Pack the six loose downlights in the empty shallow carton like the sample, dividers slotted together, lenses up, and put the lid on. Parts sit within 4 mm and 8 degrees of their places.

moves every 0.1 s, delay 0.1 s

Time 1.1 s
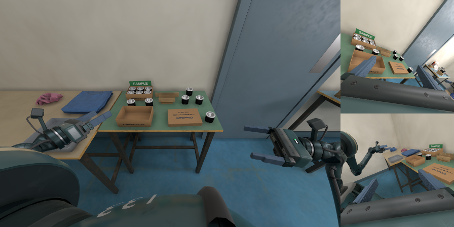C541 R568580309405512530530505595110e603605227 L435572334548507587583465457110e419607222 E517540

hold
R500497500 L500497500
R500490500e500491500 L500490500e499491500
R500481500e500482500 L500481500e500482500
R500476500e500476500 L500476500e500476500
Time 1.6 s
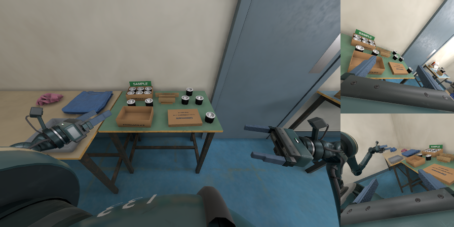C541 R568579309405512530530505595110e603606227 L435571334548507588583465457110e418608222 E517540

R500476500e500477500 L500476500e500477500
R500479500e500478499 L500479500e501478499
R500487500e499483499 L500487500e503483498
hold
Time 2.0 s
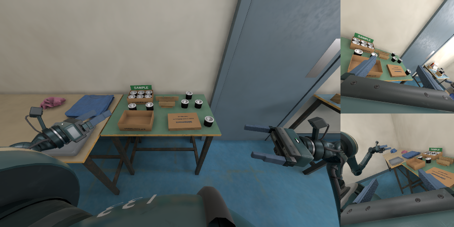C541 R568580309405512530530505595110e603606227 L435571334548507587583466457110e418608223 E517540

R500500500 L500500500
hold
hold
hold
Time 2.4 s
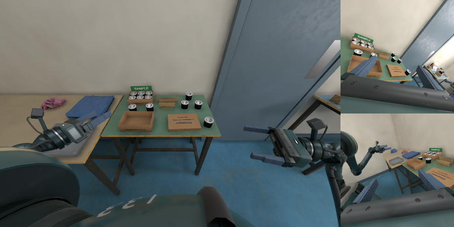C541 R568580309405512530530505595110e602605227 L435572334548507587583465457110e419607222 E517540

B502500501
B508502505
B517504511
B528506517
B537508523
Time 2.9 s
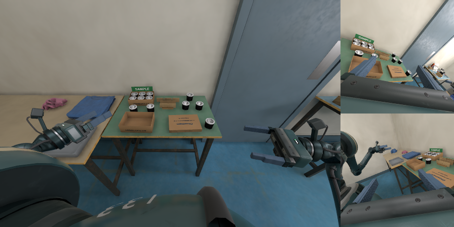C540 R568580310405512530530505595110e602605227 L435571335548507588583466457110e419607223 E517540

B546511528
B552513533
B559515537
B564516541
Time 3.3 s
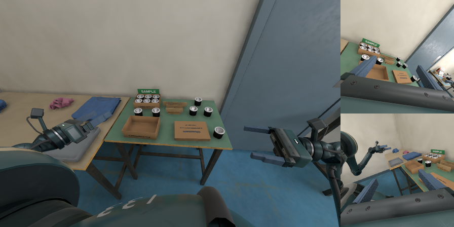C541 R568580309405512530530505595110e603605227 L435572334548507588583465457110e419607222 E517540

B567517543
B569517543
B570517544
B569517544
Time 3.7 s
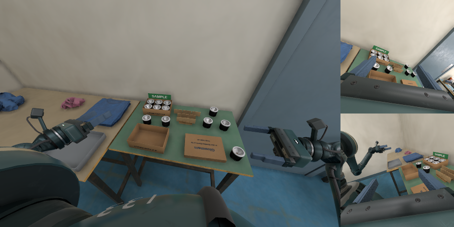C541 R567580309405512530530505595110e603605232 L435572334548507587583465457110e419607224 E517540

B567517542
B563516540
B557514536
B551512533
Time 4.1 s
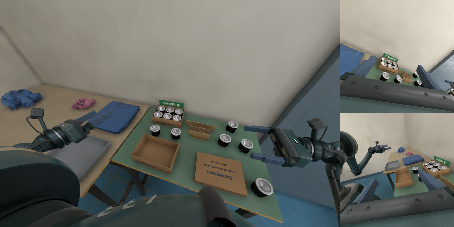C541 R568580309405512530530505595110e603605231 L435572334548507587583465457110e419607224 E517540

B544510528
B536509523
B527506516
B517504510
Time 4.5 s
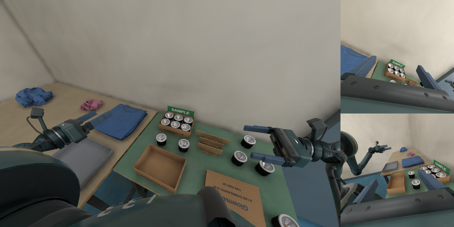C541 R567580309405512530530505595110e602605226 L435572334548507587583465457110e419607222 E517540

hold
hold
hold
B501500500 E491503
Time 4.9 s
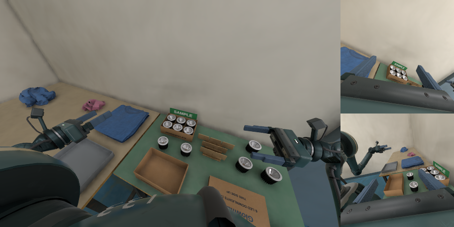C541 R568580309405512530530505595110e603605227 L435572334548507587583465457110e419607222 E517540

E469513
E441525
E423532
E428530
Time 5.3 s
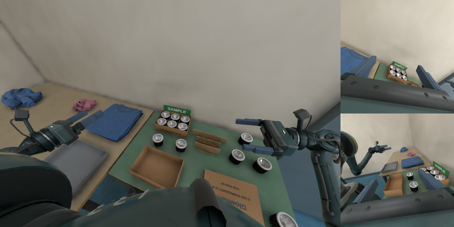C542 R562580313404512524525505597110e602605233 L428571330543507590586465462110e419606217 E514542

E452520
hold
hold
hold
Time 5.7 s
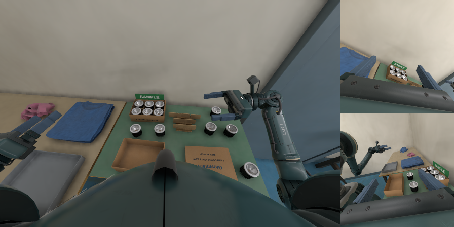C549 R537577328401512496497505600110e597602261 L403569307516507598593465487110e426604196 E498548

hold
hold
hold
R502505505500500495460 L510506508500500500460
R505511510500500490460 L520512517500500500460
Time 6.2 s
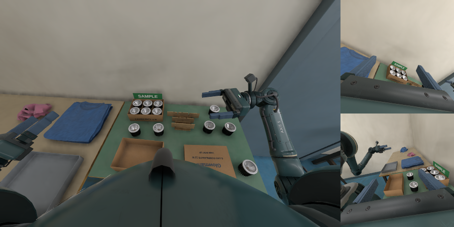C549 R536577328401512495496505600110e597602262 L403569306515507599593466488110e426604195 E497549

R508517515500501486460 L531518525500500500460
R509520517500501483460 L537522529500500500460
R509520518500502482460 L542524530498501503460
R510520519500502481460 L544524530496502507460
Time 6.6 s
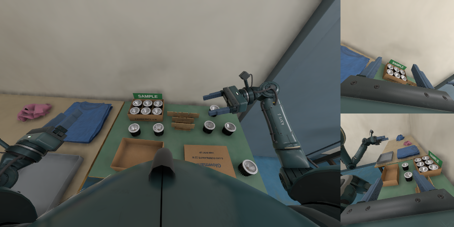C549 R539584334406533496498505600078e601598267 L416577317515507599593466488077e432608200 E497549

R511520519500502481460 L545521526493503511460
R511520519500502481461 L543519521491504514462
R511520518501502482500 L539515516490505516500
R511520518501502482500 L535513512489506516500
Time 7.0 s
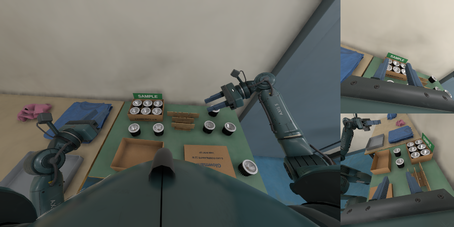C549 R542592341416554498502505600047e604591274 L432585326517518597597478487045e440613210 E497549

R512520519500502482500 L532511510489507516500
R512519519500502481500 L532511509490508516500
R512519519501502481500 L532512510490509515500
R511518517501502483500 L531510509490509514500
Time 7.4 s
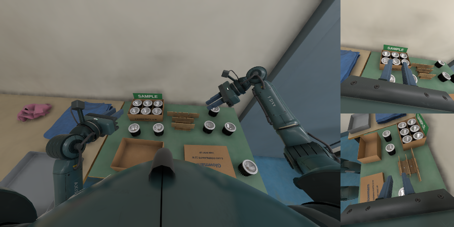C549 R548601350436577501506503600026e604586281 L448591332520539590598500478025e442615221 E497549

R508513512501502488500e494496510 L525507507492508511500e463497528
R505508508501501492500 L521504505495507508500e425486528
R502504505501501495500 L514506503496506506500e405471531
R503504504500500496500 L511507503496505505500e434473529
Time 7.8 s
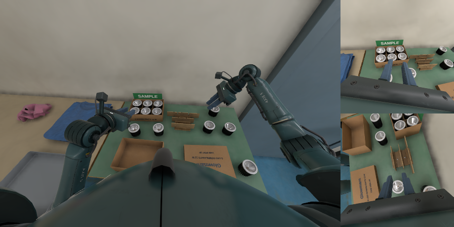C549 R551606355449586503508501600026e602583285 L458594335522550583594512468025e427613233 E497549

R503504504500500496500 L515508504494506506500e474485528
L525508505493509509500
L530509507492512511500
L532510508491513512500
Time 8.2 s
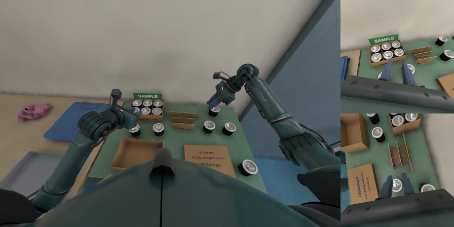C549 R552607356453588504508500600026e602582287 L465597337524560576588519457025e411606246 E497549

L532511509491514512500
L532512508491515511500e512488539
L531514507491515510500e511487535
L529515508491515509500
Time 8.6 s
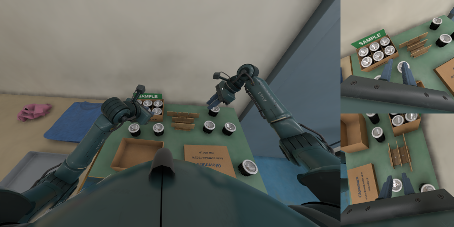C549 R552607356453588504508500600026e602582286 L478602341527574562574525438025e417603263 E497549

L528517508491516509500
L527519508492517508500
L527520507492517507500
L526521508492517506500
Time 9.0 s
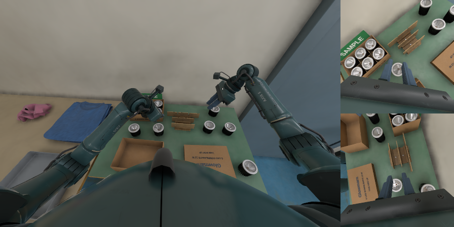C549 R552607356453588504508500600026e602582286 L489610345529584546555524420025e423598275 E497549

L525522508492517506500
L524523508492518505500
L525522507492518504500
L525522507492518503500e527490516
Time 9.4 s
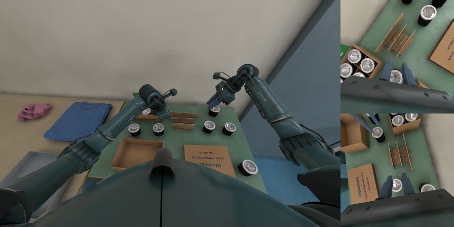C549 R552607356453588504508500600026e602582286 L500619348532591527531517406025e431593283 E497549

L524522507493518503500e529489515
L524522508493518502500e531486515
L523521508493518501500e531484515
L520519507493516500500
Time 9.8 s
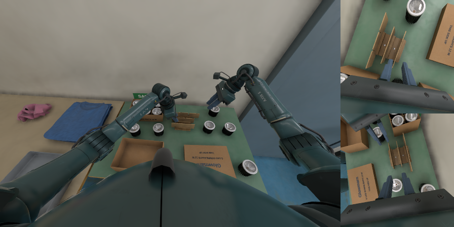C549 R552607356453588504508500600026e602583286 L510628352534594508506506400025e442588290 E497549

L515514505495511500500
L508506502498505500500
L502502500
hold
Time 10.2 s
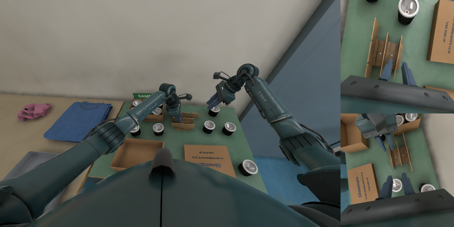C549 R552607356453588504508500600026e602582286 L515633353534594498492500400025e452583294 E497549

L499500500500500500500
hold
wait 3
L499501500
hold
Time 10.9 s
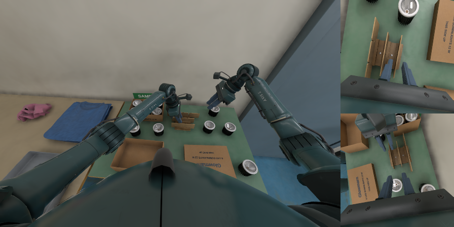C549 R552607356453588504508500600026e602582287 L515633353534594498492500400025e452583294 E497549

hold
hold
L497507500500499500492
L495514500500498500500
L494521500499498500492
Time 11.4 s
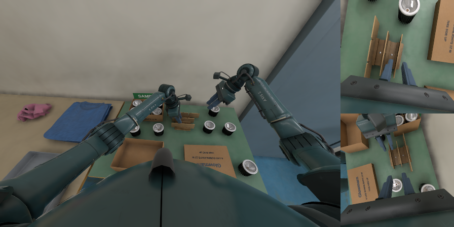C549 R552607356453588504508500600026e602582287 L514635353534594498493500400020e452583294 E497549

L497521500
L499520500
L500517500500500500493
L500510500
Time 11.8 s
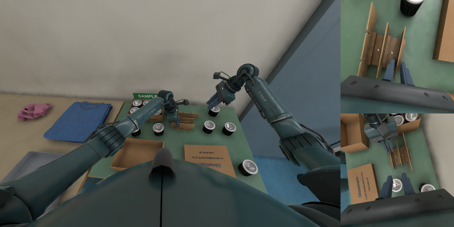C549 R552607356453588504508500600026e602582286 L513642353534594498494500400016e452585293 E497549

L500504500500500500497
hold
L500500500500500500497
hold
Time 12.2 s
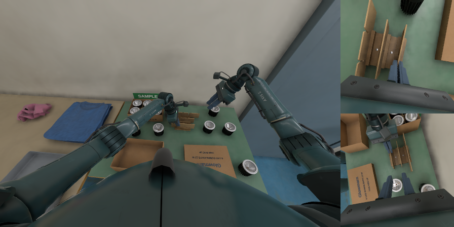C549 R552607356453588504508500600026e602582287 L513645353534594498494500400002e453585293 E497549

hold
R495510506 L500494500
R490520513 L500486500
R484531520 L500477501
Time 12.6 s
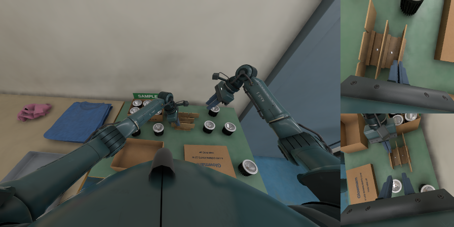C549 R550610357453588503508500600026e601583287 L513643353534594498494500400002e453585293 E497549

R482537524 L497472500500499500500
R479542526 L488471498500493500500e483504498
R480541526 L477473495500486501500
R483533522 L469474494499481501500
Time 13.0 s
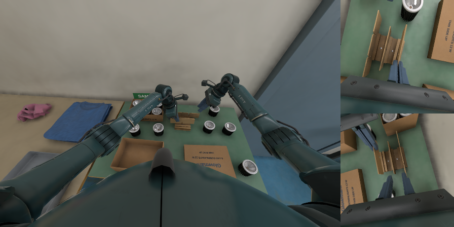C549 R543625367453588503507501600026e591584292 L510632353534594500501500400002e448585293 E497549

R488523515 L467473494499480501500
R494513508 L466473494500480500500
L466474493500480500500
R500500501 L465477493500480500500e476507488
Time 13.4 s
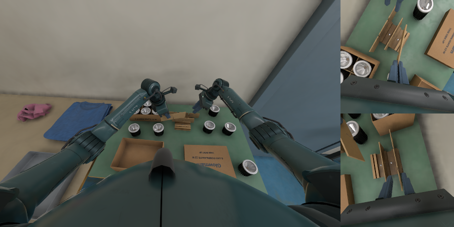C549 R539634372453588503508500600026e583583297 L496621350532594510529500404002e435588289 E497549

L464480493500480499500
L462486493500480499500
L460490492499480500500
L458495492499480500500
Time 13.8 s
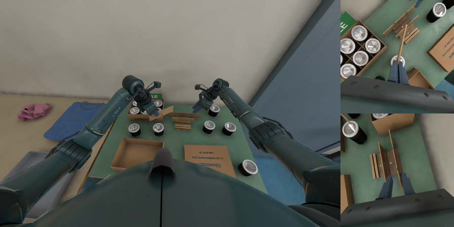C549 R538634372453588503508500600026e582583297 L483614347529594518552500415002e424591283 E497549

L457499491500480500500
L456501491500480500500e467499479
L456501491500480500500e468497479
L456501492500480500500
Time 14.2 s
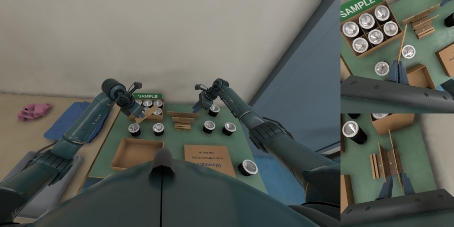C549 R538634372453588504508500600026e583583297 L463612342522594527577500436002e412593275 E497549

L457502491500480500500
L456504491500480500500
L458506491500481500500
L465507493500484500500
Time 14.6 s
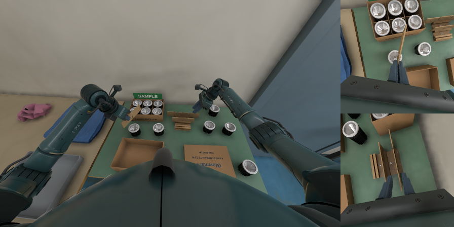C549 R538634372453588504508500600026e583583297 L447613339515594532590500457002e401592265 E497549

L474506495500488500500
L486504497500493500500
hold
L499500500
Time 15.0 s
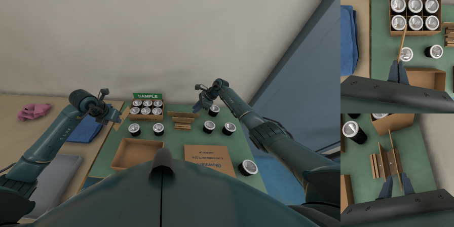C549 R538634372453588504508500600026e583583297 L436615336509594534597500474002e396592257 E497549

hold
R500501500500500500492
R500507501
R500514501500500500496
R500520501
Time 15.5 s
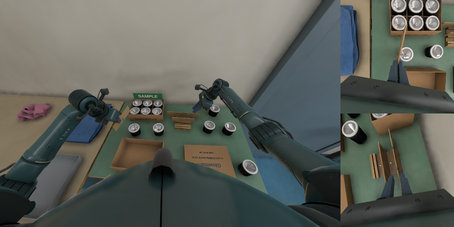C549 R539634372453588504508500600018e582584297 L435615336509594534597500474002e396591257 E497549

R501521501
R501519500
R500515500500500500493
R500510500
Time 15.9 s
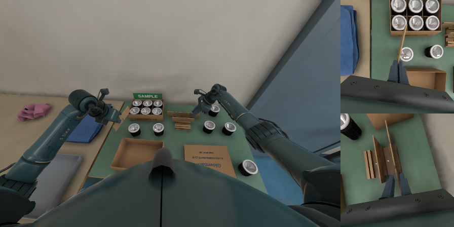C549 R539643373453588503508500600016e580584298 L435615336509594534597500474002e396592257 E497549

R500505501500500500497
hold
R500500500500500500497
hold
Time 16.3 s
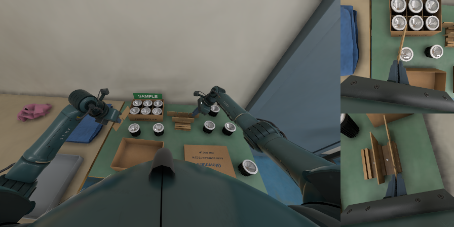C549 R539645373453588503507500600003e578584298 L435615336509594534597500474002e396592257 E497549

hold
R500494500
R500486500
R500477500
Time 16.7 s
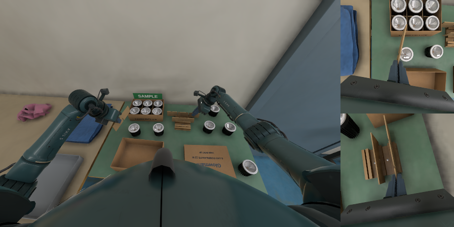C549 R539645373453588503507500600002e579584298 L435615336509594534597500474002e396592257 E497549

R499470499e507498499
R495463495e509500496
R491458488500501500500 L500500500
R487454481499502500500
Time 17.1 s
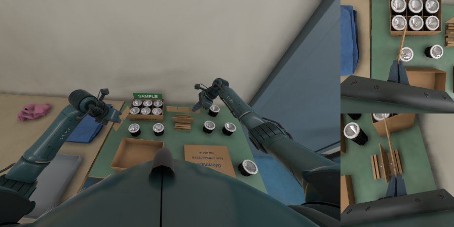C549 R537631371453588504508500600002e582584297 L435615336509594534597500474002e396591257 E497549

R483454476499502501500
R477465466499502501500
R473478458499502500500e507514483
R469490453499502500500e502519481
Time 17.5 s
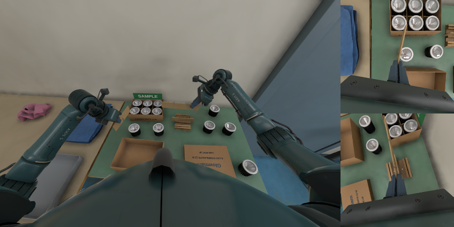C549 R530614360453588505511500599002e588585293 L435615336509594534597500474002e396592257 E497549

R466497453
R463501454500502500500
R461500455500502500500
R461500456
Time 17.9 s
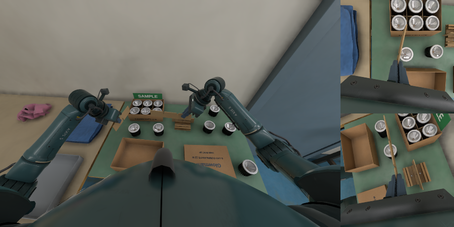C549 R516612340453588507515500599002e589592286 L435615336509594534597500474002e396592257 E497549

R461500456499502501500e482516489
R461500456
R460500456499502500500
R461502457500502500500
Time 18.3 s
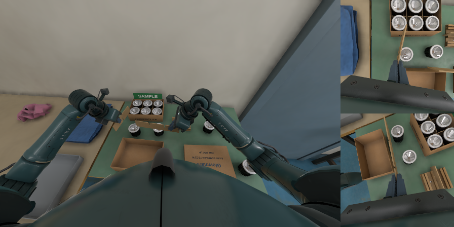C549 R500612322453588507517501599002e582599281 L435615336509594534597500474002e396592257 E497549

R462505457500502500500
R465513460500502500500e476515484
R469521465499502500500
R478526476500502501500
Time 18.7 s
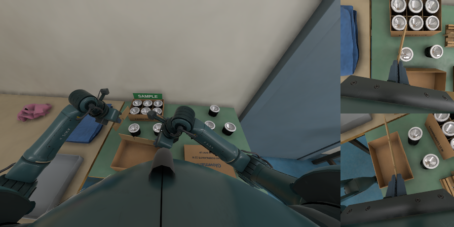C549 R485616305453588509520501598002e572604277 L435615336509594534597500474002e396592257 E497549

R488525486
R496515494
R499506498
hold
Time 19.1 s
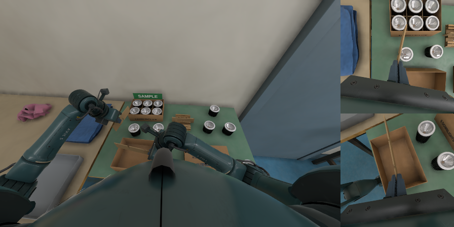C549 R480624299453588510522501598002e570608271 L435615336509594534597500474002e396592257 E497549

hold
R500506501500501499500
R499513502
R498516501
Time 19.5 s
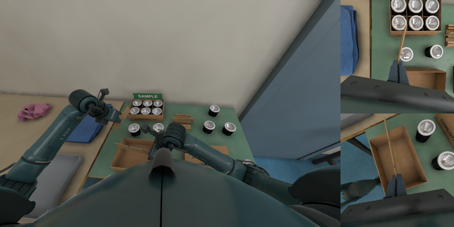C549 R480626299454588510523501597002e570608271 L435615336509594534597500474002e396592257 E497549

R499516501
R500515503501496500500
R501516505501492500500
R501518505500491500500
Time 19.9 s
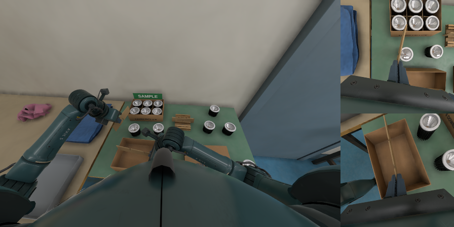C549 R479632300454588509519500598002e571608269 L435615336509594534597500474002e396592257 E497549

R501521504500493500500
R501523502500496500500
R500523500e501503492
R500519500
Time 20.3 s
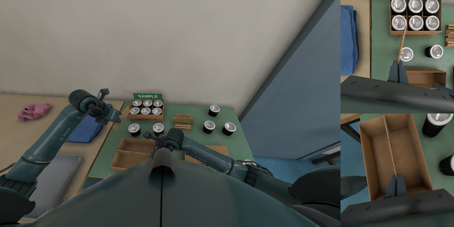C549 R480641302453588505511500599002e574608270 L435615336509594534597500474002e396592257 E497549

R500512500
R500505500
hold
hold
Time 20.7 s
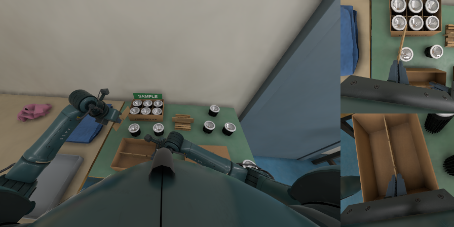C549 R480646302453588505511500599002e574609268 L435615336509594534597500474002e396592257 E497549

L504495490e501503497
L509490479
L515491465
L518497456e487495481
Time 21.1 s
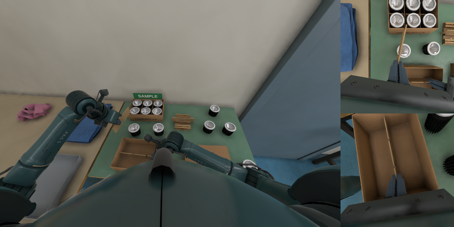C549 R480645302453588505511500599002e574609268 L438612331509593534597500474002e396592256 E497549

L520506451e486495476
L520513451499500500500
L520521454
L517527459
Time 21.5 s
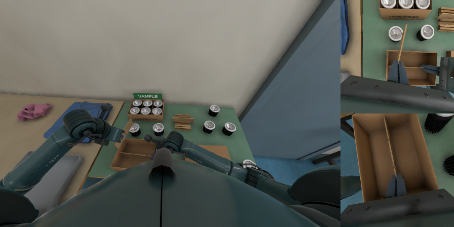C549 R480645302453588505511500599002e574609268 L447615311509594534597501474002e392592246 E497549

L514526467
L510520477
L505511488
hold
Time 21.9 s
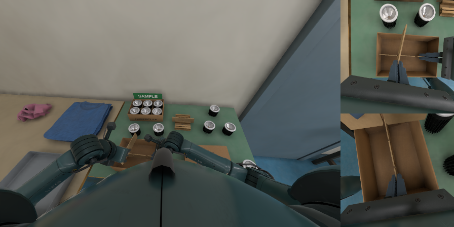C549 R480645302453588505511500599002e574609268 L452625299508594534597501474002e392594235 E497549

hold
hold
L501506499
L501512498500499500500
L502513498500497500500
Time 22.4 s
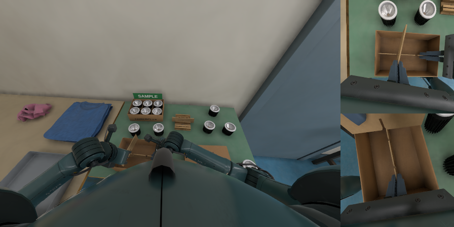C549 R480645302453588505511500599002e574609268 L452627298508594534597501474002e392594234 E497549

L502511500500495500500
L502510500500491500500
L502509500500489500500
L502508499500490500500
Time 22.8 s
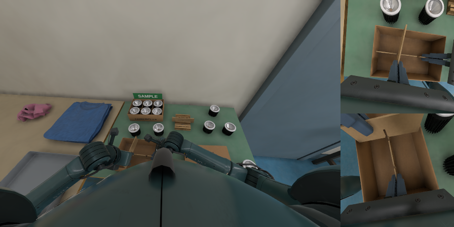C549 R480645302453588505511500599002e574609268 L453632298505594534599501483002e394596232 E497549

L501508500500494500500
L500509500
L500510500
L500513500
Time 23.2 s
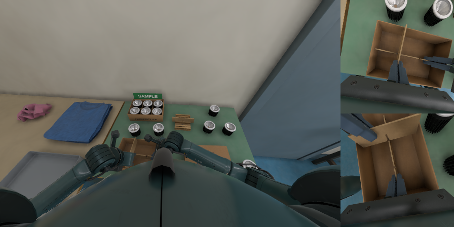C549 R480645302453588505511500599002e574609268 L453635298503594534600501491002e397598231 E497549

L500516500e496496501
L501517500e490491508
L500516500e487488513
L501514499e489490512
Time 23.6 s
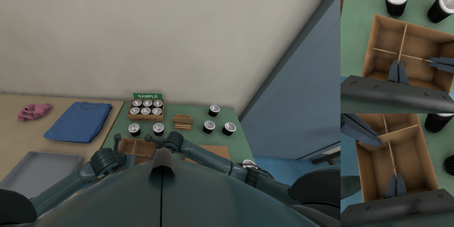C549 R480646302453588505511500599003e574609268 L453641298502594535600501491002e395597231 E497549

L501511499e492492510
L501506500e496495506
hold
hold
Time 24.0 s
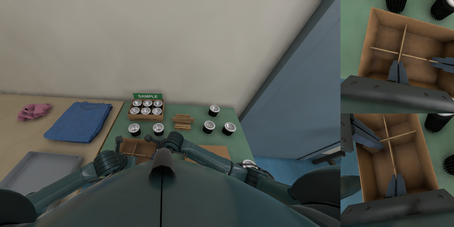C549 R480646302453588505511500599002e574609268 L453645298502594535600501491002e392594235 E497549

hold
R500500500500500500518 L500501500500500500518
R500498500 L500499500
R501489500 L500489500
R501477500 L500476500
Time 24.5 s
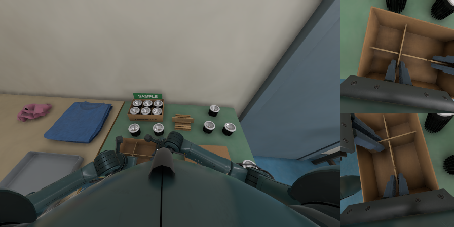C549 R480646302453588505511500599010e574609268 L453645298502594534600501491011e392594235 E497549

R500465500 L500464501
R501459502500500500506 L498460504500500500540
R509463512500500499500 L489471516500498500540
R518472523500499498500e504490517 L480486531499495500540
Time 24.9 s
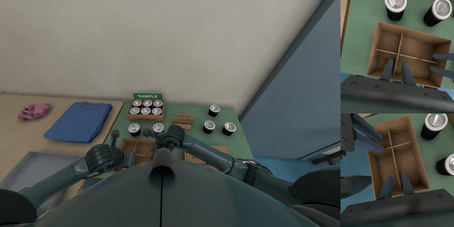C549 R480633302453588505511500599027e573607272 L453632298502594535600501491028e391592239 E497549

R527482533499499497500 L473494542499493500540
R531488538 L471494546500493500537
R534493542500500497500 L469494548500493500500
R535497543500499497500 L469494549500493500500
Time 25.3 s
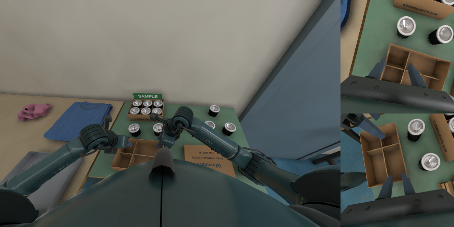C549 R490624314456590504510500600026e577602279 L443628313500594534600500500064e389589245 E497549

R535500543500499497500 L469494548500493500500
R535501543500500498500e512487511 L469494547500492501500
R535500542500500498500e509487512 L470494547500492501500
R535501542500499497500e507486513 L471494545500493500500
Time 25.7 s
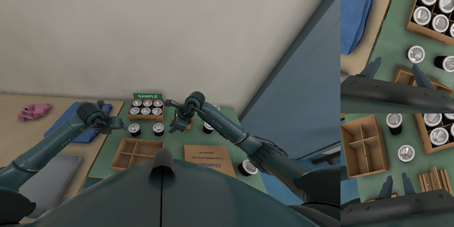C549 R504623332459591504509500600026e583596285 L430625333496594533599500510083e390587254 E497549

R535505543500499497500 L476495537500495500500
R533510542500499497500 L481496527500496500500
R531516538500500497500 L490498515
R529521534500500497500
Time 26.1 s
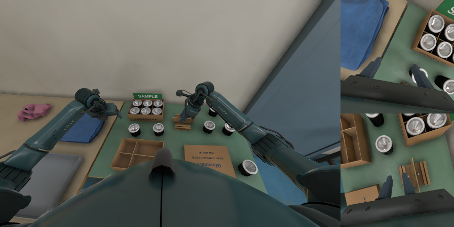C549 R518625350463593503508500600026e585590291 L419623348494594532598500519083e393585264 E497549

R522522527
R515518519
R508510510501500499500
hold
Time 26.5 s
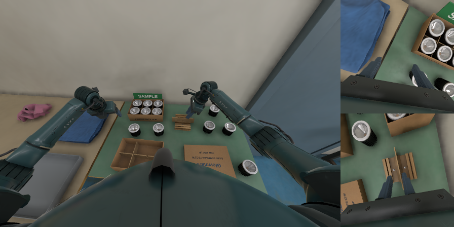C549 R528633361465594502507501600026e584586294 L418623350494594533598500519083e394585264 E497549

R500500500
hold
hold
hold
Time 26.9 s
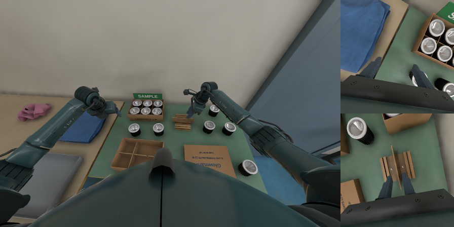C549 R529634362466594503507500600026e584586295 L418623350494594533598500519083e394585264 E497549

hold
R499500500
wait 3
R500511500500500500492
R500522500
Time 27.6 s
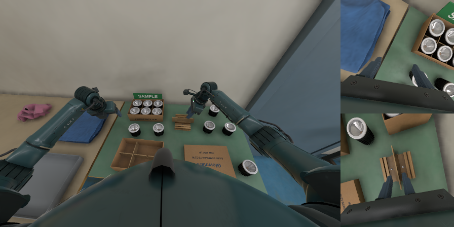C549 R528634362466594503507500600026e583586295 L418623350494594533598500519083e394585264 E497549

R501528500
R500524500500500500492
R500516500
R500507500500500500496
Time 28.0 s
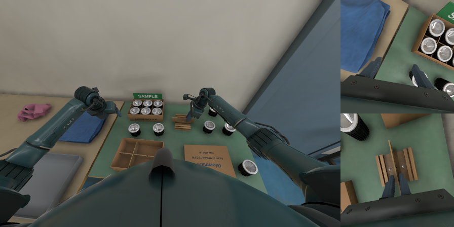C549 R529644362466594503507500600011e581588294 L418623350494594533598500519083e394585264 E497549

hold
R500500500500500500497
hold
hold
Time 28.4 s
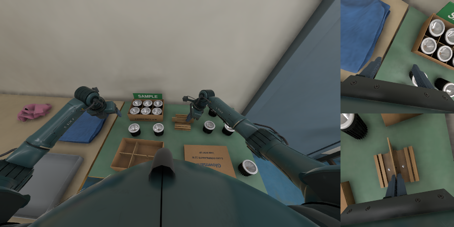C549 R529645362466594502507500600003e581589294 L418623350494594533598500519083e394585264 E497549

R500494500
R500486500
R500476500e503497502
R498471499500501500500
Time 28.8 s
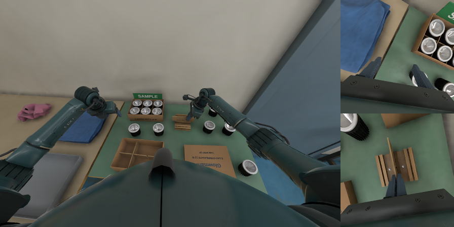C549 R529642362466594503507500600002e582588294 L418623350494594533598500519083e394585264 E497549

R491472490500507500500
R484476481500513499500
R479478475499517499500
R476477473499518500500
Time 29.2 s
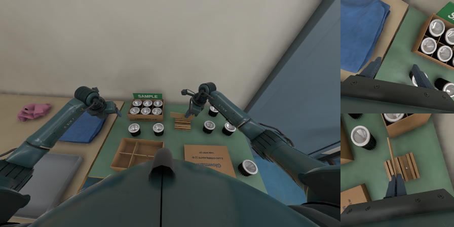C549 R525632358467594506517499599002e584588292 L418623350494594533598500519083e394585264 E497549

R475478472499519500500
R475481471500519500500e492512491
R474484471500519500500e487514491
R474487470500519501500e485513492
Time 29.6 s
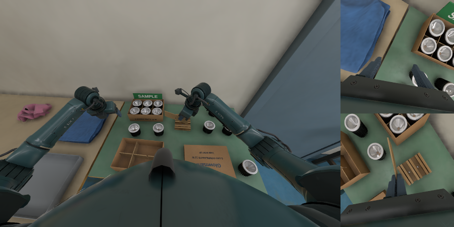C549 R514622345470594516545499589002e584592288 L418623350494594533598500519083e394585264 E497549

R473492469499519501500e489507497
R473495468499519500500e492500503
R472498467499519500500e492495508
R471499466500519500500e490493512
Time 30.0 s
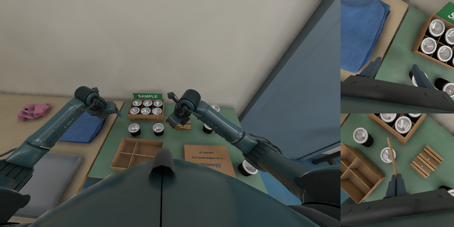C549 R503618332475594523567500574002e579596287 L418622350494594533598500519083e394585264 E497549

R472500466500519500500e487491515
R472500466499519500500e481489517
R472500466499519500500e476488517
R472501466500519500500e471488516
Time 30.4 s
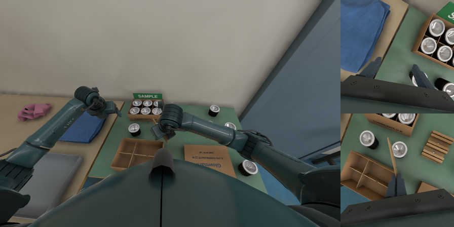C549 R491618318482594529585500553002e573592293 L418622350494594533598500519083e394585264 E497549

R473502467500520500500e466490513
R474504468500520501500e463492509
R475509469500519501500e464494505
R478514472500518500500e466495502
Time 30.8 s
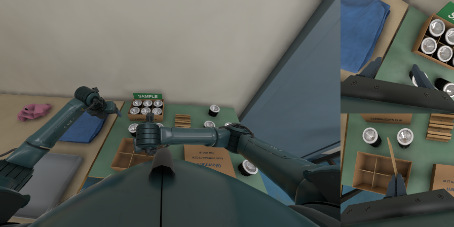C549 R480619304491594533596500528002e559588298 L418623350494594533598500519083e394585264 E497549

R483515478500515500500e472495500
R488514485499511500500e481496500
R494509492499506501500e490498500
hold
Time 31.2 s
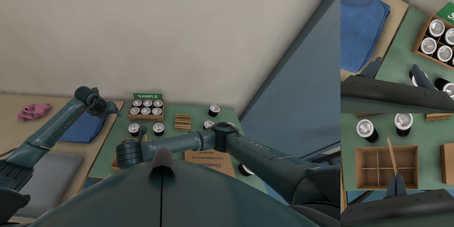C549 R474625296497594535599500510002e548586298 L418623350494594533598500519083e394585264 E497549

hold
R500500500500500500500
R500501500
R500506501e500498501
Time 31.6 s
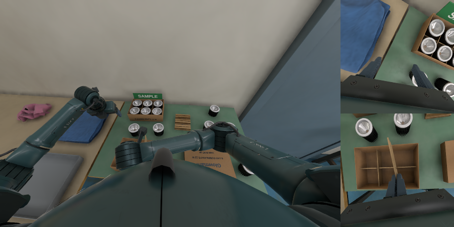C549 R474626296497594534600500508002e547586298 L418622350494594533598500519083e394585264 E497549

R500511502500501500500e500497502
R499513501500503500500e499497502
R499512500500506500500e496497501
R497509500500509500500e493495502
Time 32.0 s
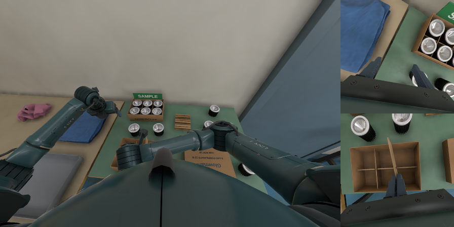C549 R474630296498594535600500505002e547585299 L418622350494594533598500519083e394585264 E497549

R497508500500511500500e491494502
R498508500500509500500e492495502
R499508500500506500500e495496502
R499509500e497496502
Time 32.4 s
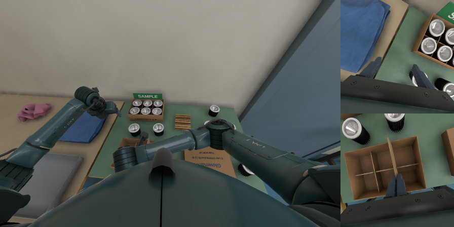C549 R473634296503594535600500492002e544583299 L418623350494594533598500519083e394585264 E497549

R500510500e498496503
R500513500e498494504
R500516500e497493504
R500516500e498497501
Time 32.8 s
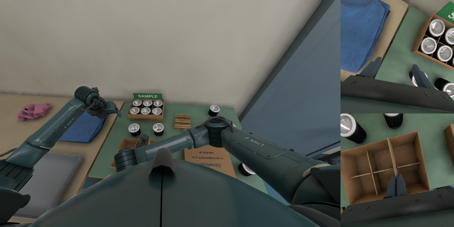C549 R473637296503594535600500490002e542581300 L418622350494594533598500519083e394585264 E497549

R500516500e499502498
R500514499
R500511500
hold
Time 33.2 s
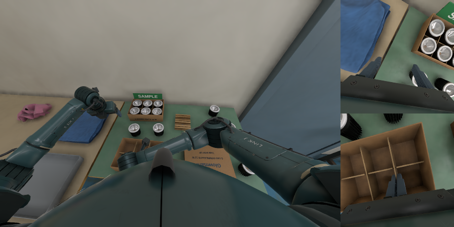C549 R473644296503594535600500490002e542581300 L418623350494594533598500519083e394585264 E497549

hold
R500500499
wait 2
R500500500
R500500500500500500518
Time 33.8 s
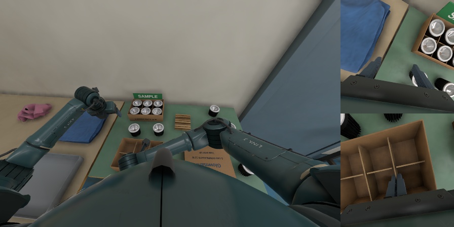C549 R473646296503594535600500490002e542582300 L418623350494594533598500519083e394585264 E497549

hold
R500494500
R500483500
R500471501
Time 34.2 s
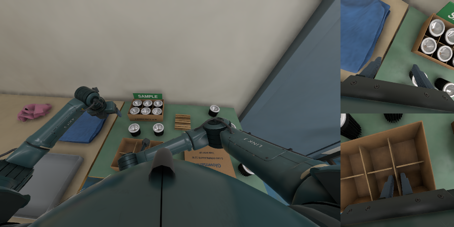C549 R473644296503594535600500491020e542582300 L418623350494594533598500519083e394585264 E497549

R500461501
R506460504500500500540e503477515
R518467511500500500540e513469520
R532477519500500499540e530469521
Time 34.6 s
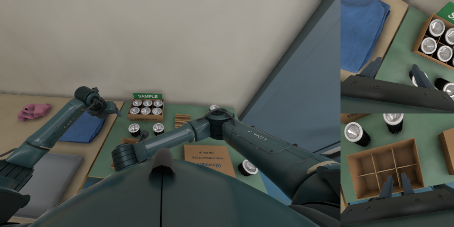C549 R474629297503594535600500491028e542575304 L418623350494594533598500519083e394585264 E497549

R541484524500500499540e542476516
R546490527500500500540
R547495528500500500533
R547499528
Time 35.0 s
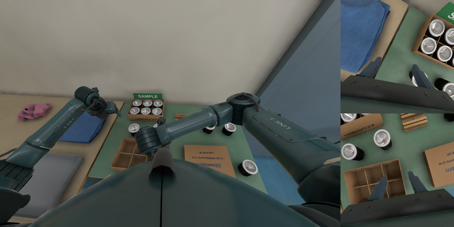C549 R491623307503594535600500491064e558565311 L418623350494594533598500519083e394585264 E497549

R548500528
R548500528500499500500
R548500528
R547500528
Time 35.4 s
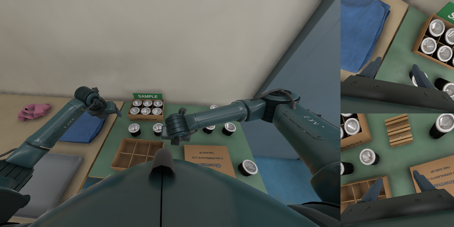C549 R508623318503594535600500491083e581560310 L418623350494594533598500519083e394585264 E497549

R547500528
R547501528
R548501528
R547503528
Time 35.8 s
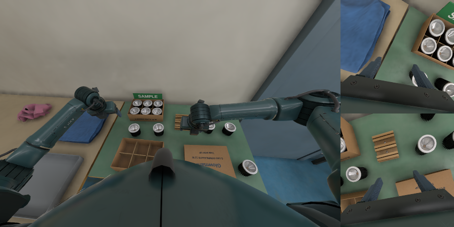C549 R531623331503594535600500492083e600556303 L418623350494594533598500519083e394585264 E497549

R547507528
R546512527500499499500
R544516525
R537517521
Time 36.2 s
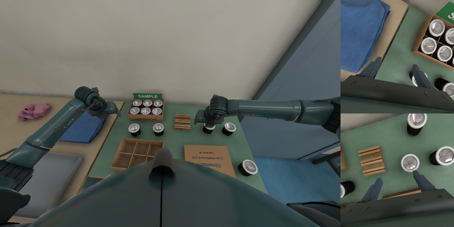C549 R548626341503594534600500492083e613553294 L418623350494594533598500519083e394585264 E497549

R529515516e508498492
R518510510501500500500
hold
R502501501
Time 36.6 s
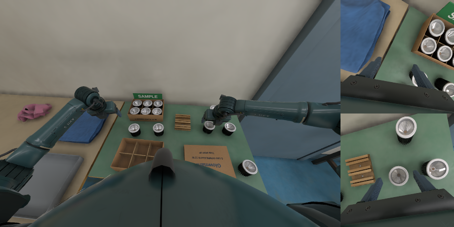C549 R560632349503594535600499493083e617553290 L418623350494594533598500519083e394585264 E497549

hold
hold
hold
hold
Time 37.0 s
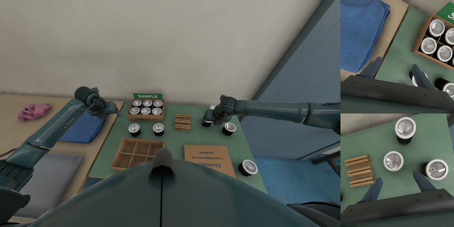C549 R561632349503594535600499493083e617553290 L418623350494594533598500519083e394585264 E497549

hold
R499500508
R499500516
R500500524
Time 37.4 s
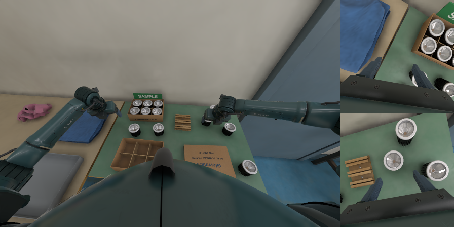C549 R560632351503594535600499493083e616553290 L418623350494594533598500519083e394585264 E497549

R500500526
R500500524
R500500518
R500500510
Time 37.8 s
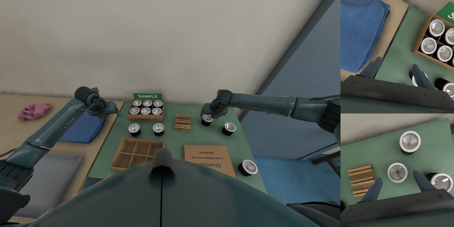C549 R560632361503594535600499493083e612554294 L418623350494594533598500519083e394585264 E497549

hold
hold
hold
R501509501500500500491
R501517502
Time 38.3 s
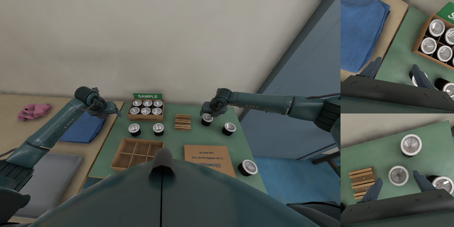C549 R560632362503594535600499493083e611554295 L418623350494594533598500519083e394585264 E497549

R500521502
R500518501500500500479
R500512500
R500505500
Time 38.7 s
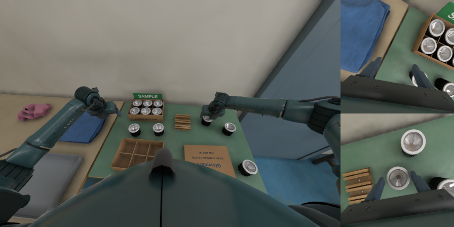C549 R560638363503594535600499493070e608557296 L418623350494594533598500519083e394585264 E497549

hold
hold
R500494500
R497485499e503490501
R485476494500498500500
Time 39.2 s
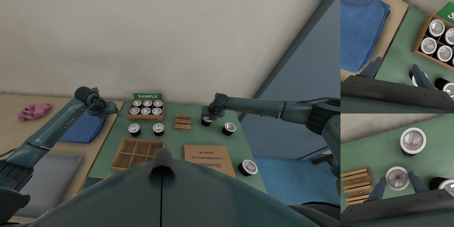C549 R560640363503594535600499493062e609557296 L418623350494594533598500519083e394585264 E497549

R472472485500497500500
R462469479500495500500
R458468477500495500500
R454471475500494500500
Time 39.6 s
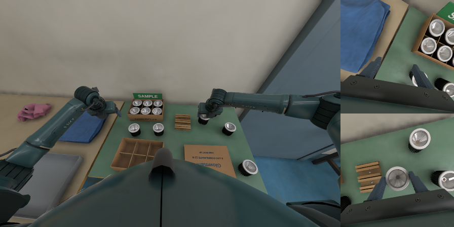C549 R551628358502594535600499497062e608553297 L418622350494594533598500519083e394585264 E497549

R453475474500494500500e482492515
R451482473500495500500
R450488472500495500500
R448494471500494500500
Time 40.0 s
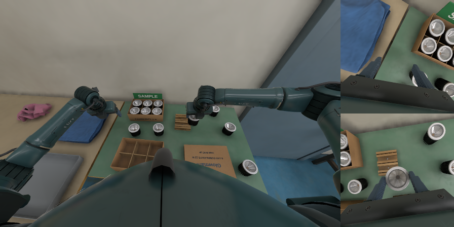C549 R531618347499593536600499505062e601550303 L418622350494594533598500519083e394585264 E497549

R448498472500494500500
R448500471499495501500e460506516
R448500471499495501500e458506514
R448499471500494500500e454506512
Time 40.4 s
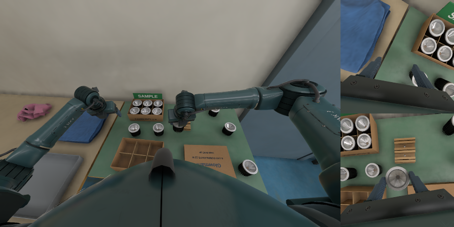C549 R510617335496594535599499512062e586553310 L418622350493594533598500519083e394585264 E497549

R449500472500494500500e451507509
R449500472500495500500e451506506
R448501471500495501500e450505503
R449502471500495501500e449506499
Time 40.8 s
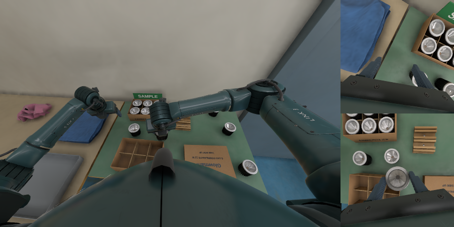C549 R489617323494594534598499520062e566555314 L418623350493594533598500519083e394585264 E497549

R453504473500495500500
R463506479500496500500
R473506485500497501500
R486504492500498501500
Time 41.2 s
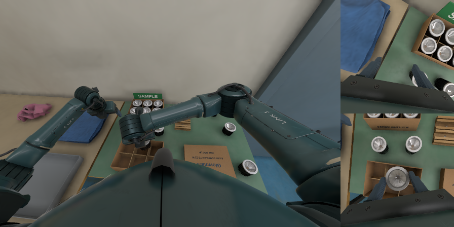C549 R470618311491594534596499527062e547558312 L418622350494594533598500519083e394585264 E497549

hold
R500500500
hold
R500500501
R498503507
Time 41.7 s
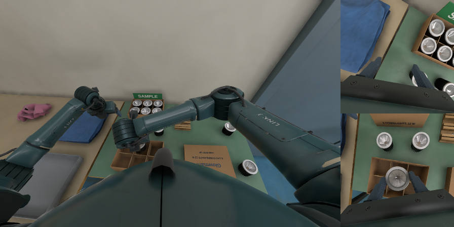C549 R466620309490594534596500528062e544559311 L418622350494594533598500519083e394585264 E497549

R497508512
R498516510
R499523505501500499500
R499527501
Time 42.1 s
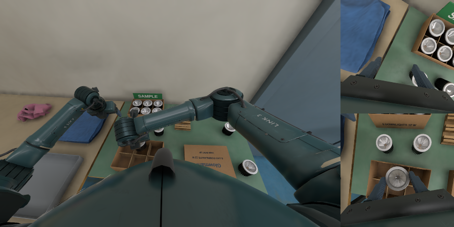C549 R465623313490594534596500528062e543560311 L418622350494594533598500519083e394585264 E497549

R500528500500500500500
R501523500
R501518500
R500513500
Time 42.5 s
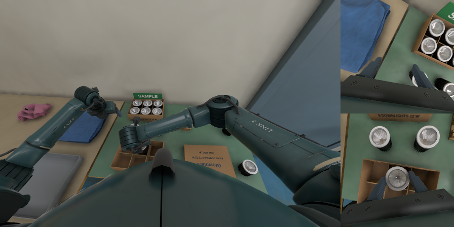C549 R465634313491593534596499528062e542566309 L418622350494594533598500519083e394585264 E497549

R500510500
R500505500
hold
hold
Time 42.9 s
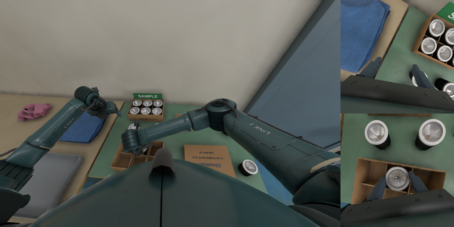C549 R465638313491593534596499528062e542568308 L418622350494594533598500519083e394585264 E497549

hold
hold
R500500500500500500510
R500499500500500500504
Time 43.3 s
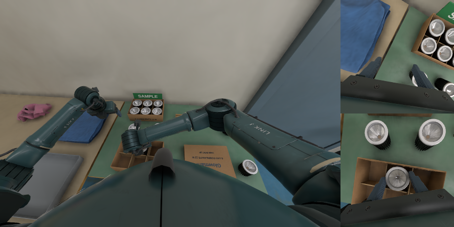C549 R465638313491593534596499528062e542568308 L418622350494594533598500519083e394585264 E497549

R500492500
R500484500
R500474500
R503471501500500500517
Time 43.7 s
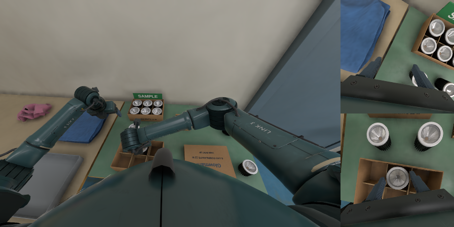C549 R465636313491593534596499528066e542566308 L418622350494594533598500519083e394585264 E497549

R519480505500503500500
R538493510500506500500
R552501514499508500500
R556503514499508500500e551494504
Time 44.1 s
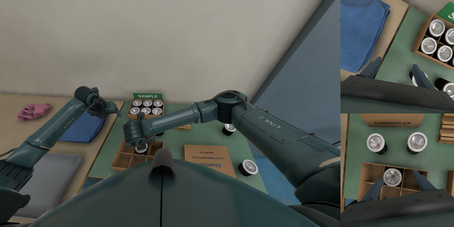C549 R473627315492593535597500524083e550562311 L418622350494594533598500519083e394585264 E497549

R557503514500508499500
R557502514500508499500
R558502515500508500500
R558502515500508500500
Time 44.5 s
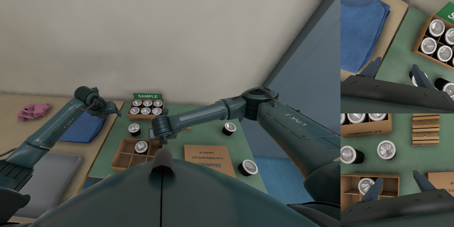C549 R496628322496594535599499513083e572560312 L418622350494594533598500519083e394585264 E497549

R558502515500508500500e550489486
R557502514500508500500
R557502514500509499500
R557503514500509499500
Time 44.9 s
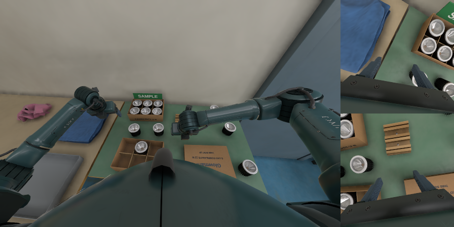C549 R517629327499594535600500503083e593557306 L418622350494594533598500519083e394585264 E497549

R557503515499508500500
R558502514499508500500e538488473
R558502514500508500500e533487473
R558502514500508500500
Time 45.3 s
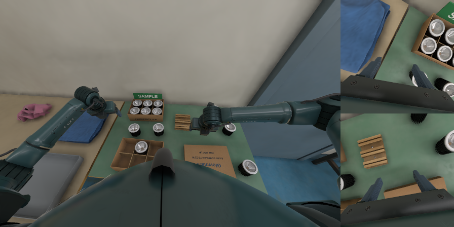C549 R544630334504594534599500490083e610553296 L418622350494594533598500519083e394585264 E497549

R558502514500508500500
R557501514500508500500
R557502515500509499500
R555502514500508499500e514491481
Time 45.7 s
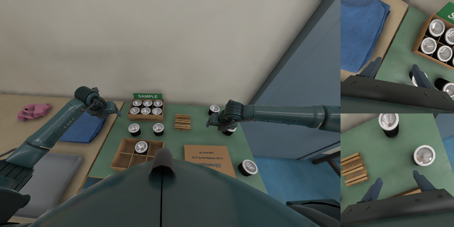C549 R568631340507594533598500478083e622549284 L418623350494594533598500519083e394585264 E497549

R548502512500507500500
R538500509501506500500
R521501505
hold
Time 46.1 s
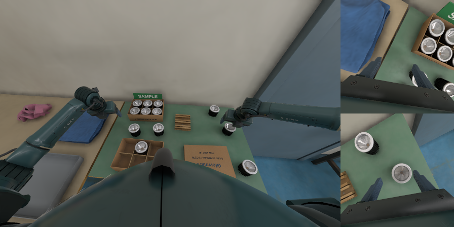C549 R588632345511594533595500468083e627547277 L418623350494594533598500519083e394585264 E497549

hold
hold
R499509499500500500491
R499517500
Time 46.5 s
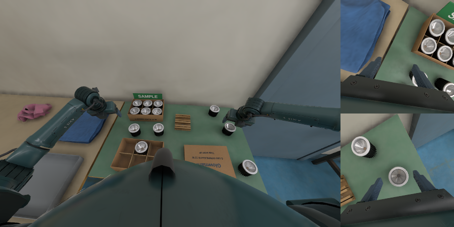C549 R590632346512594533595500467083e627547276 L418623350494594533598500519083e394585264 E497549

R500521500
R500518500500500500479
R500512500
R500505500
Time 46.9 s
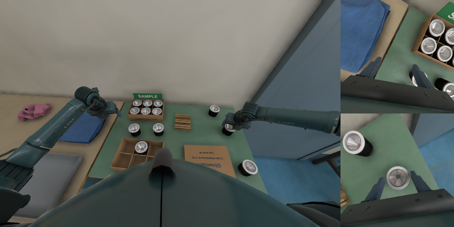C549 R590638346512594533595500467070e626550278 L418623350494594533598500519083e394585264 E497549

hold
R500503500
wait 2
R500494500
R497485499
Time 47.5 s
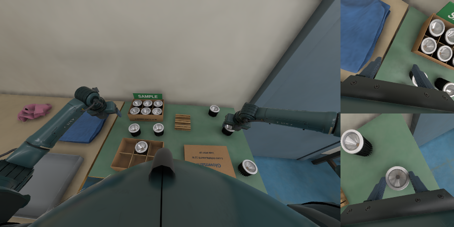C549 R590640346512594533595500467062e626550278 L418623350494594533598500519083e394585265 E497549

R485476496500498500500
R472473489500496500500
R462471486500494500500
R458470484500493500500e496490509
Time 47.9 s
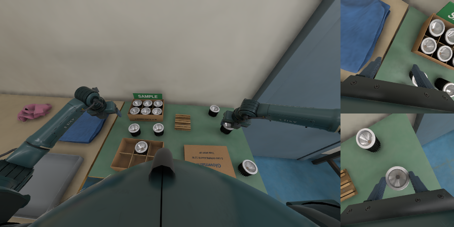C549 R582630343510594533596500471062e627548277 L418623350494594533598500519083e394585264 E497549

R455472483500493500500e493492513
R454475482500493500500e490496516
R451481481500493500500e486498521
R450486481500492500500
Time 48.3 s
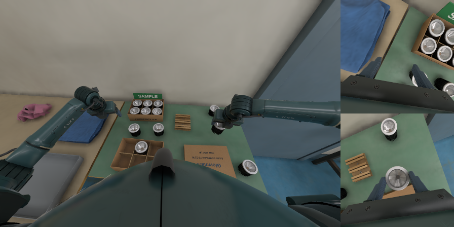C549 R564619336507594534598499481062e624545282 L418622350494594533598500519083e394585264 E497549

R449492480500492500500
R448497480499493500500
R448499480500493500500
R448500480500493501500e461507531
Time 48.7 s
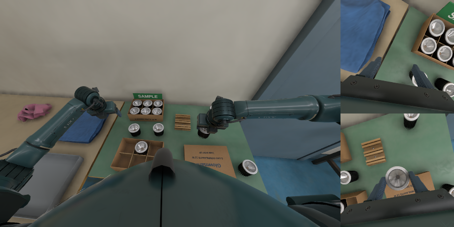C549 R542616327504594534600499491062e614547293 L418623350493594533598500519083e394585264 E497549

R448500479500493501500
R448499480500493500500
R447500479500493500500
R448500480500493501500
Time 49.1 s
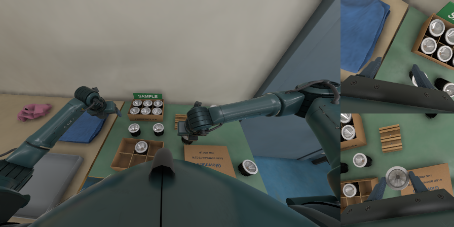C549 R521616318500594535600499501062e597550306 L418623350493594533598500519083e394585264 E497549

R448500480500493501500e448507517
R448499480500493500500
R448499479500493500500
R448500479499493501500
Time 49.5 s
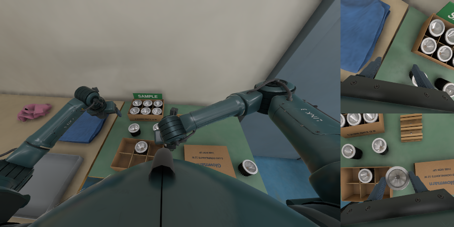C549 R502616311497594535599499510062e575554313 L418622350493594533598500519083e394585264 E497549

R448500480500493501500
R448501480500492500500
R450502480500493500500
R453504481500493500500
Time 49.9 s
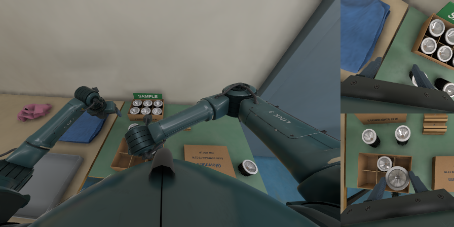C549 R480617302493594534598500520062e553558313 L418623350493594533598500519083e394585264 E497549

R463506485500495501500
R474506490500496501500
R487504495
hold
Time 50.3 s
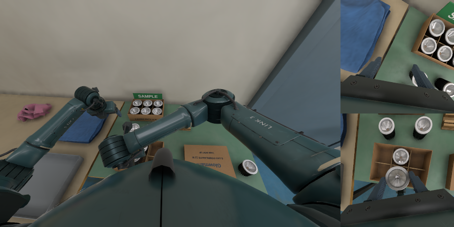C549 R463619295490594533596500528062e537560309 L418623350494594533598500519083e394585264 E497549

hold
R501500500
hold
hold
hold
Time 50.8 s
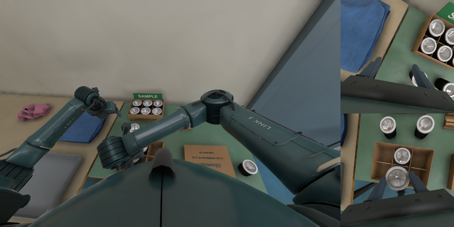C549 R463619295490594533596500528062e536560309 L418623350494594533598500519083e394585264 E497549

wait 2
R501510500
R501521500501500500500
R501529500
R500531499
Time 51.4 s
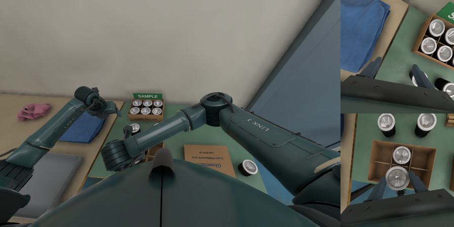C549 R463625295490594534596500528062e537562308 L418623350494594533598500519083e394585264 E497549

R500528499e498511495
R500523499e498508496
R500516500e498505497
R500512500
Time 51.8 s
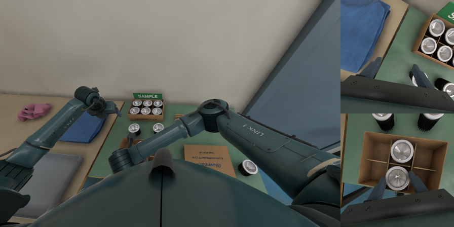C549 R463635295490593534596500528062e536567306 L418623350494594533598500519083e394585264 E497549

R500506500
hold
hold
hold
R500500500500500500510
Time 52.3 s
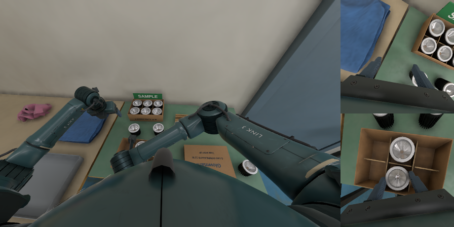C549 R463639295490593534596500528062e536568305 L418623350494594533598500519083e394585264 E497549

R500499500500500500504
R500492500
R500484500
R501474501
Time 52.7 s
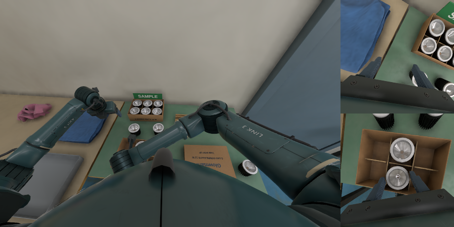C549 R463636295490593534596500528066e536568306 L418623350494594533598500519083e394585264 E497549

R503471502500500500517
R516480512
R532493524500501500500
R544501533
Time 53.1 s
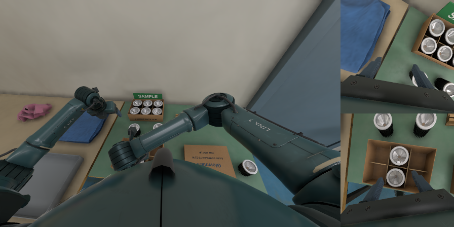C549 R468627298490593534596500528081e539563309 L418623350494594533598500519083e394585265 E497549

R546502535500501500500
R547502536
R548502536500502500500e551486503
R549503536501502500500
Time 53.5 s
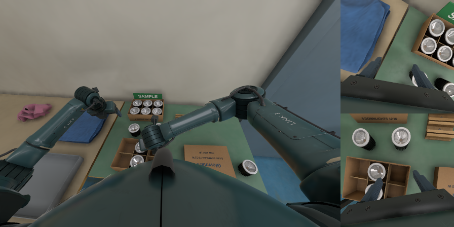C549 R484628311490593534596500527083e560560313 L418623350494594533598500519083e394585264 E497549

R548502536
R548502535500501499500
R548502535
R547502536500502500500e540487488
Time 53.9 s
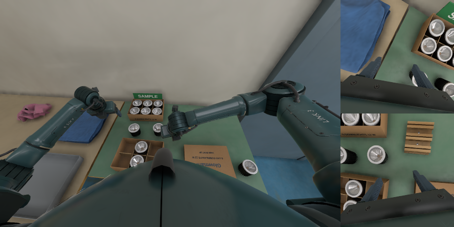C549 R507629328491593535597500525083e581554311 L418622350494594533598500519083e394585264 E497549

R547502536
R548502536501501500500
R548502536501501500500
R548502535
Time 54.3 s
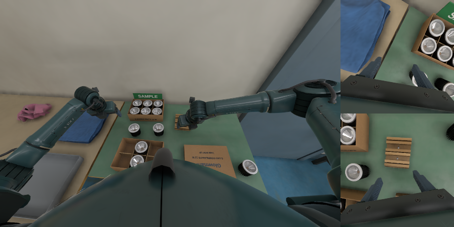C549 R526630343492593536597500523083e597550306 L418623350494594533598500519083e394585264 E497549

R547502536501502500500e520492488
R547501536
R548501536
R548502535500501500500
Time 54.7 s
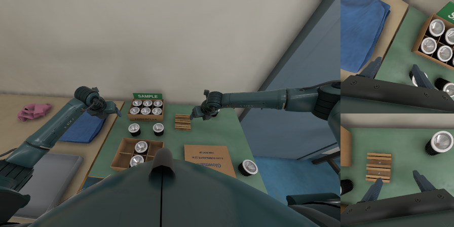C549 R546630358492593536598500521083e606547300 L418622350494594533598500519083e394585264 E497549

R548502535
R547502535501501500500
R547502535501502499500
R540501530
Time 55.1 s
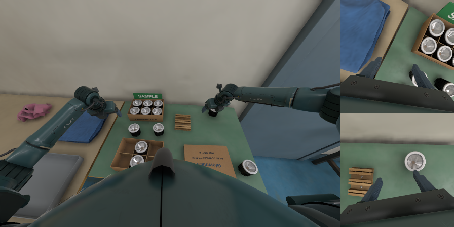C549 R566631373493593537598500520083e610547298 L418622350494594533598500519083e394585264 E497549

R531501524e495502504
R517501513
R506500505
hold
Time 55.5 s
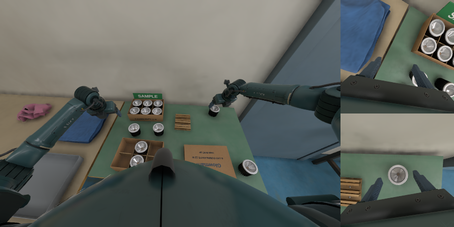C549 R577631381494593537598499519083e608548298 L418622350494594533598500519083e394585264 E497549

hold
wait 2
R499500500
hold
hold
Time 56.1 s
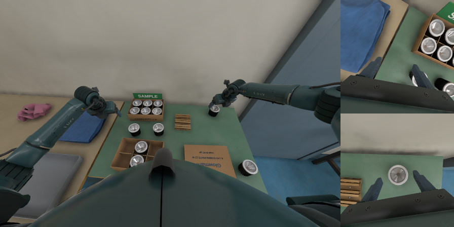C549 R576631381494593537598499519083e608548299 L418622350494594533598500519083e394585264 E497549

hold
R500508500500500500491
R500517500
R500522500
R500519500500501500479
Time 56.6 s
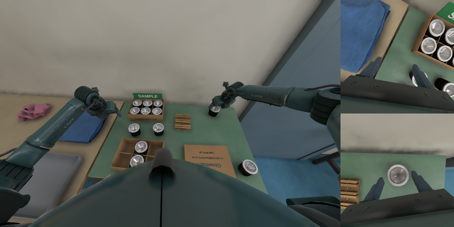C549 R576635381494593537598499519074e607550299 L418622350494594533598500519083e394585264 E497549

R500511500
R500505500
hold
hold
R500494500
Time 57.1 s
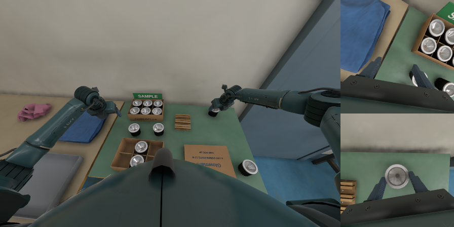C549 R576639382494593537598499518062e605553300 L418622350494594533598500519083e394585265 E497549

R497485499500499500500
R486476493500493500500
R473473484499486500500
R465472479499482500500
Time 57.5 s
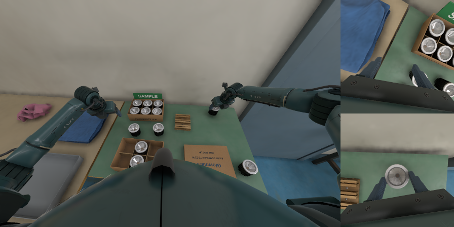C549 R574634380493593537598499522062e607550299 L418622350494594533598500519083e394585264 E497549

R462471478500480500500
R461473477500480500500e504484499
R460476476500480500500
R459481475499480500500
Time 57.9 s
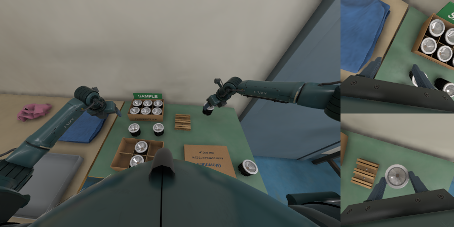C549 R559623371484593533588498547062e610544297 L418622350494594533598500519083e394585264 E497549

R458485475499480500500
R456490473499480500500
R455495472499480499500
R455498472499480500500
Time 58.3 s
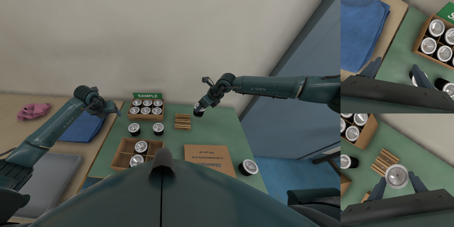C549 R542616360476593526571499570062e609540299 L418622350494594533598500519083e394585265 E497549

R455499473500480500500
R455500472500480500500e481500513
R455500472500480501500e480499513
R456500471500480501500e478501513
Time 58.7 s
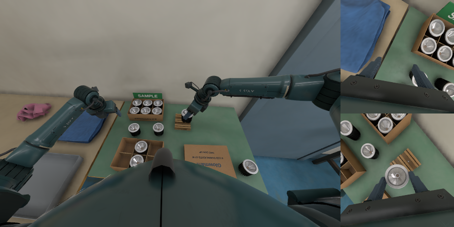C549 R523616349470594518548498588062e602541304 L418622350494594533598500519083e394585264 E497549

R456500471500480501500e476503513
R455499472500480501500e471504514
R455499472500480501500e471503513
R456500472500480500500e467503513
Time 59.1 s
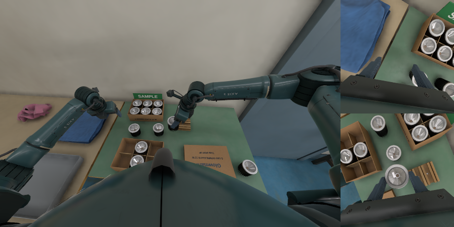C549 R505617336465593508521499598062e592543309 L418623350494594533598500519083e394585264 E497549

R457500472500480499500
R456499472500480499500
R456499471500480500500
R457500472500481500500
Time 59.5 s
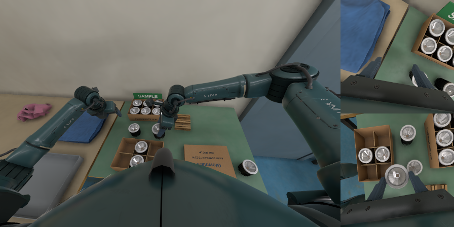C549 R486617324465594498492499600062e577544314 L418622350494594533598500519083e394585264 E497549

R456500471500481501500
R456500471499480501500
R457500472499480501500
R457501473499480502500
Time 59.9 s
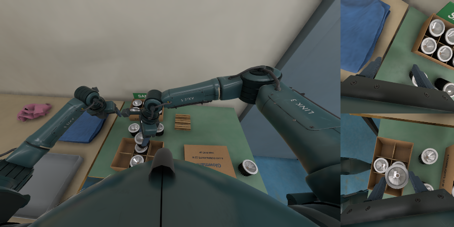C549 R468617312467594488464499593062e559547315 L418622350493594533598500519083e394585264 E497549

R460504474500481502500
R467506478500485502500
R476506484500489501500
R488504491500494501500
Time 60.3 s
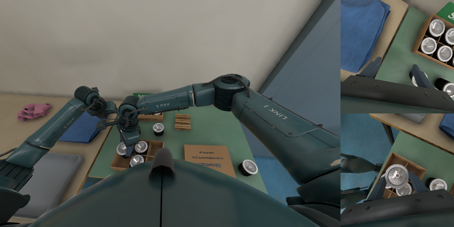C549 R452619301470593479441499581062e542551313 L418622350494594533598500519083e394585264 E497549

R496501497
R500500500500500500500
hold
hold
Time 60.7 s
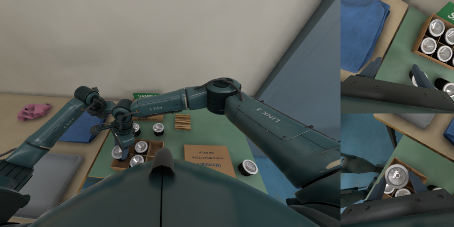C549 R449620299471593477437499577062e539552311 L418622350494594533598500519083e394585264 E497549

R495504496
R491509493
R492517493
R497523497
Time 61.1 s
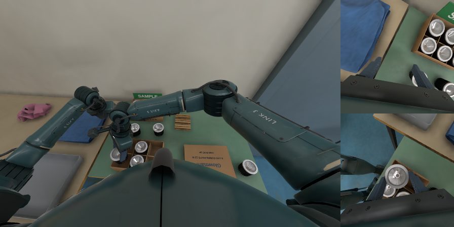C549 R446622297471593477437499577062e537554311 L418622350494594533598500519083e394585264 E497549

R500528499
R501528500
R500523500
R500516500
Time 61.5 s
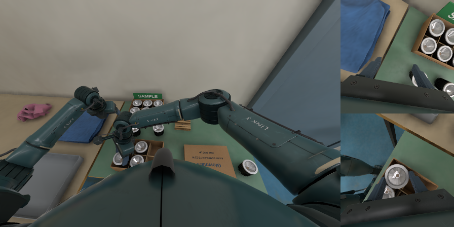C549 R446634297471593477437499577062e535560308 L418622350494594533598500519083e394585264 E497549

R500512501
R500509500
R500505500
hold
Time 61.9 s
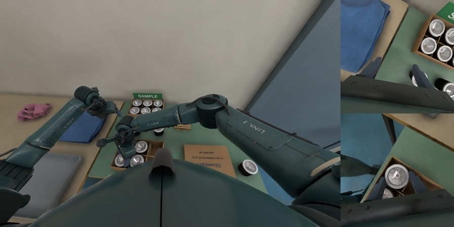C549 R446638297471593477437499577062e534563307 L418622350494594533598500519083e394585264 E497549

hold
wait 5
R500500500500500500510
R500499501500500500504
R500492501
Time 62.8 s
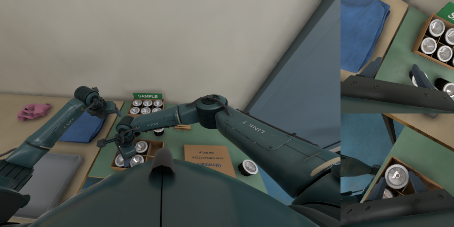C549 R446639297471593477437499577066e534563307 L418622350494594533598500519083e394585264 E497549

R500484500 L502501500
R500474500 L510504497
R503470500500501500517 L521507493
R519479499500506499500e520479512 L534510488
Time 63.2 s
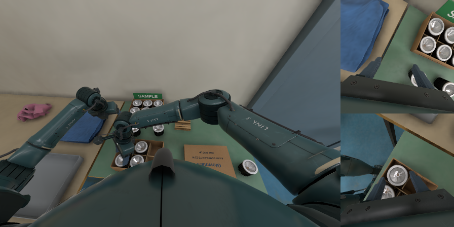C549 R446632297471593477437499577066e535560308 L420623350494594533598500519083e394585264 E497549

R538493498500512498500e536481514 L543512486
R551501498501517497500e547485513 L546513485
R555502498501518497500 L545513486
R556502498500518498500 L536511488
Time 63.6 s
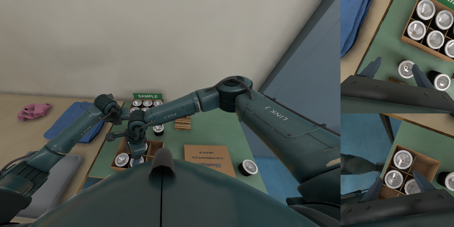C549 R459627297470594483449499586083e547552314 L436628345493594533598500519083e400591265 E497549

R556502498500519499500 L526508491
R556502498500519499500 L514504495
R555502497500519499500
R556502497500519499500
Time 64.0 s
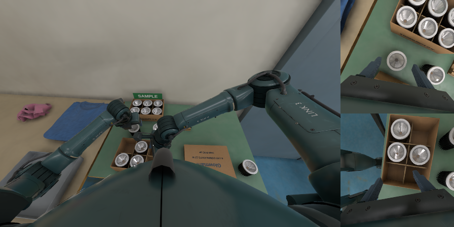C549 R485628296467594493477499597083e569549315 L447631341493594532598500519083e406594266 E497549

R556502497500519499500e556499483
R556502498500518500500e556499477
R556502498500518500500e558499471
R556502497499519500500e556499465
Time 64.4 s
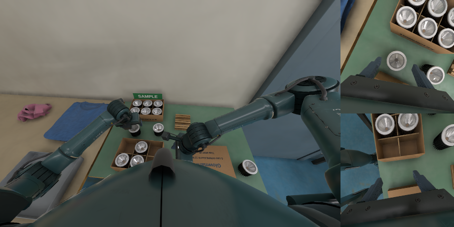C549 R509629296467594502504499600083e593549308 L447632341494594532598500519083e406594266 E497549

R556502498499519499500e553495461
R557502498499518498500
R557502498499518498500
R557502497499519498500
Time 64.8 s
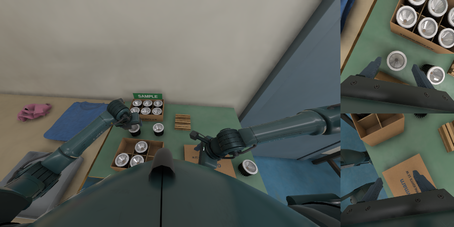C549 R532629295469595510530500595083e616547292 L447632341494594532598500519083e406594266 E497549

R557502497499519498500
R558501497499519498500
R558502498500518498500
R558502498500518499500
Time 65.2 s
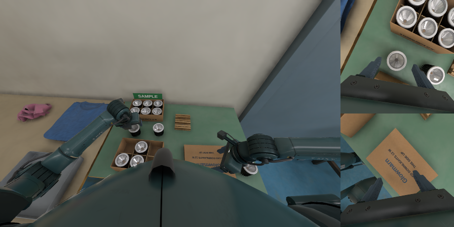C549 R553630294474595515552500586083e632544266 L447632341494594532598500519083e406594266 E497549

R558502497500519499500
R558501497500519500500
R555501497501518500500
R548501498501516500500
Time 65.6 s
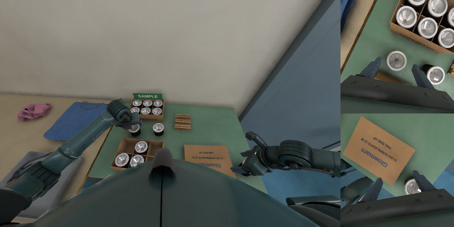C549 R580631293480595522575500567083e638540238 L447632341494594532598500519083e406594266 E497549

R538501499501512500500
R521501500500507500500
R508501500
hold
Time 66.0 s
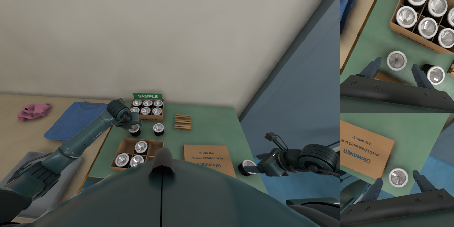C549 R593631292483595526584500555083e637537225 L447632341493594532598500519083e406594266 E497549

hold
R499508500500500500491
R499517500
R500521500
R500519500500500500479
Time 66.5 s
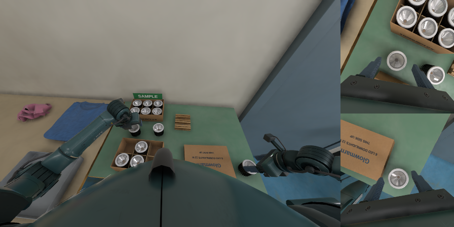C549 R593633292483595526584500555075e637538228 L447632341493594532598500519083e406594266 E497549

R500512499
hold
R501502500
hold
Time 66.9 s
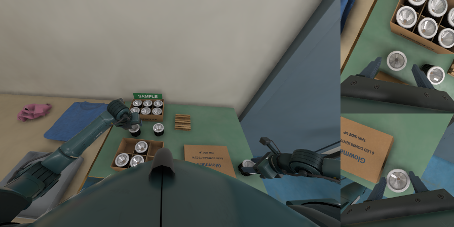C549 R593639292483595526584500555062e638539232 L447632341494594532598500519083e406594266 E497549

hold
R500494500
R500483501
R499469502
R496459502500499500500
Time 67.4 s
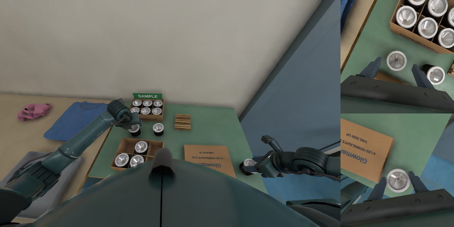C549 R593635292484595526584500555062e637538230 L447632341493594532598500519083e406594266 E497549

R486456506500498500500
R474459511
R462472517500498500500
R453485521
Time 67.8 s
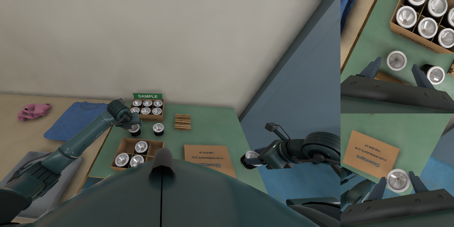C549 R586618296483595525583500556062e637536225 L447632341493594532598500519083e406594266 E497549

R449496522501498500500
R447499519
R446500514500499501500
R445499511500499501500
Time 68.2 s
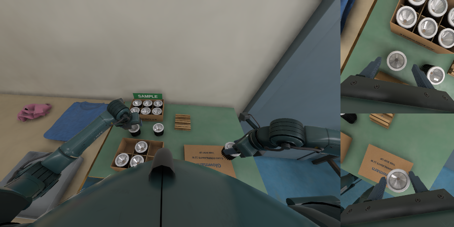C549 R567616303483595526582499558062e637541250 L447632341493594532598500519083e406594266 E497549

R444499507e472510571
R444500503500498500500
R444500502
R444500500
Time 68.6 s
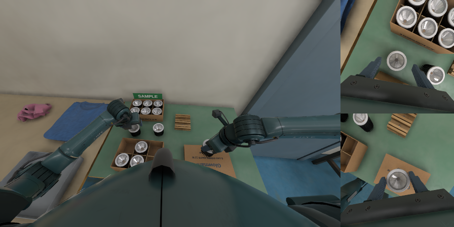C549 R541616306482595525580499560062e626545279 L447632341493594532598500519083e406594266 E497549

R443499497500499501500e449513551
R444499494500498501500e446512544
R445499490e443512538
R446500486500498500500e440515531
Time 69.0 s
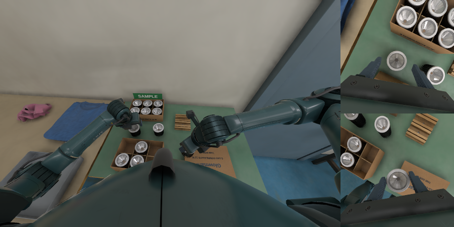C549 R521616305481595525579500561062e605551300 L447632341493594532598500519083e406594266 E497549

R447500482e439514525
R447501481e439513519
R448502484500498501500
R451505488
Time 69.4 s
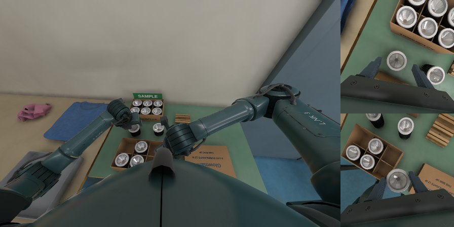C549 R498616298481595525579499562062e579557311 L447632341493594532598500519083e406594266 E497549

R460506493
R471505497
R484503500
hold
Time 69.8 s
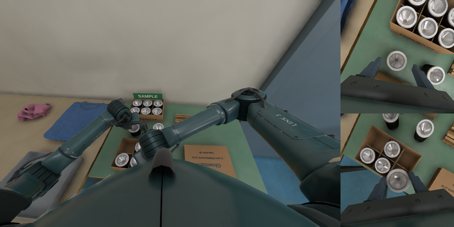C549 R481619294480595524577500563062e561561312 L447632341493594532598500519083e406594266 E497549

R500500500500499500500
R501499500
hold
R500501500
R500510500
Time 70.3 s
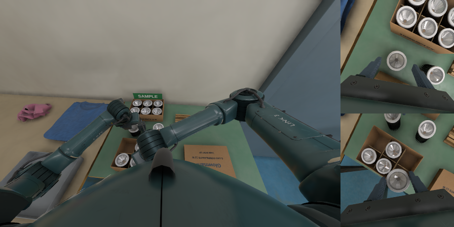C549 R480619294480595524577500564062e560562312 L447632341494594532598500519083e406594266 E497549

R500520500
R500528500
R500530500
R501528499e499510496
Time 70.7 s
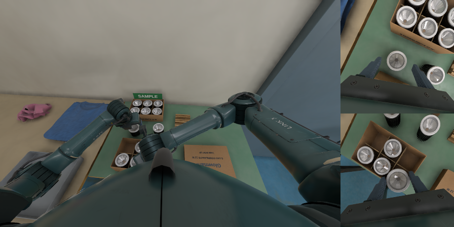C549 R480626295480595524577500564062e560565311 L447632341493594532598500519083e406594266 E497549

R501523500e499508497
R500517500
R500512500
R500506500
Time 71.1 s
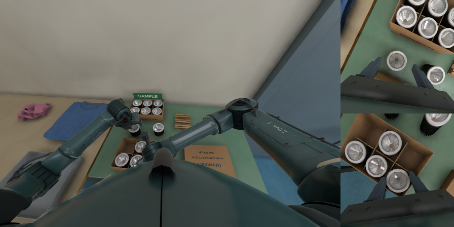C549 R480636295480595524577500564062e560569309 L447631341493594532598500519083e406594266 E497549

hold
hold
hold
R500500500500500500510
R500499501500500500504 L500502500500500500490
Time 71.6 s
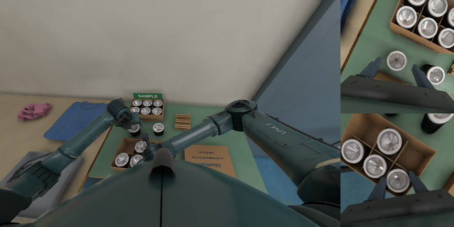C549 R480638295480595524577500564062e560570309 L447631341493594532598500519083e406594266 E497549

R500492501 L500509500
R500484500 L500517500
R500474500 L500521500
R501470500 L500519500500499500479
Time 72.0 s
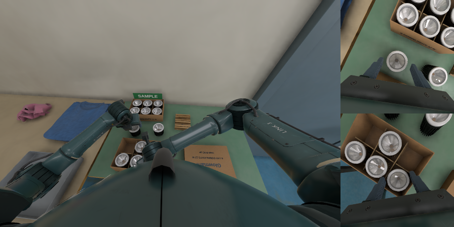C549 R480634295480595524577500564066e560569310 L447635341493594532598500519073e406595265 E497549

R501479500 L500512500
R500492500
L500503499
hold
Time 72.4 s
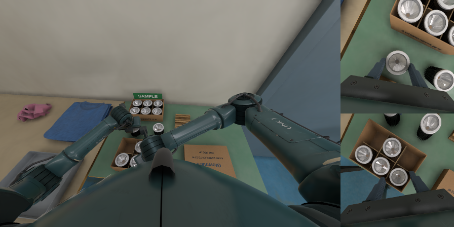C549 R480626295480595524577500564066e560565311 L447640341493594533598500520062e407596264 E497549

hold
R514502501499503500460 L500494500
R529503502499505499500 L500485499500499500500
R544505502499508498500e538497497 L500470495500495500500e493489507
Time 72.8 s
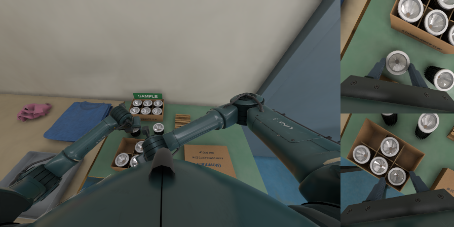C549 R484627295481595524579500562062e562565311 L447638341493594532598500520062e407596264 E497549

R551507502498510498500e544496494 L500461487500490500500e487482511
R556508502498511498500e551496490 L500454482500486500500e483475516
R556508502498511498500e552496486 L500454477500484500500e483472518
R557507502498511498500e552494482 L500460470500483501500e482472515
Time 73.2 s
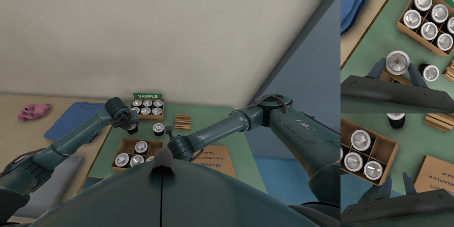C549 R505630296487596524586499551026e580564309 L448623335489594531594500535062e402590268 E497549

R556507502498511498500e551492478 L500473461500483501500e483475509
R556507502498511498500e550490474 L501493456499484500500e484481501
R556507502498511498500e549488470 L501510456499485500500e486486496
R556508502498511498500e547486466 L501518464499487500500e490491496
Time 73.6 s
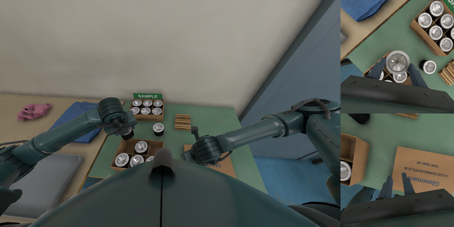C549 R528632297493597523593499536026e602561300 L448615320481594528583500555062e395580272 E497549

R556508502498511498500 L500515474500491500500e493494497
R556507502498510498500 L500508487500495500500e497497499
R556507502497510498500 L500503495
R556507502497511499500
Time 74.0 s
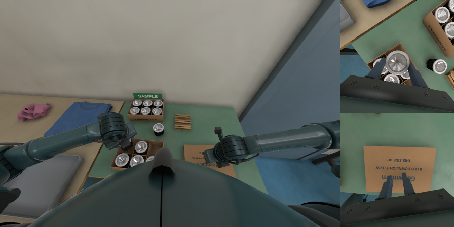C549 R552636298498598521598497522026e621555284 L449620311478594525576500565062e392577271 E497549

R556508502498511499500
R555507502498511498500
R553507501498510498500
R545506502498509498500
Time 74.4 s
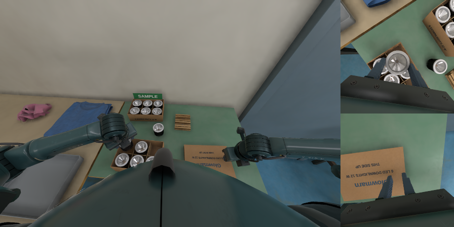C549 R572638299502598517600496508026e632548265 L449620311478594525576500565062e392577271 E497549

R535504501499507499500
R519502501
R507501500
hold
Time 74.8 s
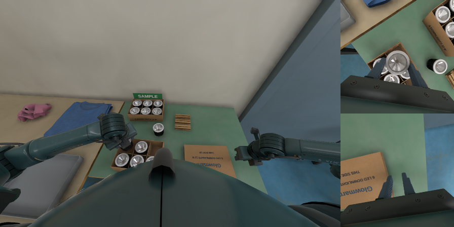C549 R587640300505599515600495499026e636544255 L449620311478594525576500565062e392577271 E497549

hold
L496504506e496493502
L493509510e494489502
L494516509e495494499
L497522504e499502496
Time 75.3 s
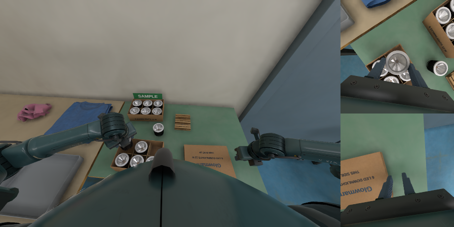C549 R587640300505599515600495499026e636544255 L447622313478594525576501565062e391575271 E497549

L499527501
L500528500
L501523499
L501517499
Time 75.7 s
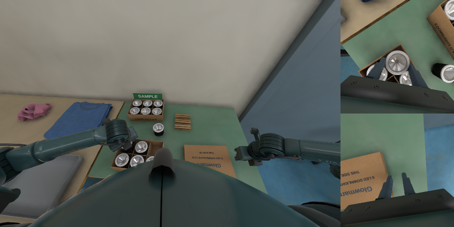C549 R587640300505599515600495499026e636545255 L446632314478594525576501565062e391577269 E497549

L500512500
L500510500
L500505500
hold
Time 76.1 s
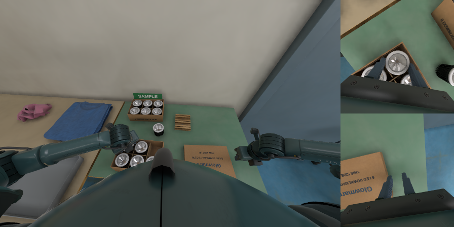C549 R587640300505599515600495499026e636545255 L446639314478594525576500565062e392580268 E497549

L500500500
hold
L500500500500500500510
L500500500500500500504
L500499500
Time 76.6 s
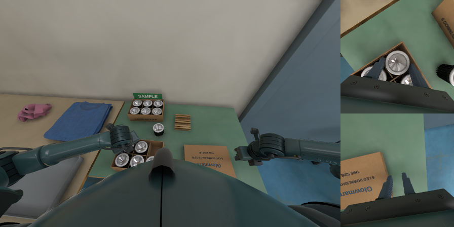C549 R587640300505599515600495499026e636545255 L446639314478594525576500565069e392580268 E497549

L500493500
L500484500
L500474500
L501470501500501500517
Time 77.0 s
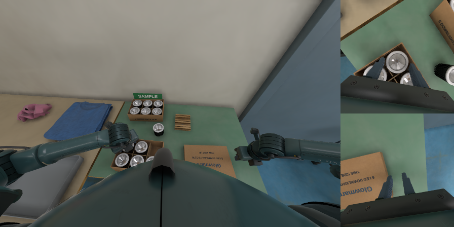C549 R587640300505599515600495499026e636545255 L447635314478594525576500565066e391579269 E497549

L508480507499507500500
L516494513499513500500
L522502517499517500500
L524503518500518499500
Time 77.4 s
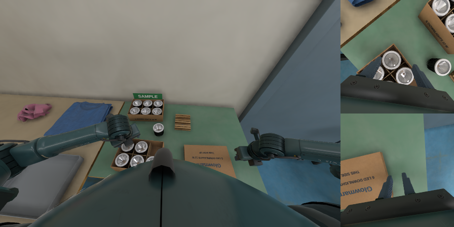C549 R587640300505599515600495499026e636545255 L450628316481594527582501557083e392577272 E497549

L524503519500519499500
L523503518500519500500
L523503518500519500500
L524503518501519500500
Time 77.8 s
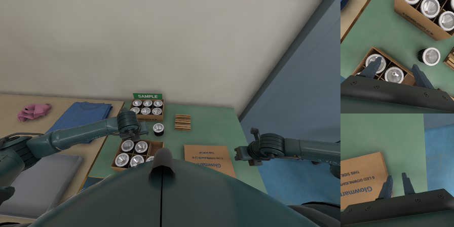C549 R587640300505599515600495499026e636545255 L459629324489595530594500534083e398577278 E497549

L524503518501519499500
L524502518500519499500
L523502517500519500500e512494514
L523502518500519500500
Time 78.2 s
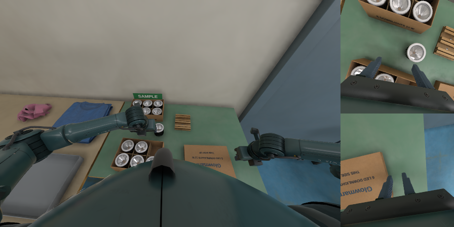C549 R587640300505599515600495499026e636545255 L470630333499595532600500504083e403577283 E497549

L523503517500519500500
L523503516501518499500
L520502514501516499500
L515502511501512499500
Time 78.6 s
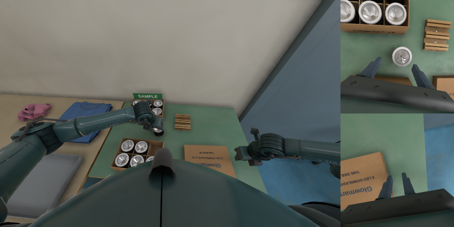C549 R587640300505599515600495499026e636545255 L479632340508594532597500477083e409575289 E497549

L509501507501507500500
hold
hold
hold
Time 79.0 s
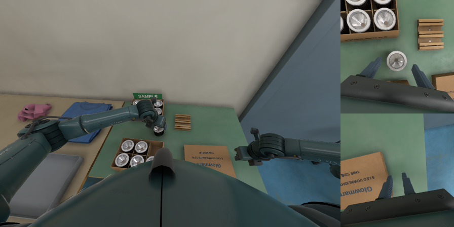C549 R587640300505599515600495499026e636545255 L483632343511594532595500469083e411574291 E497549

L500509500500500500491
L500517500
L500521500
L500518500500500500479
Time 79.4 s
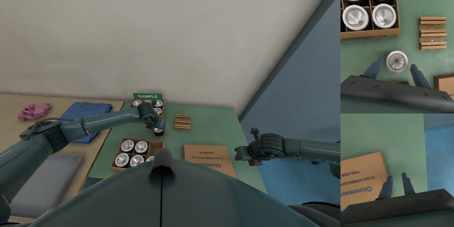C549 R587640300505599515600495499026e636545255 L483636343511594532595500469074e412576290 E497549

L500512500
hold
L500503500
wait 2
L500495500
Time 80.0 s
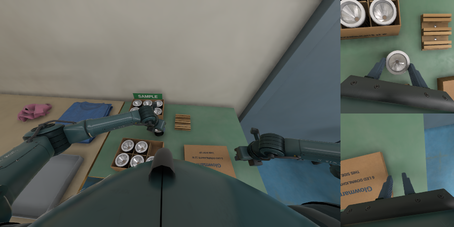C549 R587640300505599515600495499026e636545256 L483640343511594532595500469062e413577289 E497549

L500485499500501500500
L499470494500506500500
L498461486500511500500
L498457480500515500500
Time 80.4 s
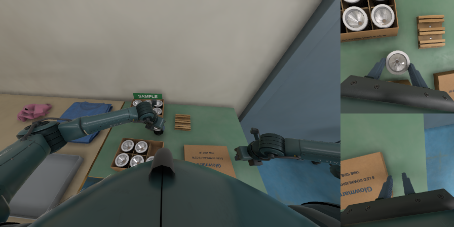C549 R587640300505599515600495499026e636545255 L482632341512594531593500463062e411575290 E497549

L497458475500518500500
L495470465500519500500
L493484455500518500500
L493497450499517500500e477495484
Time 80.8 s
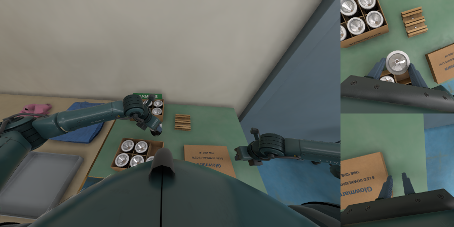C549 R587640300505599515600495499026e636545255 L481618329520594528581500442062e402568288 E497549

L493503452499516500500e479497483
L494507461500513500500e484499485
L496507472500510500500
L498505485
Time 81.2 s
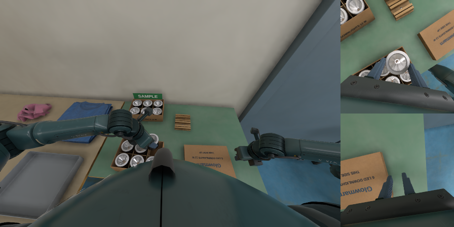C549 R587640300505599515600495499026e636544255 L479619311525594523567500426062e394566281 E497549

hold
hold
hold
L505503505
L509509508
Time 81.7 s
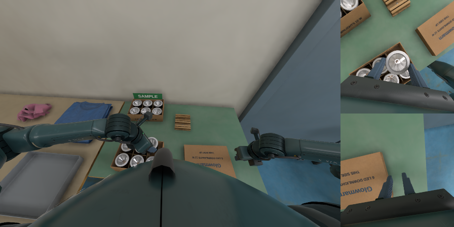C549 R587640300505599515600495499026e636545255 L479620308525594522565500424062e392567280 E497549

L508517506
L504523503
L501527501
L500528500
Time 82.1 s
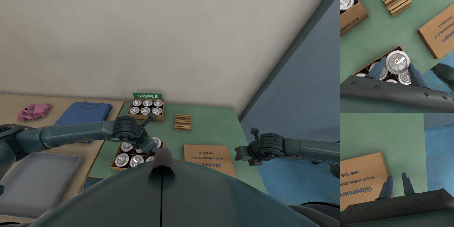C549 R587640300505599515600495499026e636544255 L481626311525594522565500424062e396570281 E497549

L500523499
L500518499
L500512500
L500510500
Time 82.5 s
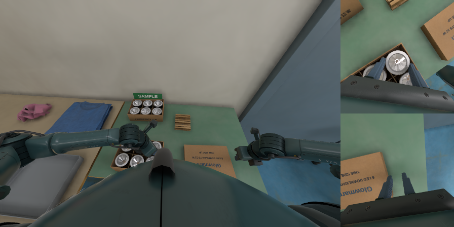C549 R587640300505599515600495499026e636545255 L481636311525594522565500424062e397575279 E497549

hold
L500502500
hold
hold
L500500500500500500510
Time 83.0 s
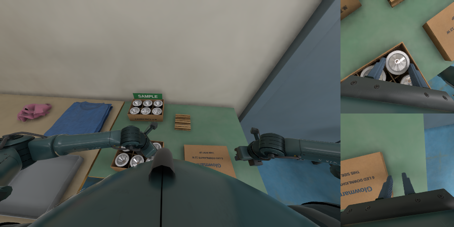C549 R587640300505599515600495499026e636544255 L481639311525594522565500424062e397576278 E497549

R500499500 L500499500500500500504
L500492500
R500500500 L500484500
L500474501
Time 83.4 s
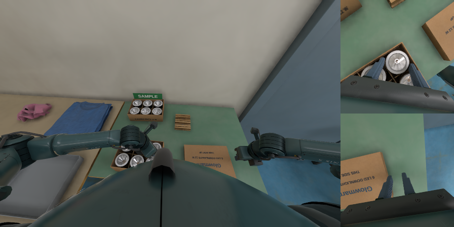C549 R587640300505599515600495499026e636544255 L481637311525594522565500424066e397575278 E497549

L501469500500499500460
L508474498500493500500e506493511
L516483496500487500500
L524491494501484501500
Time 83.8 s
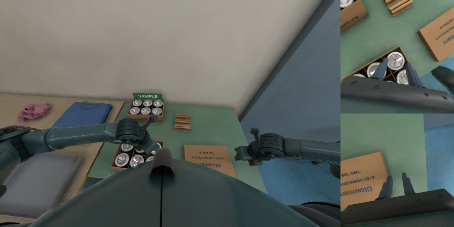C549 R587640300505599515600495499026e636544255 L484626310524594524570500429044e397572281 E497549

L527496493501482501500
L528499492501482501500
L527502493500481501500
L525508494500481501500
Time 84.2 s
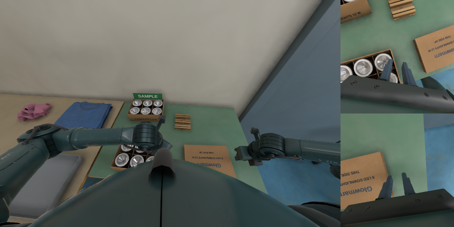C549 R587640300505599515600495499026e636544255 L495624308516594530586502448026e410578287 E497549

L523514494500482501500
L520518493500482501500e533514502
L519521493500482501500e531506506
L517522494501482501500e530499509
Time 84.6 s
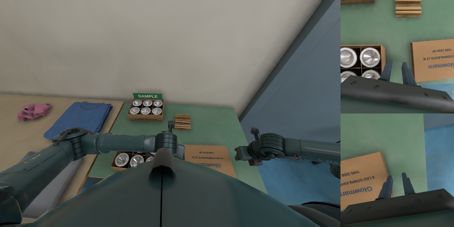C549 R587640300505599515600495499026e636544255 L504631305506595532596503473026e425585289 E497549

L516522495501482501500e530497509
L514519496501485501500e526496507
L511515497501488500500e521496505
L506508498e511497503
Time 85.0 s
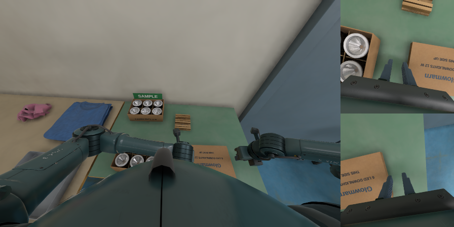C549 R587640300505599515600495499026e636544255 L510638303497594533600505494026e437585293 E497549

L502503499500498500500
hold
hold
R499509500 L501509500
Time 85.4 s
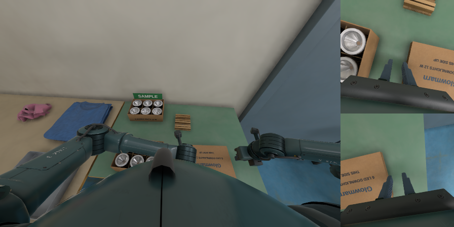C549 R587640300505599515600495499026e636545255 L511641303495594534600505500026e441584294 E497549

R498518499 L502518499
R497523499 L502523499
R498520500 L502520500
R497514500e495504514 L504513499
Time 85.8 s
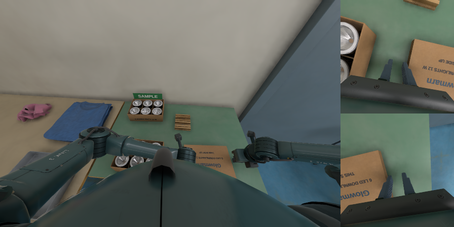C549 R586647300505599515600495499026e635547259 L512648303495594534600505500026e441586292 E497549

R495507500e497502510 L505506499
R494502501 L506502500
R494501500 L505501500
R496500500 L504500500
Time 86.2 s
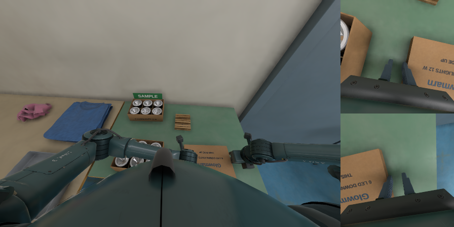C549 R585650300506599515600495499025e633548263 L513650302495594534600505500025e443587291 E497549

hold
L503500500500500499500
hold
R497498500 L503499500
R495492500 L501492500
R491483500 L497483500
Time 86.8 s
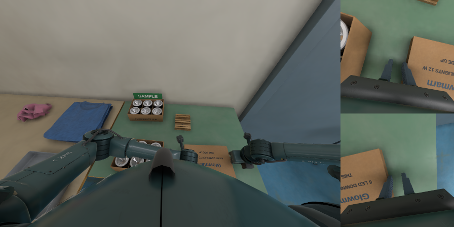C549 R584649300506599515600494498025e633548263 L514650303495594534600506500025e444587291 E497549

R481474500500501501500 L488474501500501499500
R472469500 L478468503
R465466500500501501500 L471465503500502499500
R461465500500501501500 L468465503
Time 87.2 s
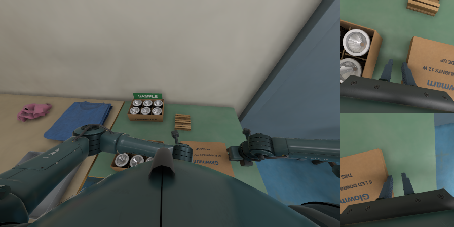C549 R579641300506599515600494497025e633547263 L508641303495594534600506499025e438584293 E497549

R457468500500501501500 L464468503499502499500
R453474500500501501500e479503542 L460474504499502499500e457478499
R448483501e470507551 L455483503
R446491501500501501500e462512553 L452491503
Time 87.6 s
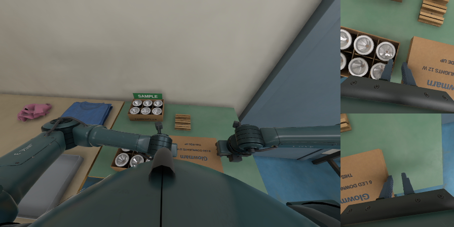C549 R560628300507599515600494494024e628548275 L490628305496594534600505497024e421576294 E497549

R444497500e456516551 L451497503500502499500
R443500500e450517547 L450499504
R444501500500501501500e449518540 L451501503500502500500
R445502500e447517534 L451502503500502500500
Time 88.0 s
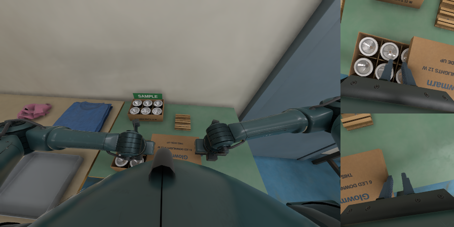C549 R542627300507599515600494493024e611554295 L472627305497594534600505496024e400569285 E497549

R447503500500501501500e448515528 L453503503500502499500
R451504500500501501500 L458503503500502499500
R459504500 L466504502
R469504500501501502500 L476504501500501499500
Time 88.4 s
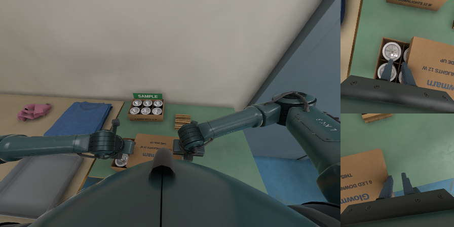C549 R521628299508599515599493491024e590560307 L452628307497594534600505493024e383560270 E497549

R482502500 L488502500500501499500
hold
R496499501
hold
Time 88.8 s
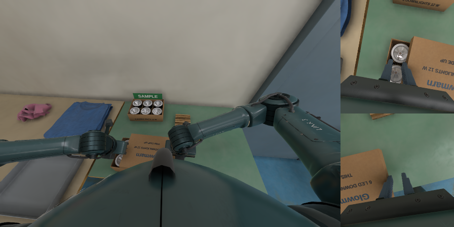C549 R514629299508599515599494490025e582563309 L444629307497594535600505493025e378557264 E497549

R495499501500499501500 L501500500
R487499502 L493500500
R478500503 L484501501
R471500503 L477501502
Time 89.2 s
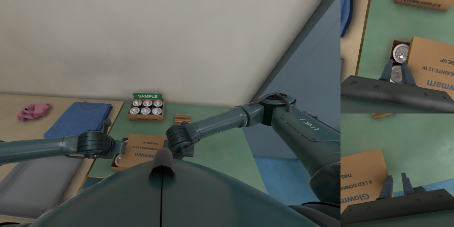C549 R512629299507599515599494490024e580563309 L442629307497594535600506493024e377557262 E497549

R469500503 L475501502
R472501503 L478501502
R477502502 L483502501
R485504501 L492504501500500499500
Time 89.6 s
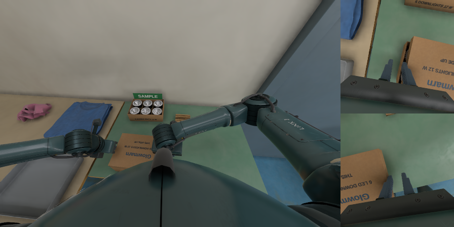C549 R501630301508599515599494490025e570565310 L431630308497594535600506493025e373553254 E497549

R492506501 L499506500
R497508501 L503508500
R497508500 L503508499
R497509500 L504510499
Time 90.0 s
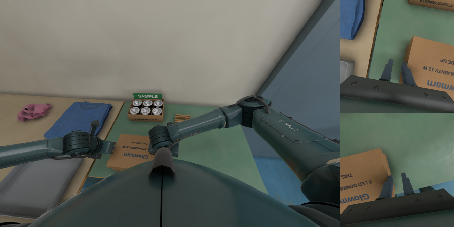C549 R499633301507599515599494491025e567567310 L428633308497594535600506493025e372552252 E497549

R497510500 L504511499
R498512500 L504512499
R498511500 L504511499
R498507500 L504507499
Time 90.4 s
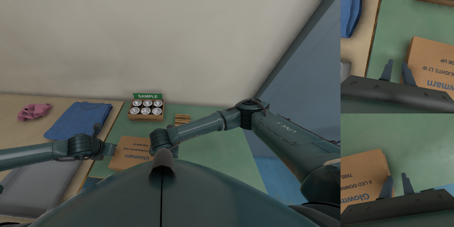C549 R499637301507599515599494491025e567569309 L428637308497594535600506493025e373554253 E497549

R497502500
hold
hold
R504499500500500500500e504495502 L496500500
R511497500 L489498501500500500500
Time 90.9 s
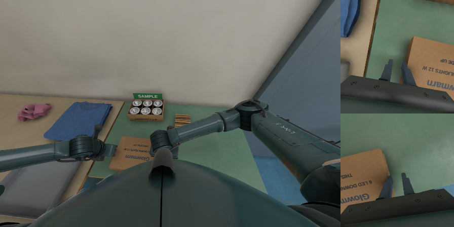C549 R499639301508599515599494490025e567570309 L428639308497594535600506493024e373555253 E497549

R516488499 L484488502
R518477498500500500540 L482476502500500500540
R524466500500500500540 L477466501500500500540
R530461501500500500540 L471461499500500500540
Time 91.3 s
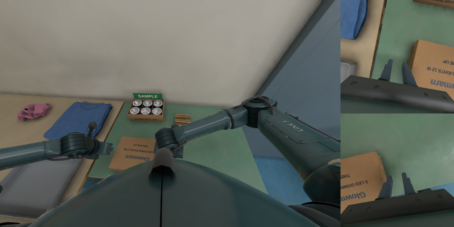C549 R504634300507599515599494490031e572566310 L423634309497594535600506493027e371551248 E497549

R533459502500500500540 L467459498500500500540
R533461502 L468461497500500500534
R527469502 L473469498
R520477502 L480477498
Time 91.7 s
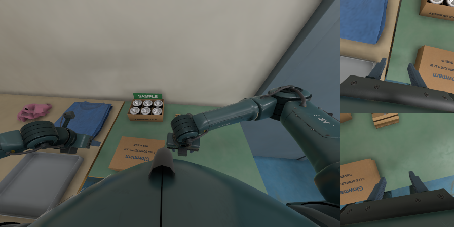C549 R517618301507599515599495490067e587556309 L410617308497594535600505493063e368541233 E497549

R511488501 L489488499
L496496500
R500500500
hold
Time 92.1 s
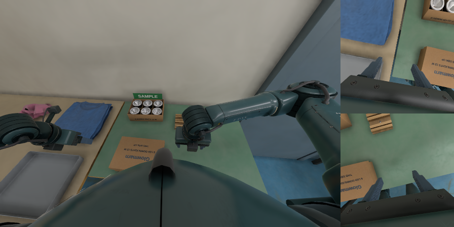C549 R523611302507599515599494490080e593552307 L405611307497594535600505493079e368538227 E497549

hold
hold
hold
hold
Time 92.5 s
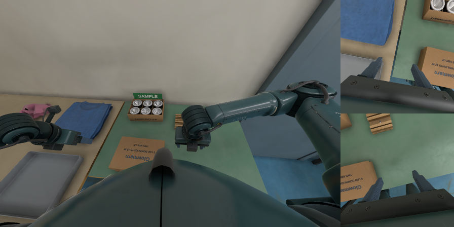C549 R522611302507599515599494490080e592552308 L405611307497594535600506493079e368538228 E497549

hold
hold
hold
hold
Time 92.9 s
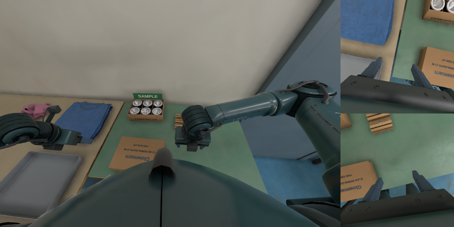C549 R522611302507599515599494490080e592552308 L405611307497594535600506493079e368538228 E497549

done
